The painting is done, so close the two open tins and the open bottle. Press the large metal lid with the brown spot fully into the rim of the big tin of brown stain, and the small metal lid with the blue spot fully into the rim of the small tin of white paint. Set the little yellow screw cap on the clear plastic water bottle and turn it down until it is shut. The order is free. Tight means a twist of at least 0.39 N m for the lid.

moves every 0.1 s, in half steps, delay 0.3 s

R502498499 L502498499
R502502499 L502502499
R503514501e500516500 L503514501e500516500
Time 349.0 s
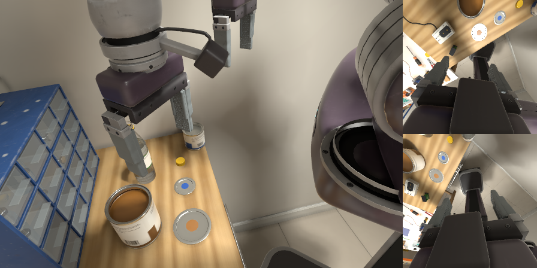C540 R514552377500600501556500583094e566450372 L480559312500600500555500583094e522448299

R503530501e502532499 L503530501e502532499
R503542501e500542500 L503542501e500542500
R502550499e496544499 L502550499e492544503
R504550499e496544499 L502548499e494544502
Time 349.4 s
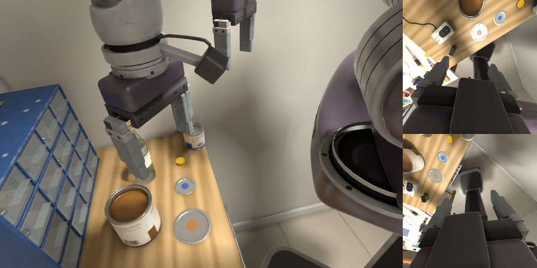C540 R514554377500600501556500583094e566452372 L480562312501600500555500583094e522450299

R502542499e500542500 L502540499e502542499
R503538501e502542499 L504538501e502542499
R504538501e502542499 L504540501e500542500
R504540499e500542500 L504540499e500542500
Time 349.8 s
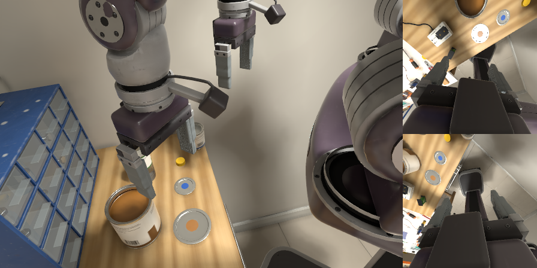C540 R514565377500600501556500583094e565461372 L480573312501600500555500583094e521459299

R502540499e500540500 L502538499e502540499
R502536499e502540499 L502536499e504540499
R503526501e508538499 L503528501e509538497
R503512501e506522500 L503512501e509522497
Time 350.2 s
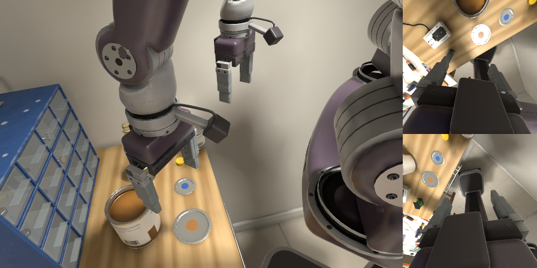C540 R514574377500600501556500583094e565471372 L480582311501600500555500583094e521469299

hold
hold
R502502499
hold
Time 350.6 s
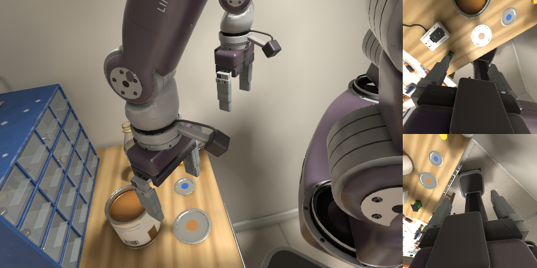C540 R514579377500600501556500583094e567478372 L480587312500600500555500583094e523476299

R503500501 L502500499
R519498512500502500500 L500514511505496509500
R539498526500506500500 L496534525514492521500
R551500535500506500500 L496542531516490526500
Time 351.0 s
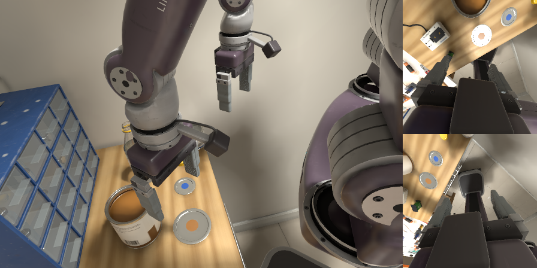C540 R514579377500600501556500583094e566478372 L480587312501600500555500583094e522476299

R551498535500506500500 L496538529514490527500
R549498535500506500500 L498534529515490524500
R549500535500506500500 L497534527515488524500
R563498545500508500500 L496540525512476528500
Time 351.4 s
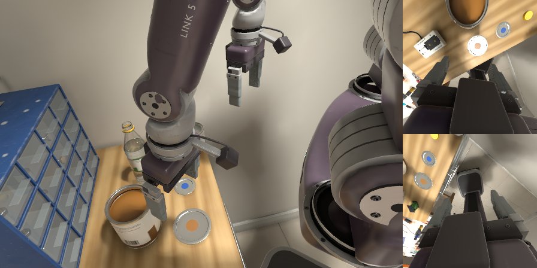C540 R523579383499600500559500580094e573476374 L479595317484598509549500587094e520478301

R581498558502510499500e527496503 L499546526512462532500e521556518
R590498565501514497500e549492501 L503548526510448528500e481544554
R590500567501520497500 L503548526508438523500e461542586
R589500570501524497500 L502548518503434520500e470548598
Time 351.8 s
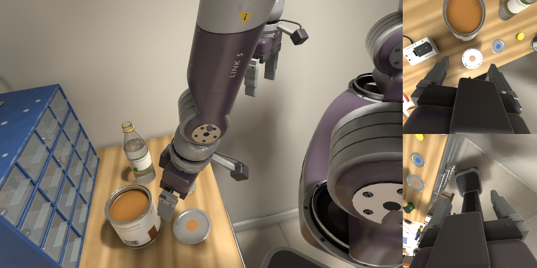C540 R534579392499600499563501577094e580474375 L477604322465593513536501593094e523486302

R589500570501528497500e517498500 L507544512500434519500e482552602
R589500564501530497500e524502496 L512542509498434518500
R583498559503532497500 L515542507497436516500
R570498547503530497500 L517542507495438515500
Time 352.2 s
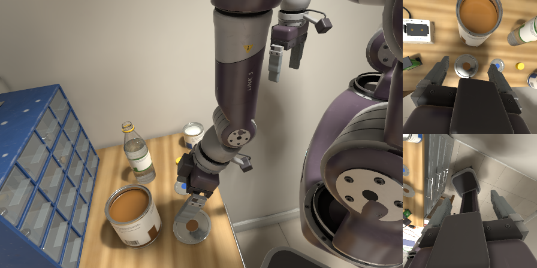C540 R554579406499600499575502566094e589472375 L477614326448585494490500599094e517496318

R552498537503524497500 L517544507492440513500
R529500521501514497500 L519544506491450512500
R511500507 L517538505491462510500
L511522502496480506500
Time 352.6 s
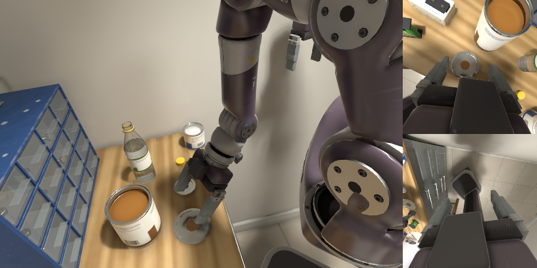C540 R570580418498600499588502548094e593473376 L480623328447577464444500583094e516509339

L506508498499494503500
hold
hold
R502498499
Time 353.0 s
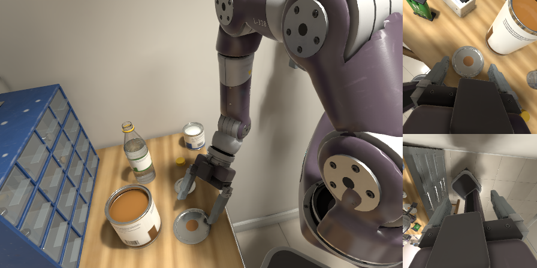C540 R572580420499600499590501544094e593473376 L483630330453571448426500567094e516520350

hold
hold
hold
hold
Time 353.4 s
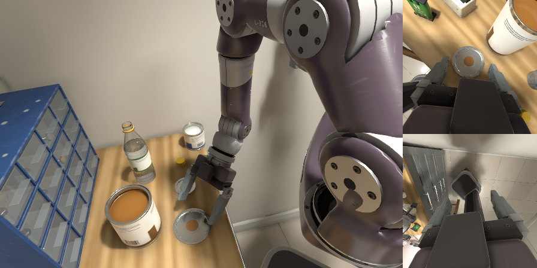C540 R573580420499600500590501544094e593473377 L483630329453571448426500567094e516521350

hold
R501498496
L501498497
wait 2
L488504483502498499461
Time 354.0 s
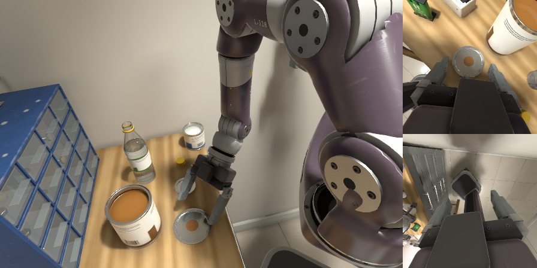C540 R573580420499600500590501544094e593473376 L483630329453571448426500567094e516521350

L473510467502496499500
L460516453500500500500
R499496496 L450520444500504500500
L452522445
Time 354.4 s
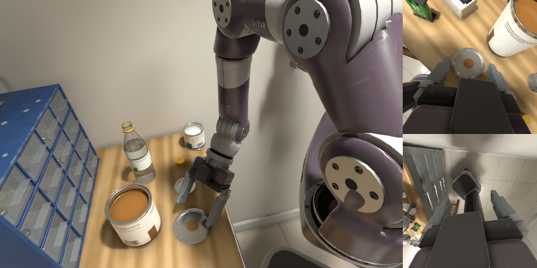C540 R573580420499600500590501544094e593473376 L481631327454572448425500566073e515521349

R501498497 L462524454
L476522470
L491520488499500503500
L513512506
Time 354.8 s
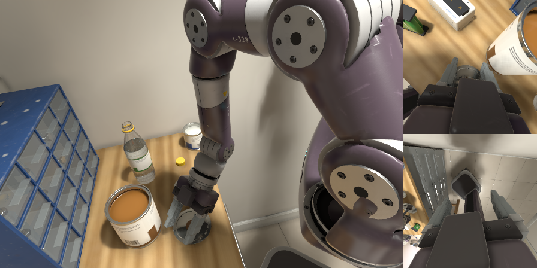C540 R572579419499600500590501544094e594473376 L471636316454572449426500567055e504525343

L531504521
L544502529
L551502530
L551502530
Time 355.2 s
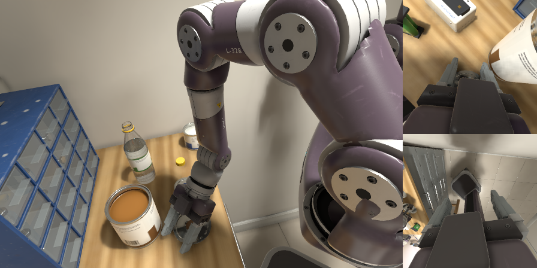C540 R572579419500600500590501544094e594473376 L471639315453571448426500567055e501529342

L550502531
L547502530
L543502525
L526502514
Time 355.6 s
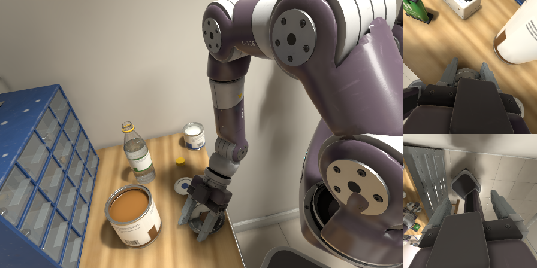C540 R573579419500600500590501544094e594473376 L481639322452570448426500568055e510530349

hold
L502502499503498497500
L502502499
L503498501501500497500
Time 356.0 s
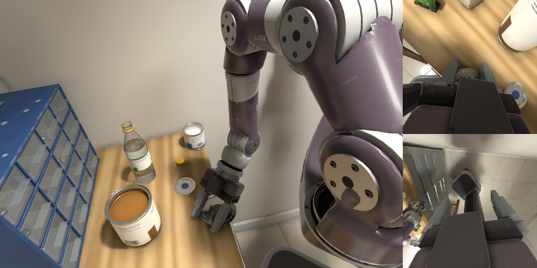C540 R573579419499600500590501544094e594473376 L488639326452571448426500567055e518530353

L508480504492506496500
L514460510480516492500
L525462521462530484500
L534472530445540477480
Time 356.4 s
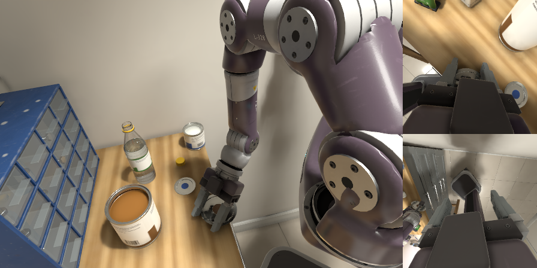C540 R572579419500600500590501544094e594473376 L488639326453571448427502568055e517529353

L536478534435542474500
L532482531434538475500
L531486527434534475500
L531486527432532476500
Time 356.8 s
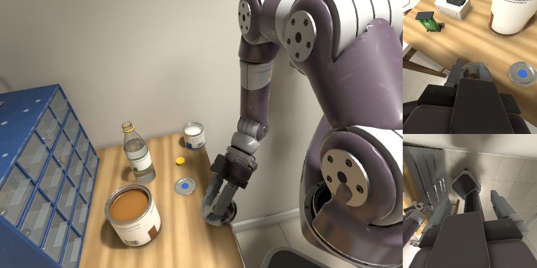C540 R573579419500600500590501544094e594473376 L494631332448559439447534578035e525528359

L531486527430530476500
L532488529430526478500
L533494533431524480500
L531504533432520482500
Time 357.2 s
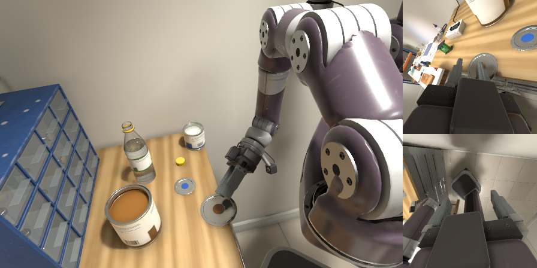C540 R573579420500600500590501544094e594473376 L500628339440535429476578558035e537538366

L523518523444512486500
L512528510458506490500
L505520502476504494500
hold
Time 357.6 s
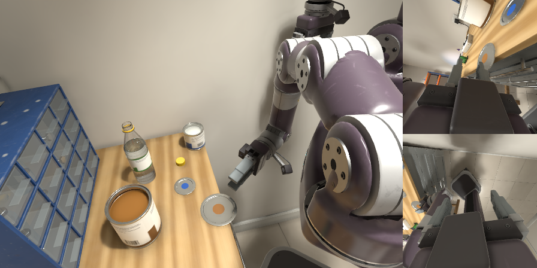C540 R573579420499600500590501544094e594473376 L508627347432508428496599515035e547555369

L499500496498500501500
hold
hold
R499500498
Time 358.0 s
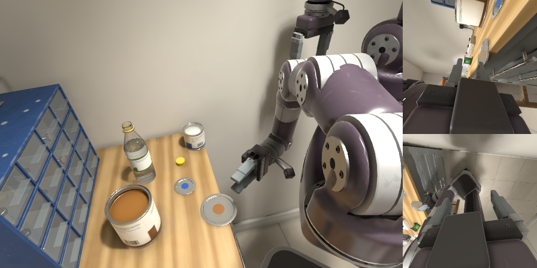C540 R573579419499600500590501544094e594473376 L509631348430500428500600500035e549567368

R499510498e500510500 L501510497e502510499
R499524496e500526500 L501526497e502528499
R501536496e500538500 L499538498e500540500
R501540497e500540500 L499540498e500540500
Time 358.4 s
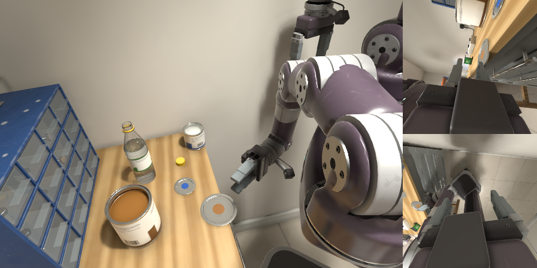C540 R573580420499600500590501544094e593473376 L509631348430500428500600500035e549567368

R499532498e501538497 L499532498e500534500
R499516498e501522497 L499518498
hold
hold
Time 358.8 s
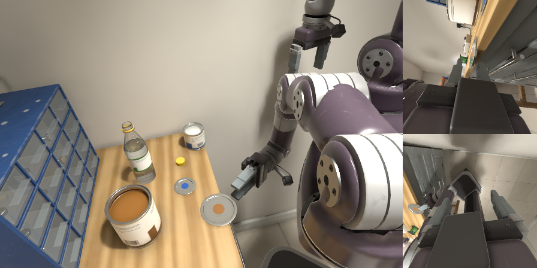C540 R573589420499600499590501544094e593482376 L509640348430500428500600500035e549576368

hold
hold
L491498488
L482498479
L477498477
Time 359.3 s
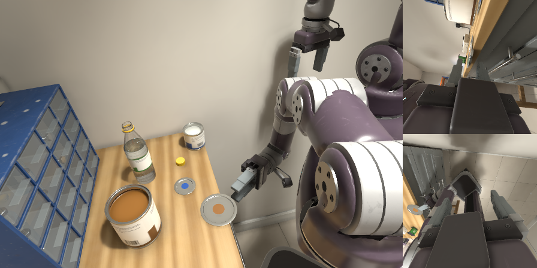C540 R573589420499600500590501544094e594483376 L509641348430500428500600500035e549577368

L479500478
L489500487
hold
hold
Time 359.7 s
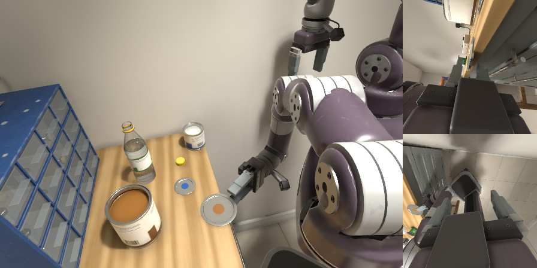C540 R573589420499600500590501544094e594483376 L505641345430500428500600500035e546576368

L499498498500500500465
hold
hold
hold
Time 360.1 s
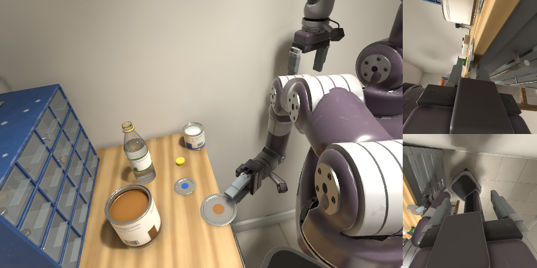C540 R573589420499600500590501544094e593483376 L504641344431500428500600500033e545575368

hold
hold
R501494496 L501496497
R501480496e500482500 L501482497e503480501
R499464498e499464503 L499464498e500464500
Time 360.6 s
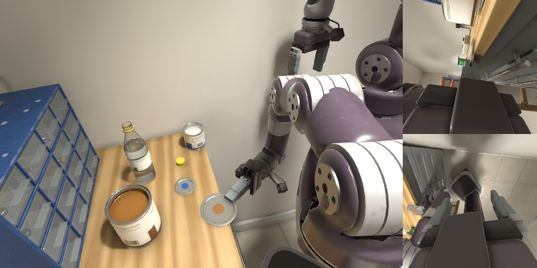C540 R573589420499600500590501544094e593483376 L504641344431499428500600499002e545575368

R499456498e499456503 L499456498e500456500
R501456497e500458500 L501456497e500458500
R501462497e499460503 L501464497e502464499
R499478498e498474505 L499478498
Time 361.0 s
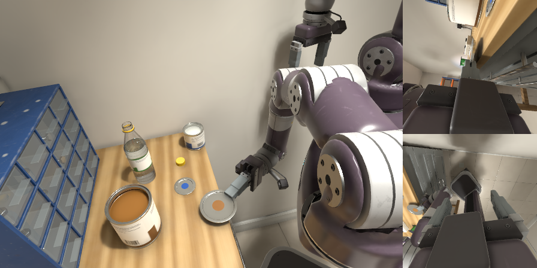C540 R573583419499600500590501544094e594476376 L504634344431500428500600500002e545568368

hold
hold
hold
hold
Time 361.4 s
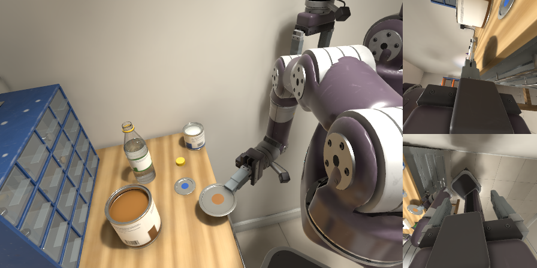C540 R573578420499600500590501544094e593471376 L504629343431500428500600499002e545564368

L499496496502500499500
L488478491505502492500
L476458485511506483500
L462442484516516475500
R501498496 L455430482519528470500
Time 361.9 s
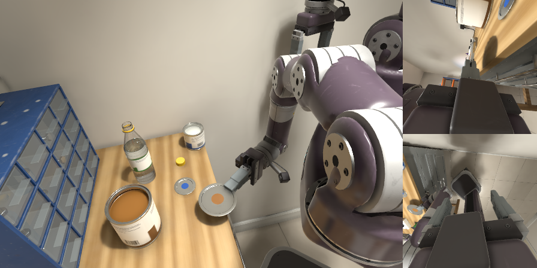C540 R573578420499600500590501544094e593471376 L504629343430500428500600500002e545563368

L457428481520536474500
L458430483518542481500
L454432485514548491500
L449436482510548503500
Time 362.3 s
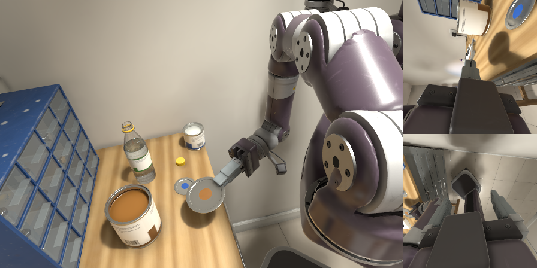C540 R572578420499600499590501544094e593471376 L496617340424521439519598510002e542537367

L434456471504546518500
L419480463500542530500
L419510463496536536500
L428530465494528536500
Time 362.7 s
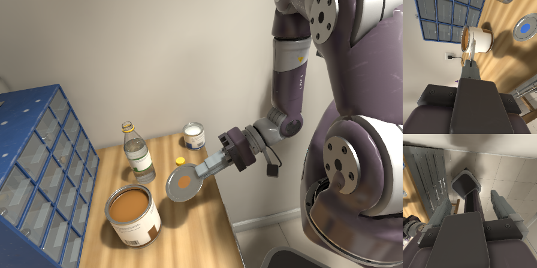C540 R573578419499600499590501544094e593471376 L483602336408532475530595511002e535517357

L445532467494516532500
L462526471496508523500
L481514483496504512500
L497504492
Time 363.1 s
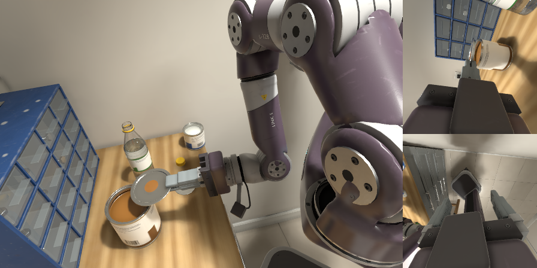C540 R573578419499600500590501544094e593471376 L468604330401510495510599503002e517534355

hold
hold
hold
hold
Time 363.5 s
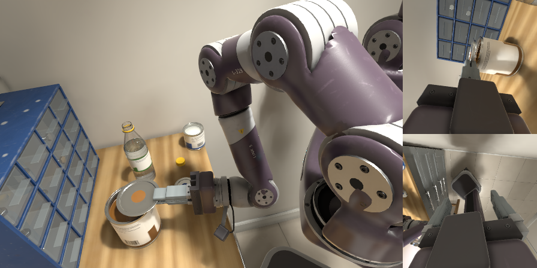C540 R572578419499600500590501544094e593471376 L463608326400500499500600500002e507546351

hold
L495508498
L490516497
L492516496
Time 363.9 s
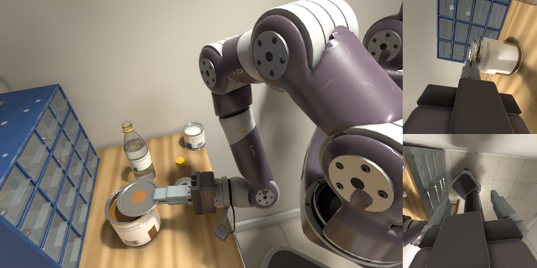C540 R572578419499600500590501544094e593471376 L463608326400500499500600500002e507546351

L497514499
hold
L502500499500500500516
hold
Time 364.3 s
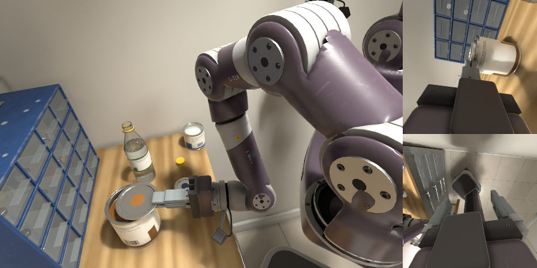C540 R572578419499600500590501544094e593471376 L461611326400500499500600500002e505549350

hold
hold
L503500497
L523500498502500499500
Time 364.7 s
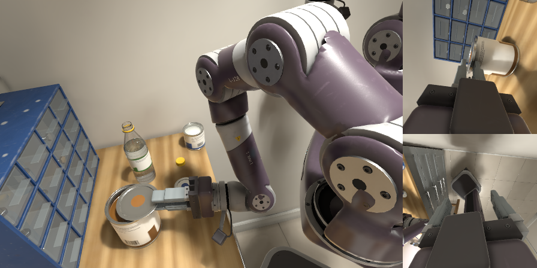C540 R572578419499600500590501544094e593471376 L461612326400500499500600500018e505550350

L542498500506500500540
L535498498529496498540
L518500498556494495540
L506500498576492492519
L501502496588490491500
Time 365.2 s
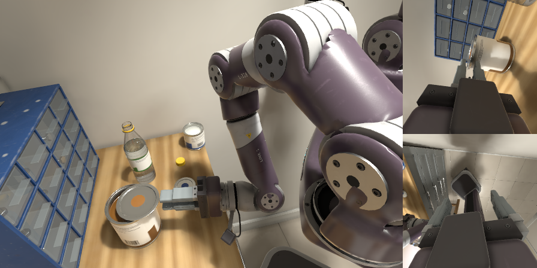C540 R573578419500600500590501544094e593471376 L468612326400501498500600510051e514550354

L499502496594490489500
L497502499594490489500
L494500500593490492500
L485500499588490491500
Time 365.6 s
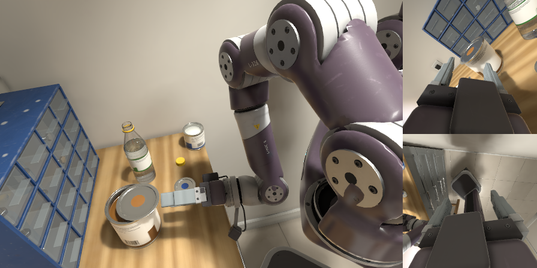C540 R572578419500600500590501544094e593471376 L468612326400508495503579561070e516546353

L471500498576492492500
L461500497557494494500
L463498498535496496500
L470498498515500499500
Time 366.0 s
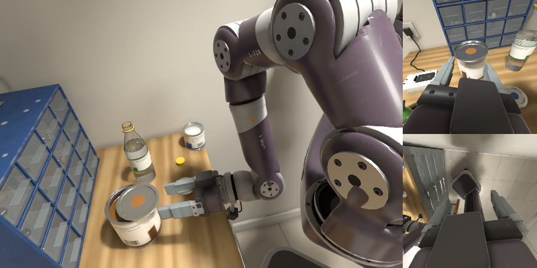C540 R573578419499600499590501544094e593471376 L466613326402518497501522597070e514538349

L474498499
L478498499500500500500
L487498498
hold
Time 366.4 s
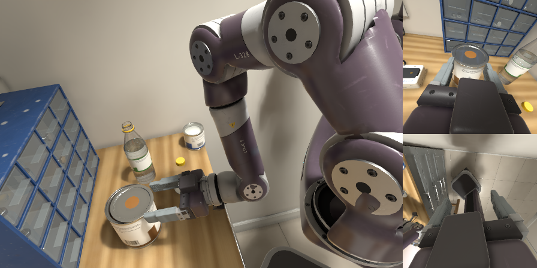C540 R572578419499600500590501544094e593471376 L458613326402521499499499600070e505535342

hold
hold
L508490497
L513478495
L503468490500496500500
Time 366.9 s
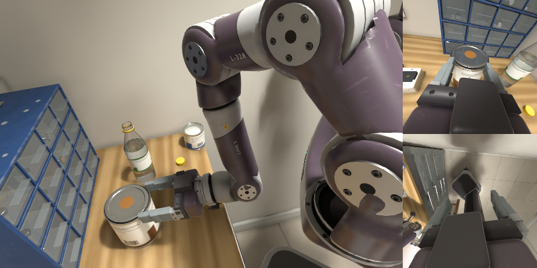C540 R573578419499600500590501544094e593471376 L456613326402521499499499600071e502534340

L484464486499494498500
L470474483496498482500
L464488483492502467460
L469496490491510457460
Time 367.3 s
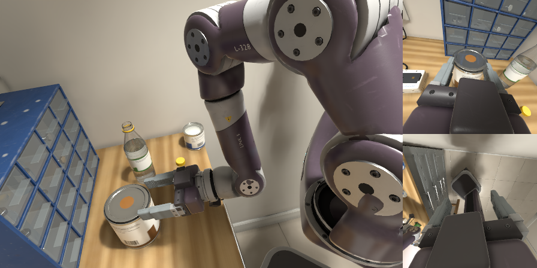C540 R573578419499600500590501544094e593471376 L456608325402521497497500600070e504530339

L477500500492518454460
L483500506494522453470
L484500510496524453500
L485500512498528454500
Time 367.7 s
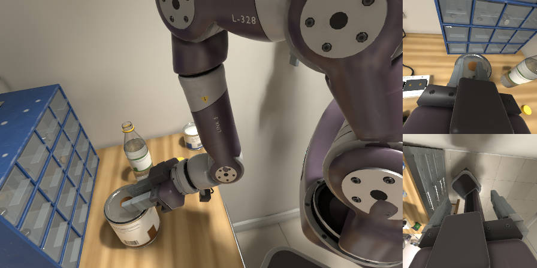C540 R572578419500600500590501544094e593471376 L449606323411546500503506600030e498513328

L485500512499528456500
L484504510500522466500
L488510507501514478500
L492512503500508489500
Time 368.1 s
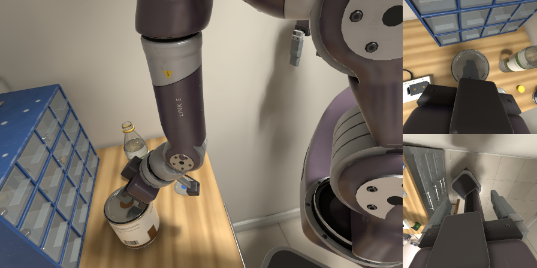C540 R573578419499600500590501544094e593471376 L446606325433573513524504597000e498498314

L498512501
L502512499
L502510499
L502512499
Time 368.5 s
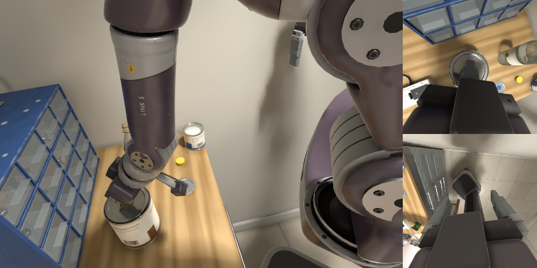C540 R572578419499600500590501544094e593471376 L443609326446582519533500594000e496496309

L502518499
L502522499
L502526499
hold
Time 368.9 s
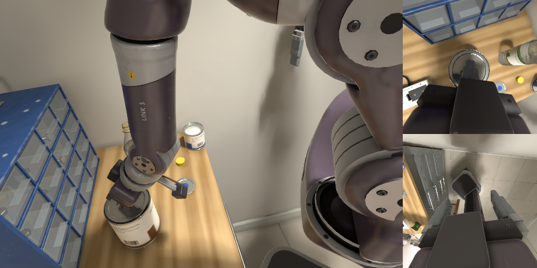C540 R573578419499600500590501544094e593471376 L443610326445581519533500594000e494497309

hold
L502530499
L502532499
hold
hold
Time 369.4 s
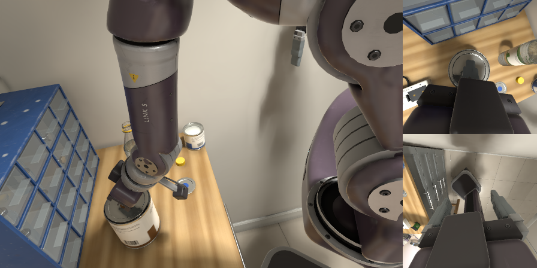C540 R573578419499600500590501544094e593471376 L443610326444580520533500594000e494498309

L502514499
L505494502499500492500
L517478517496506489500
L534468535494512483540
L559478557487520471540
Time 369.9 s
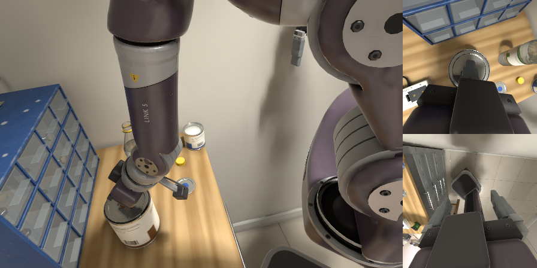C540 R573578419499600500590501544094e593471376 L443610326444581519533500594000e494498309

L578494574481526460540
L584506580477530453540
L582514579473530455540
L573542573473528461513
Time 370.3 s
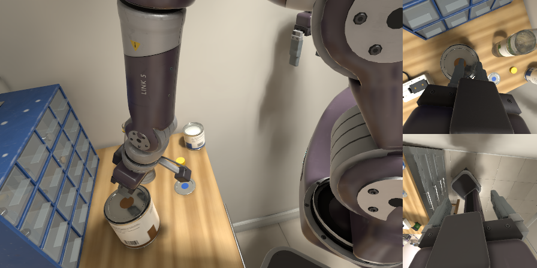C540 R572578419500600500590500544094e593471376 L450606334458589519541500591040e500491312

L564574560478524468500
L545594543489518481500
L528600526497512492500
L517586513
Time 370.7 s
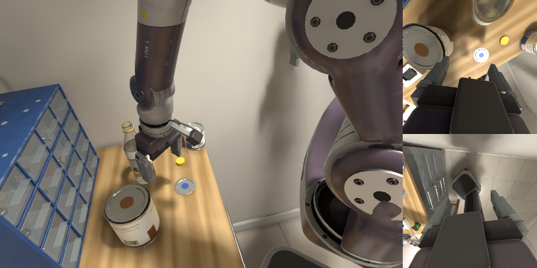C540 R572578419500600500590501544094e593471376 L467611350491599505560501580094e501495325

L511562507503504501500
L505534502503502501500
hold
hold
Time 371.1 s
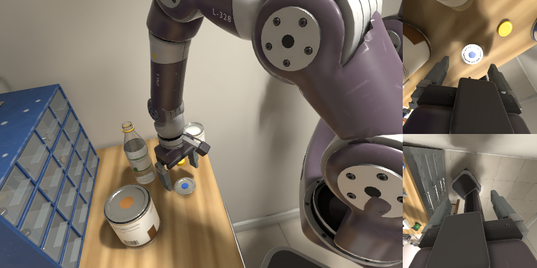C540 R572578420499600500590501544094e594471376 L473631357500600499567501574094e496511337

hold
hold
hold
hold
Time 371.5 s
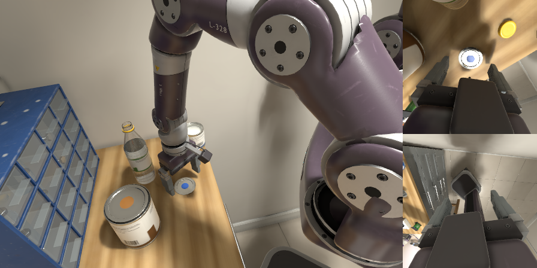C540 R572578419499600500590501544094e594471376 L474635357500600500568500573094e495514338

L502514499
L504530501
L503530501
L502522499
L501512497
L501506497
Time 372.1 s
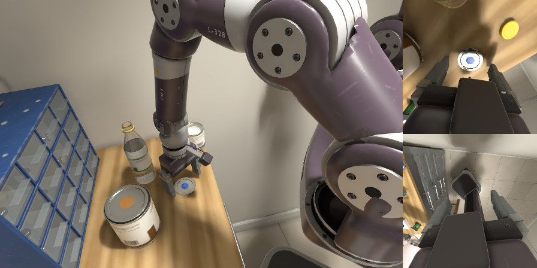C540 R572578419499600500590501544094e593471376 L474639358500600500568500573094e494517340

hold
hold
hold
L501498497
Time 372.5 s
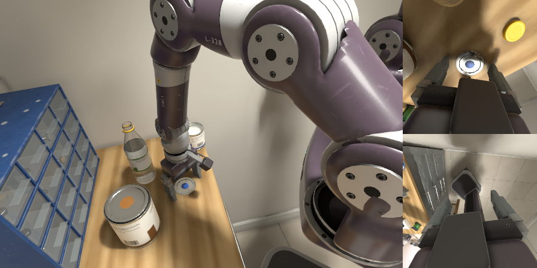C540 R572578419499600500590501544094e593471376 L474642358500600500568500573094e493520340

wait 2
L502498499500500500460
L502498499500500500460
L500498500500500500460
L499498498500500500490
L501498497500500500490
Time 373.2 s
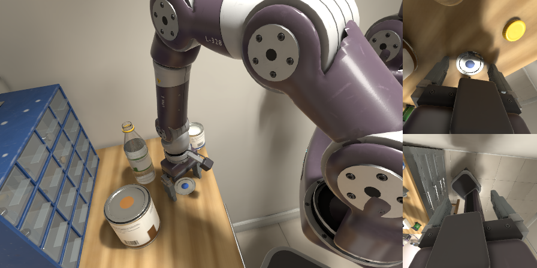C540 R572578419500600500590501544094e593471376 L474642358500600500568500573085e493520340

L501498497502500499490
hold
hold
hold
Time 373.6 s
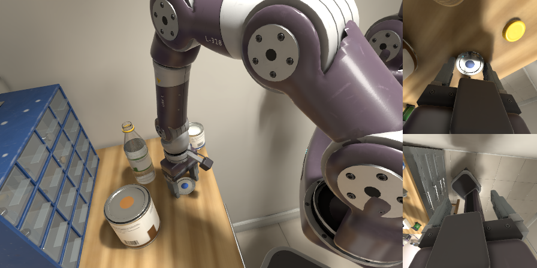C540 R572578419500600500590501544094e593471376 L474642358500600500568500573069e493520340

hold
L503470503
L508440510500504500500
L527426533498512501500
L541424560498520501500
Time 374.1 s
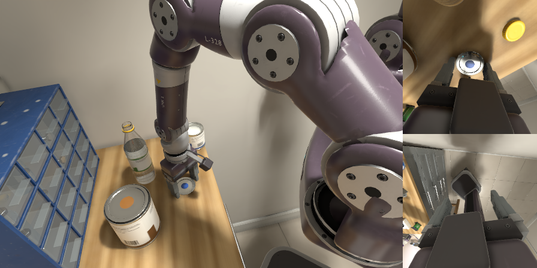C540 R572578419500600500590501544094e593471376 L474642358500600501568499573069e493520340

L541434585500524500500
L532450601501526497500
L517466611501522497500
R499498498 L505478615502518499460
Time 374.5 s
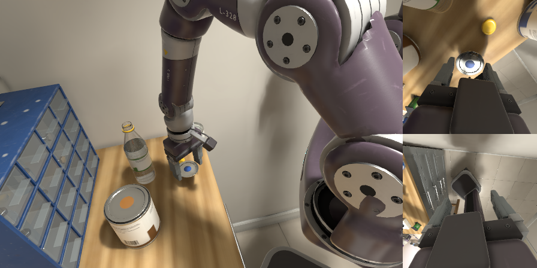C540 R572578419500600500590501544094e593471376 L478627365499600500574501568070e501509341

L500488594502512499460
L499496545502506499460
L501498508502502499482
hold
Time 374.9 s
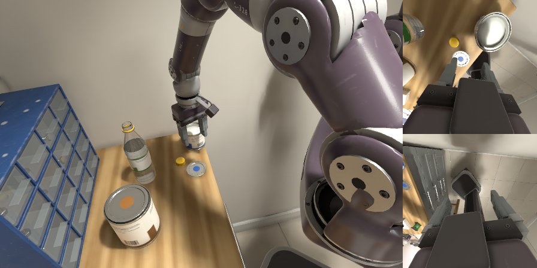C540 R572578420500600500590501544094e593471376 L482619389500600500584500554044e508511349

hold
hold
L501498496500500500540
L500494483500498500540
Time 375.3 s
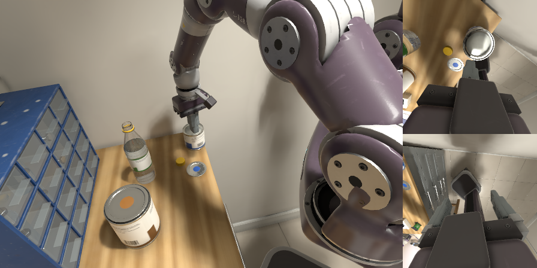C540 R573578419499600500590501544094e594471376 L482619395500600500585500552000e508514352

L502492463500496500540
L504514439500492500540
L502540423500490500540
L501556425500492500524
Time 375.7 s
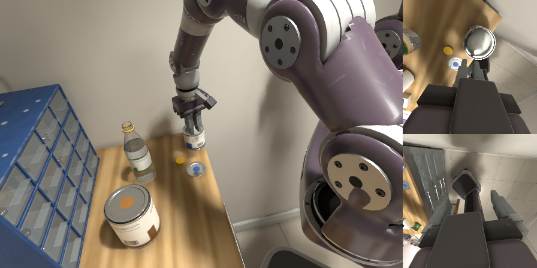C540 R572578420500600499590501544094e593471376 L482619394500600500585500553031e508513351

L502560440500492500500
L501554461
L501540480498498501500
L503520490
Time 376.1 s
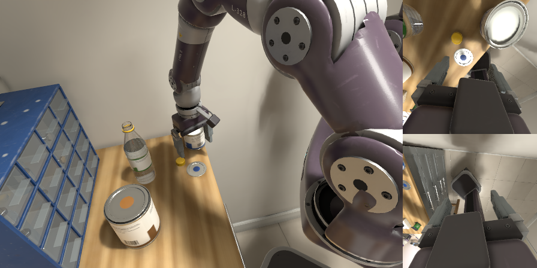C540 R573578419499600500590501544094e593471376 L482626379500600501582499558094e505512347

hold
hold
hold
hold
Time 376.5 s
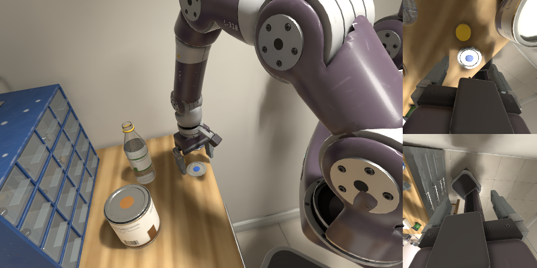C540 R572578420500600500590501544094e593471376 L483635374500600500580500560094e503517348

hold
hold
L497514499
L494530500
L496530499
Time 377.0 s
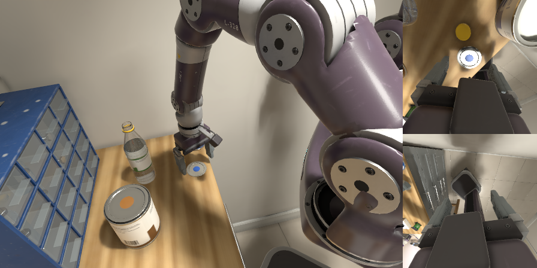C540 R572578419500600500590501544094e593471376 L483635374500600500580500560094e503517348

L499520498
L502512499
L501508497
L501502497
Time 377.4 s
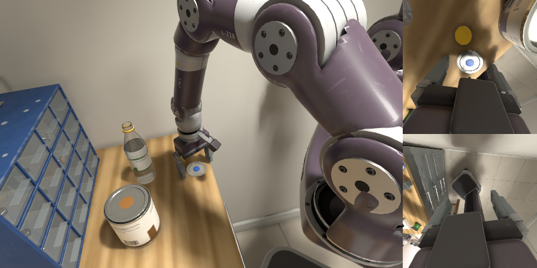C540 R572578420500600500590501544094e593471376 L482641374500600500580500560094e501522349

hold
hold
L501498497
L501496497
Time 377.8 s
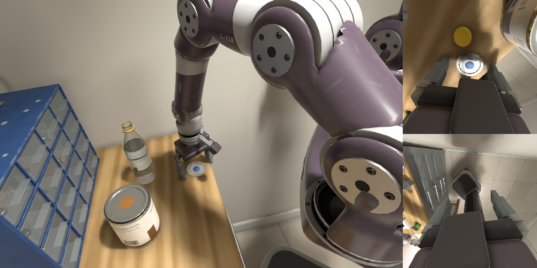C540 R573578419499600500590501544094e593471376 L482642374500600500580500560094e501523349

L501496497500500500460
L501498497500500500460
L500498500500500500460
L500498500500500500490
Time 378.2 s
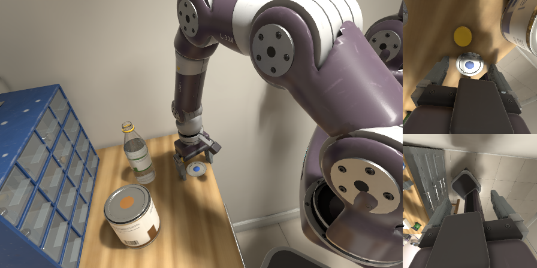C540 R572578419500600500590501544094e593471376 L482642374500600500580500560073e501523349

L501498497502500499490
L501498497502500499490
hold
hold
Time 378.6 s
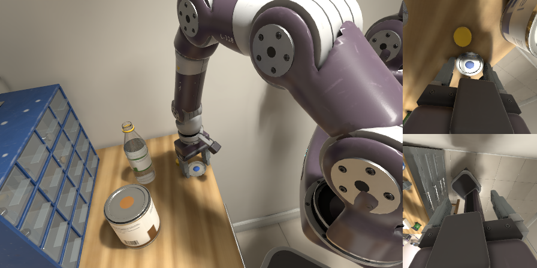C540 R572578420500600500590501544094e593471376 L482642374500600500580500560069e501523349

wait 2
L502466495
L505430492
L513404478
L524390466498498501500
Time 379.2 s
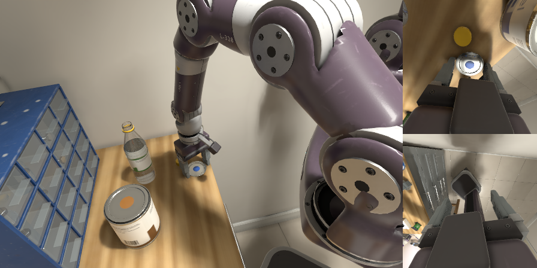C540 R572578419499600500590501544094e593471376 L482642374501600500580499560069e501523349

L529386457
L531390457
L528400477499504498500
L520420508497506497500
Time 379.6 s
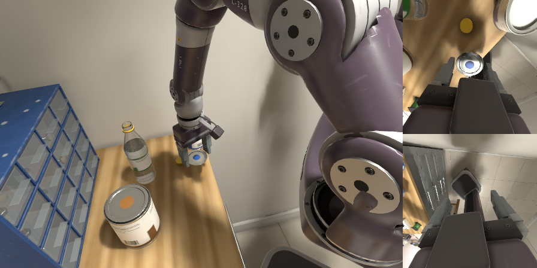C540 R572578419500600499590501544094e593471376 L484623370499600501580500560069e506505342

L500472553497508499500
L482524592499510498500
L473548608502510499500
L474552609503510501500
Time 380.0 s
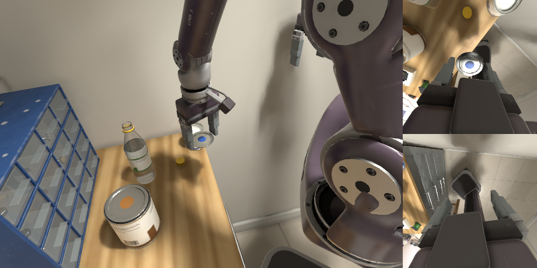C540 R573578419499600500590501544094e593471376 L490601368500600500581500558069e515491334

L475552602503508501500
L478552593503508501500
L485552569
L492548541
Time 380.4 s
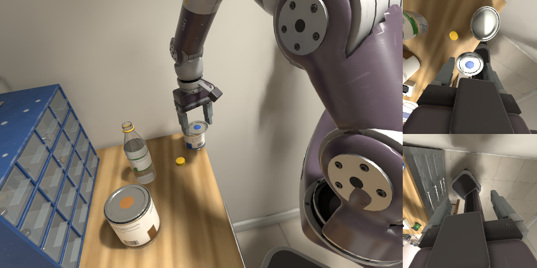C540 R572578420500600500590501544094e593471376 L485610388500600499585500553069e511504346

L496528518504502501500
hold
hold
hold
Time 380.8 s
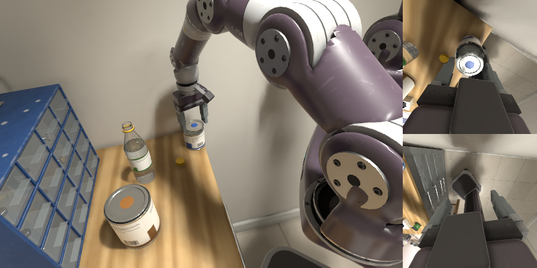C540 R573578420499600500590501544094e594471376 L481621404500600499587500549069e508522356

hold
L499500498
hold
hold
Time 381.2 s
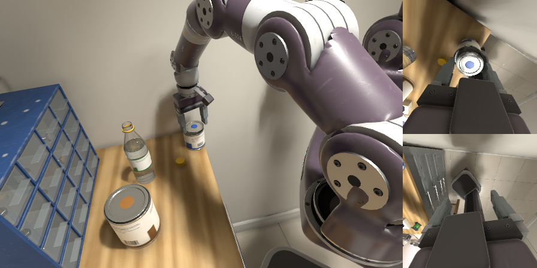C540 R573578419499600500590501544094e594471376 L481622404500600500587500549069e508523357

hold
L496500499
L491502499
L493504498
L499506498
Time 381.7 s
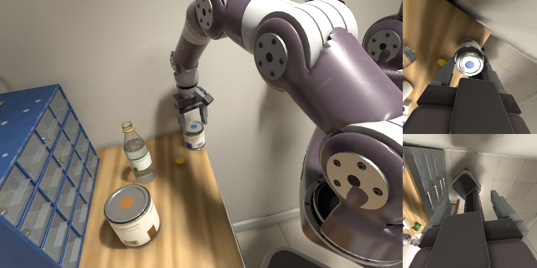C540 R572578420499600500590501544094e593471376 L481622405500600500587500549069e508523357

L501510497
L501512497
L501518497
L501522497
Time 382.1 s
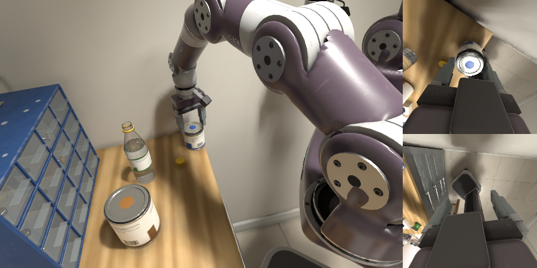C540 R572578420499600500590501544094e594471376 L479624405500600500587500549069e507525357

L501522497
L501518497
L501508496
L501498496
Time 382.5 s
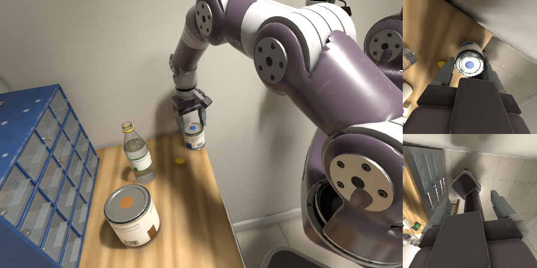C540 R573578419499600500590501544094e593471376 L479624405500600501587500549069e507526357

L501490497
L501482497
L501482497
L502490495
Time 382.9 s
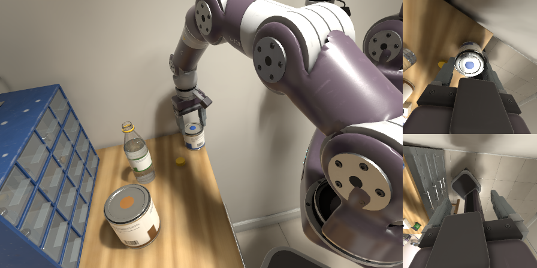C540 R572578420500600499590501544094e593471376 L479624405500600500587500549069e507525357

hold
hold
L499504498
L499508498
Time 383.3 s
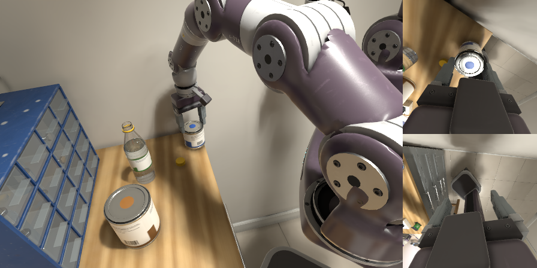C540 R573578419499600500590501544094e594471376 L480622405500600500587500549069e508524357

L501506497
L501500497500500500519
hold
hold
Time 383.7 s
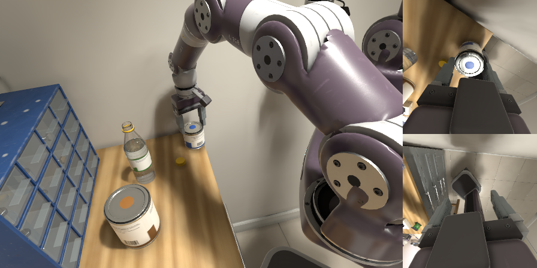C540 R572578420499600500590501544094e594471376 L479624405500600500587500549069e507525357

hold
L501496496500498500500
L498480484500488500500
L496464465500472500500
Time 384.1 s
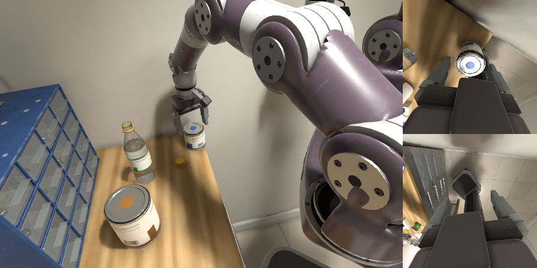C540 R573578420499600500590501544094e594471376 L479624405500600500587500549088e507525357

L492468443500444500500
L488482426500420500500
L487492422500408500500
L486498426499406498472
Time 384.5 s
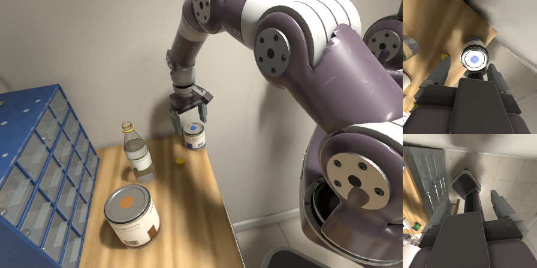C540 R572578420499600499590501544094e593471376 L479619400500600500578500562088e507520355

L483508434499406498500
L477522449497406499500
L472544480498410501500
L470560511500420500500
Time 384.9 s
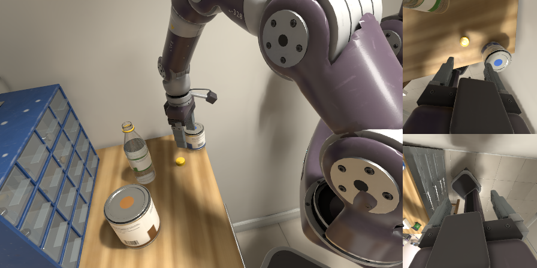C540 R572578419499600500590501544094e593471376 L476618384500600501520499598060e505511347

L479560518500446500500
L490548512501472502500
L498526505
hold
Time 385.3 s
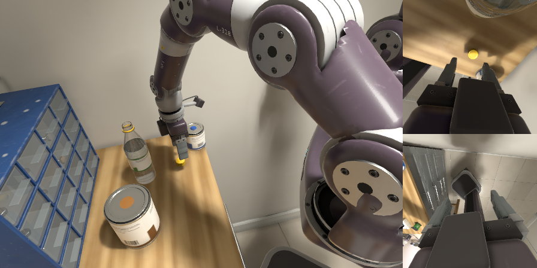C540 R572578419499600500590501544094e593471376 L470629382501600500457501590060e499517347

hold
L501498497500500500500
hold
hold
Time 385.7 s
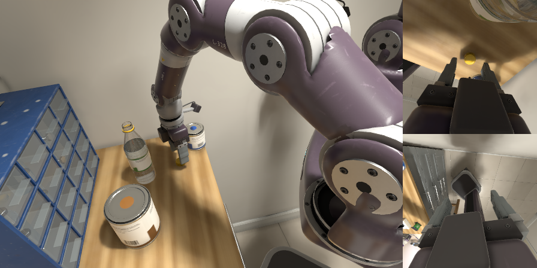C540 R573578419499600500590501544094e594471376 L469634383500600500450500587060e498524349

hold
hold
L499514498
L497528499
L497530499
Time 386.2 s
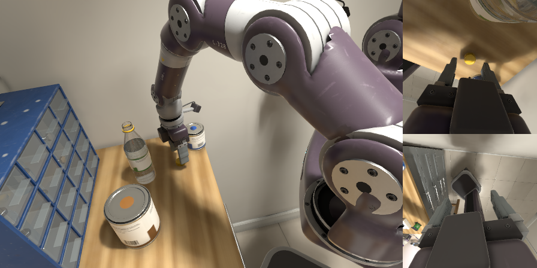C540 R572578420500600500590501544094e594471376 L469634383500600500450500587060e498524349

L499522498
L501514497
L502506499
L501502497
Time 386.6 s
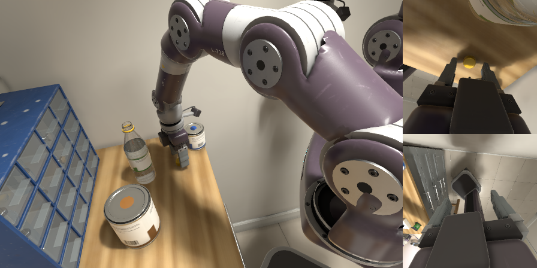C540 R572578419499600500590501544094e594471376 L468639383500600499450501587060e497528349

hold
hold
L500498500502500499460
L502498499500500500460
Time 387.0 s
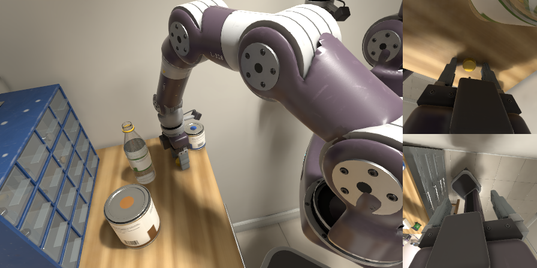C540 R573578419499600500590501544094e594471376 L468641383500600500450500587060e497530350

L501498497500500500460
L501498497500500500490
L501498497500500500490
L501498497500500500490
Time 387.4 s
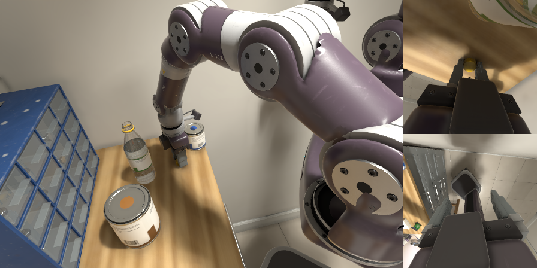C540 R572578419500600500590501544094e594471376 L468641383500600500450500587030e497530350

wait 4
R501494497 L499496498
R501484497e500486500 L499486498e497484503
R501470497e499470503 L502470499e497468503
R501458497e499458503 L502458499e500460500
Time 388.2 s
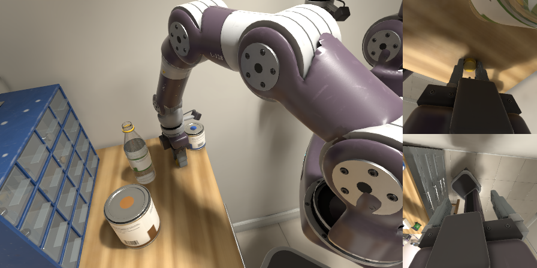C540 R572578419500600500590501544094e594471376 L468641383500600500450500587030e497530350

R503450497e501456497 L501448497e501452497
R501448497e502456495 L501444497e501448497
R501450497e501458497 L501450497e501454497
R501456497e500458500 L501458497e500460500
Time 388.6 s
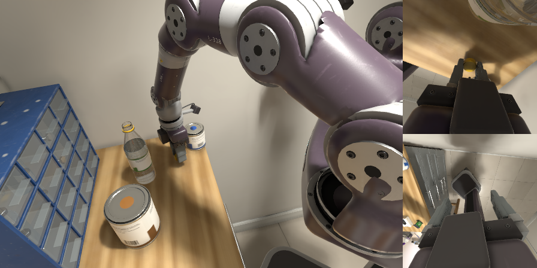C540 R572570420499600500590501544094e594465376 L468634383500600500450500587030e496524350

R501458497e499458503 L501458497e500460500
R501458497e499458503 L501458497e500458500
R501456497e500458500 L499456498e500458500
R501458497e498460501 L501458497e500460500
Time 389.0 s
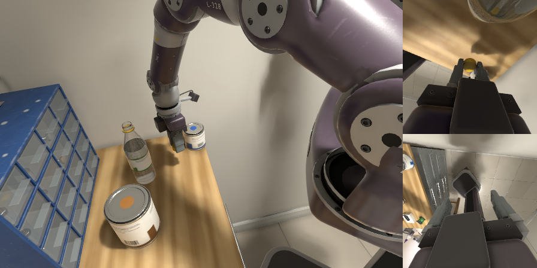C540 R573559420499600500590501544094e594453375 L468622383500600500450500587030e497511350

R501462496e497460503 L501460497e500462500
R501470496e495460510 L501470497e499470503
R501482497e495474510 L501484497e499484503
hold
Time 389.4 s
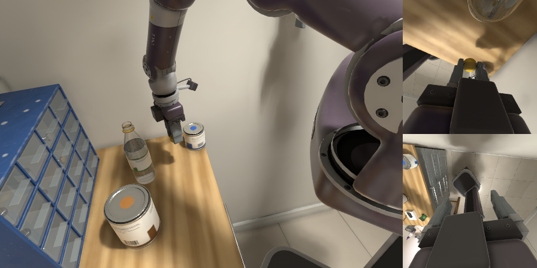C540 R573551420499600500590501544094e594447375 L468614383500600500450500587030e496504350

hold
hold
hold
R496500495501498502500 L499492498500498500500
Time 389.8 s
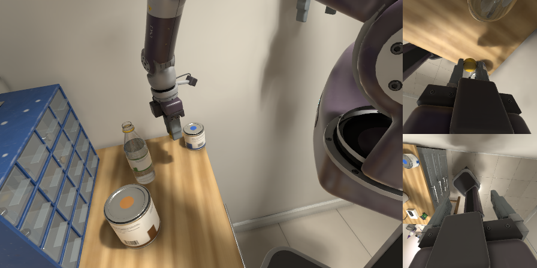C540 R572548419500600499590501544094e593441376 L468612383500600500450500587030e496500350

R474518486505484502500 L494470496500488500500
R446538475510470505500 L488446491500472500500
R423554464514458510500 L479430484500444500500
R410562458518452515500 L468422477500418500500
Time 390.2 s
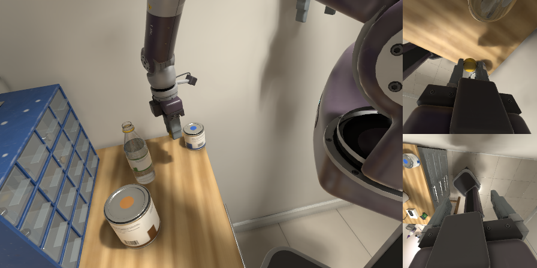C540 R571549419499600500589501546094e593441376 L468610383500600500449501586030e496499350

R403564456521454522500 L466424476500406500500
R401564457522456526500 L464432477499404498500
R401562455521460529500 L461438476499404498500
R397560450518464532500 L456446471500404500500
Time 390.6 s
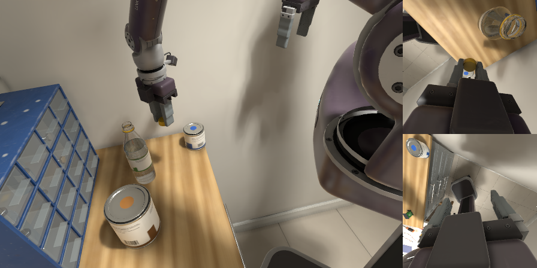C540 R553561412490599510569499572094e585444382 L463595380500600500414500552030e496489345

R393560445517464536500e421574493 L443462465500406500500e493488486
R398560448516466539500 L438480463500412500500
R399560451512472540500 L450506467500436500500
R400560453510474539500 L467520478500462500500
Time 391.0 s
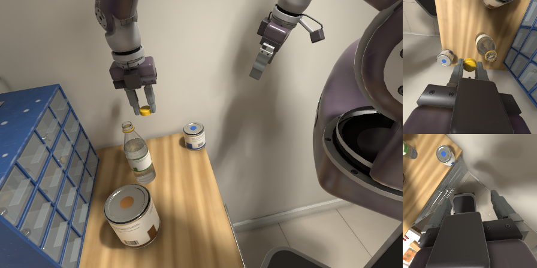C540 R531576404466592519545499589094e566453386 L453583374500600501402500481030e494482339

R403560454510476539500 L486516490500482500500
R405558454508478540500 L497504497
R408558450506480540500
R408560450505482538500
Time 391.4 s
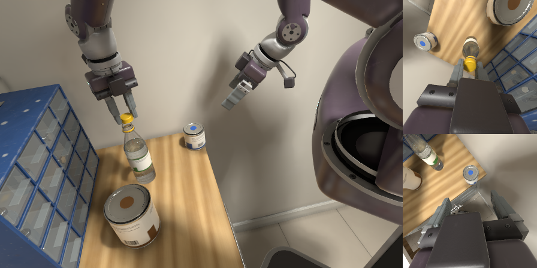C540 R505592393436575517524499597094e543480382 L443585368501600501419501441030e487485335

R408560452504484535500
R408558452501484533500
R411558454500486530500 L503498501
R416558456500488523500
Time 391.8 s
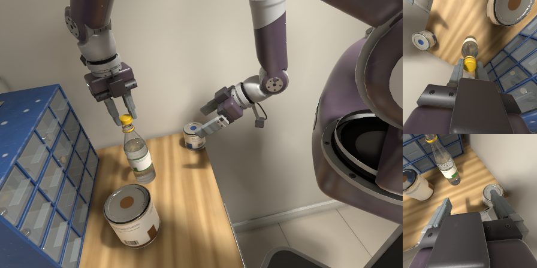C540 R486604384418556511513499599094e534500378 L443585368500600501419501441030e488485335

R431548461500490519500
R449536470500492513500
R475518484
R496504495499498503500
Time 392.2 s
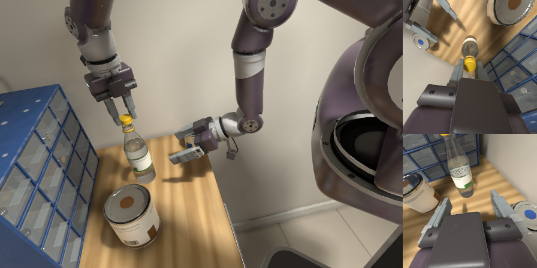C540 R466617374408538503503500600094e529524372 L443585368500600501419501441030e488485335

hold
R502498499500500500500
hold
hold
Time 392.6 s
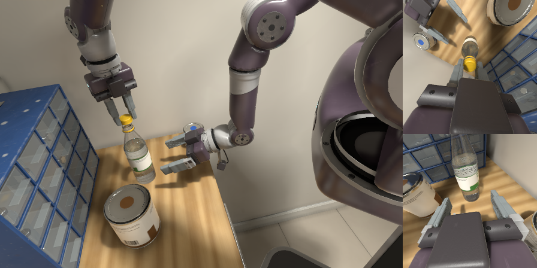C540 R460620371406534501501500600094e528534370 L443585368500600501419501441030e488485335

hold
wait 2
R503498503 L505496502
hold
L504498501
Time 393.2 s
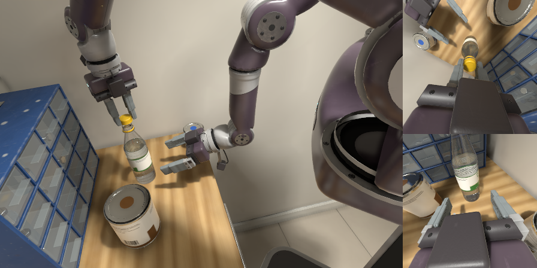C540 R460620371406534501501500600094e528533370 L443585368500600501419501441030e488485335

hold
hold
R485498499
R463498498
R444498499
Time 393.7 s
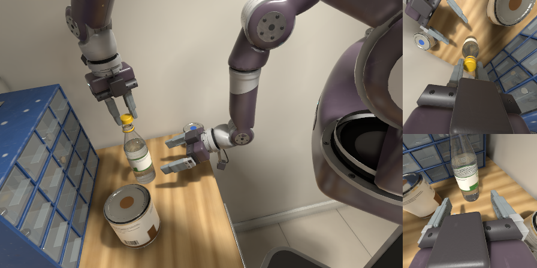C540 R460620372406534501501500600094e528534370 L443585368500600501419501441030e488485335

R434498499
R435498498
R444496499
R459496498
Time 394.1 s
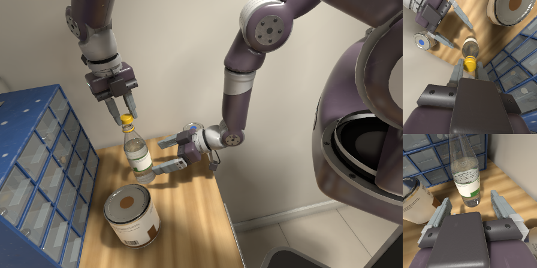C540 R450620372406534501501500600094e526537370 L443585368500600501419501441030e488485335

R472496499
R487496500
R498498501
hold
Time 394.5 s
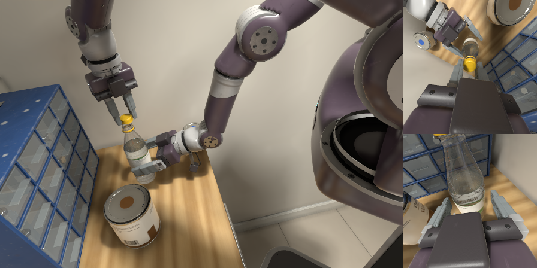C540 R438620371406534501501499600094e525540370 L443585368500600501419501441030e488485335

R502498499500500500460
R504498499500500500460
R504498501500500500460
R504498501500500500490
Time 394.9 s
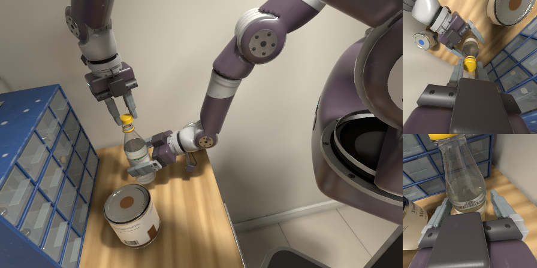C540 R437620372406534501501499600094e525540370 L443585368500600501419501441030e488485335

R503498501500500500490
R503498501500500500490
R502498499500500500490
hold
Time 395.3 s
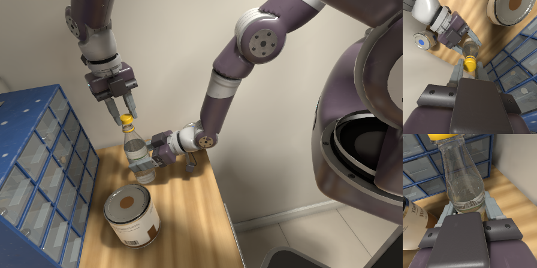C540 R437620372406534501501500600062e525540370 L443585368500600501419501441030e488485335

hold
hold
hold
L497506503
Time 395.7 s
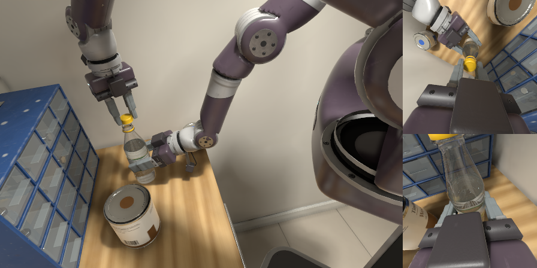C540 R437620372406534501501500600062e525540370 L443585368500600501419501441030e488485335

L491514505
L492514503
L498508501
L503508501
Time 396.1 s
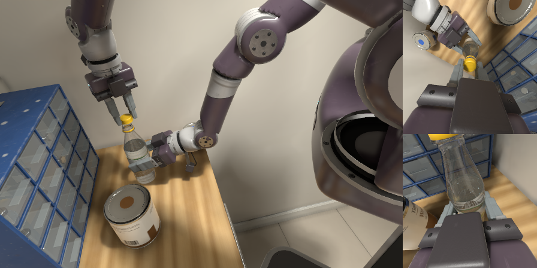C540 R437620372406534501501500600062e525540370 L443585369500600501419501441030e487486335

L504508501
L502508499
L502506499
hold
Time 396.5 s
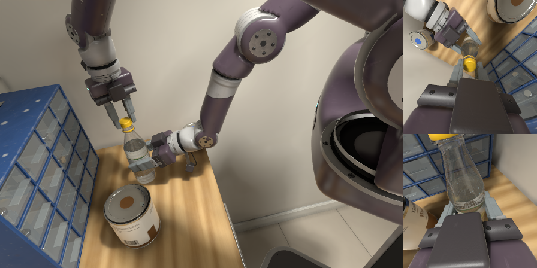C540 R437620372406534501501500600062e525540370 L441588369500600501419501441030e486489336

R504498501 L504500501
hold
hold
L502500499500530500500
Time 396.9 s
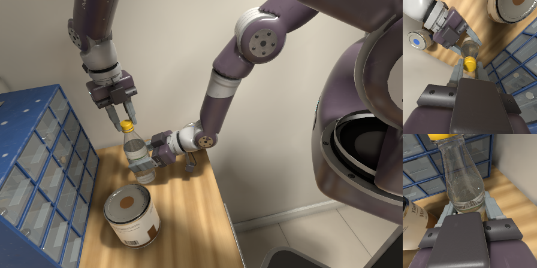C540 R437620371406534501501500600062e525540370 L441590369500600501419500441030e486490336

L504500499500564500500
L504500499501584502500
L504500499501596502500
L502500499500602500500
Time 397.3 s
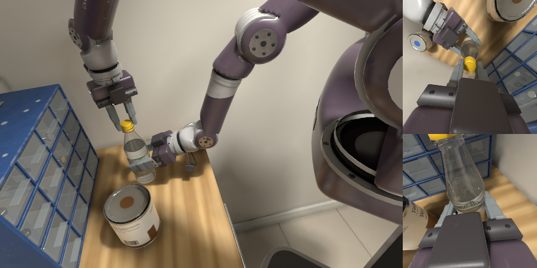C540 R437620371406534501501500600062e525540370 L441590369500600500414500449030e486490337

L502500499500602500500
L502500499499602503500
L504500499499602503500
L503500497501602502500
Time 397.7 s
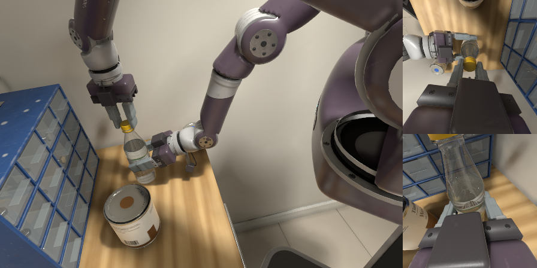C540 R437620371406534501501500600062e525540370 L442590369500600501402500517030e486490336

L501500497501602502500
L501500497499602503500
L500500500499602503500
L500500500499602503500
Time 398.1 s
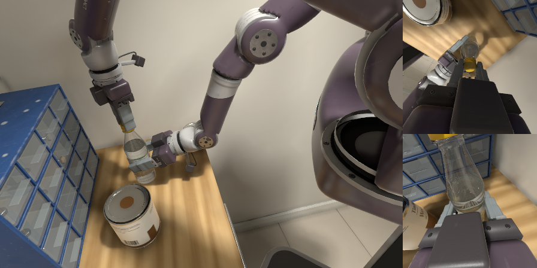C540 R437620371406534501501499600062e525540370 L442590369500600501443499582030e486490336

L500500500501602502500
L500500500501602502500
L500500500501602504500
L500500500501602504500
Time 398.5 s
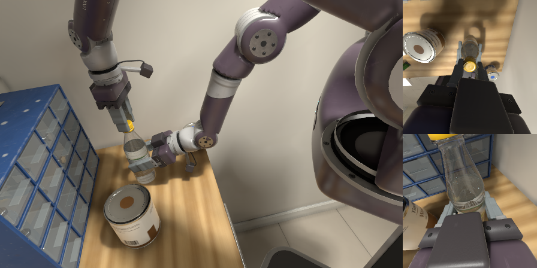C540 R437620371406535501501500600062e525540370 L442590369501600500517499599030e486490336

L500500500501602504500
L500500500501602502500
L500500500501602502500
L501500502501602504500
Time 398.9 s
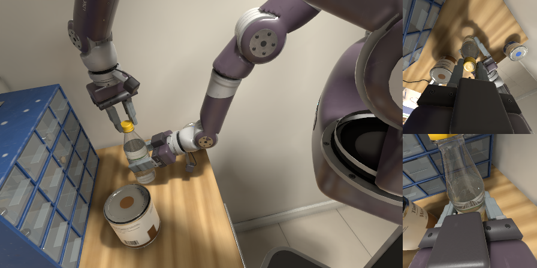C540 R437620371406535501501500600062e525540370 L442590369501600501587499549030e486491336

L503500501501602504500
L503500501501602504500
L501500502501600502500
L501500502501590502500
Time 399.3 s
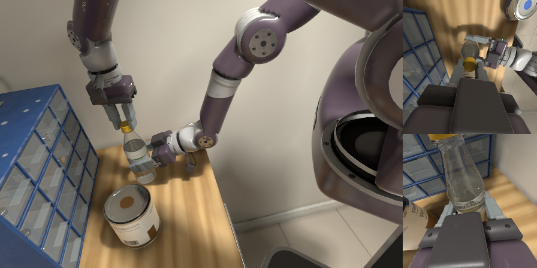C540 R437620371406534501501500600062e525540370 L441590369501600501599499483030e486491336

L501500502501574504500
L503498501501546502500
L503498501
L502498499501508502500
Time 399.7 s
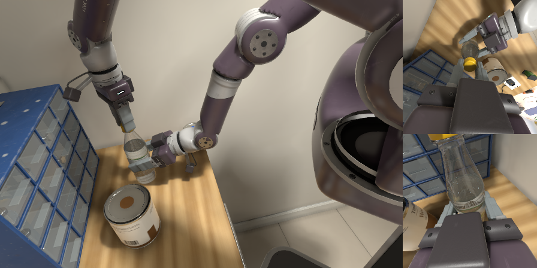C540 R437620372406534503503500600062e525540369 L441591369501600500557500418031e486491336

hold
hold
R502498499500494500532 L503498501500504500540
hold
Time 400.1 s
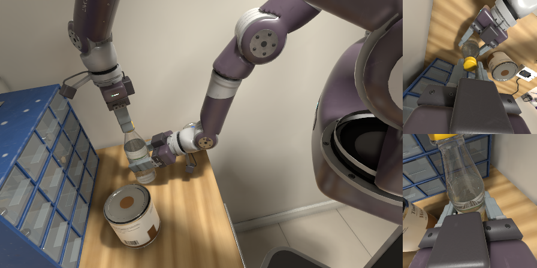C540 R437620372406534503503500600062e525540369 L441591369500600501547501412030e486491336

hold
hold
R506496500 L504494499
R521494499 L504480499
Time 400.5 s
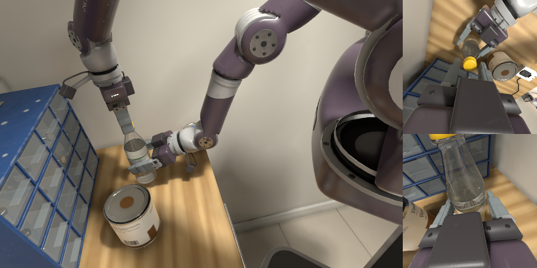C540 R437620372406535502502500600092e525540370 L441591369500600501546501411060e486491336

R538494499 L506462498
R556492501 L514448493
R568490501 L526442484
R573490501 L539448473
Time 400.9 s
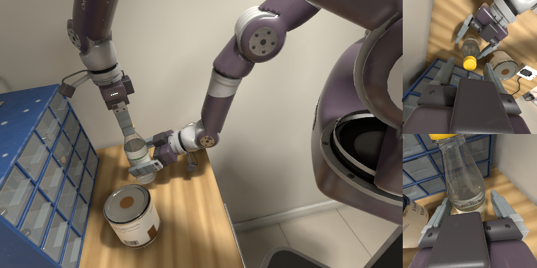C540 R439620372406534501501500600094e525539370 L441589369500600501545501411070e486490336

R570492500 L549460465
R559494500 L543470467
R545496501 L535478474
R524496502 L521488486
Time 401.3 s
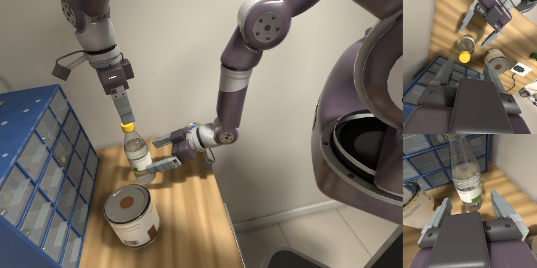C540 R453619371406535500500500600094e527533370 L446578366500600501545501411070e491478332

hold
hold
L502498499
hold
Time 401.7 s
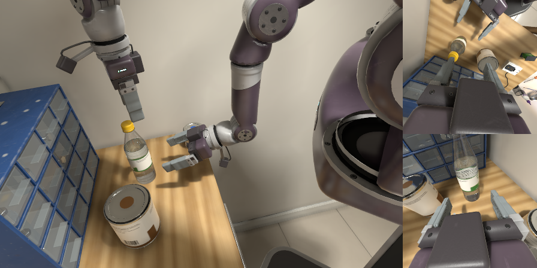C540 R462618371406535500500500600094e528530371 L453573360500600501545501411070e496471328

hold
hold
hold
hold
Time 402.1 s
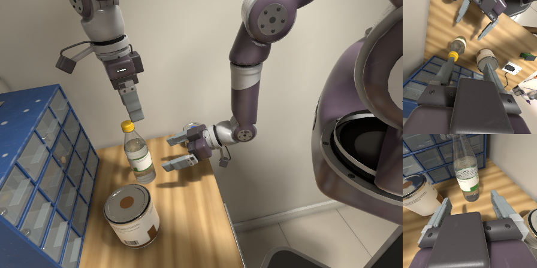C540 R462618371406534500500500600094e528530370 L453573360500600501545501411070e496471328

hold
hold
hold
hold
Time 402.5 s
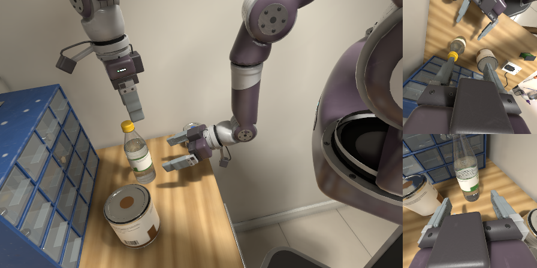C540 R462618371406534500500500600094e528531370 L453573360500600501545501411070e496471328

hold
hold
hold
hold
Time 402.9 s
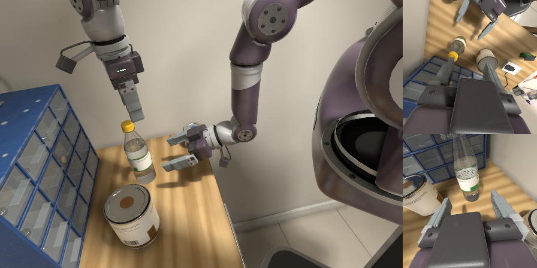C540 R462618371406534500500500600094e528531370 L453573360500600501545501411070e496471328

done
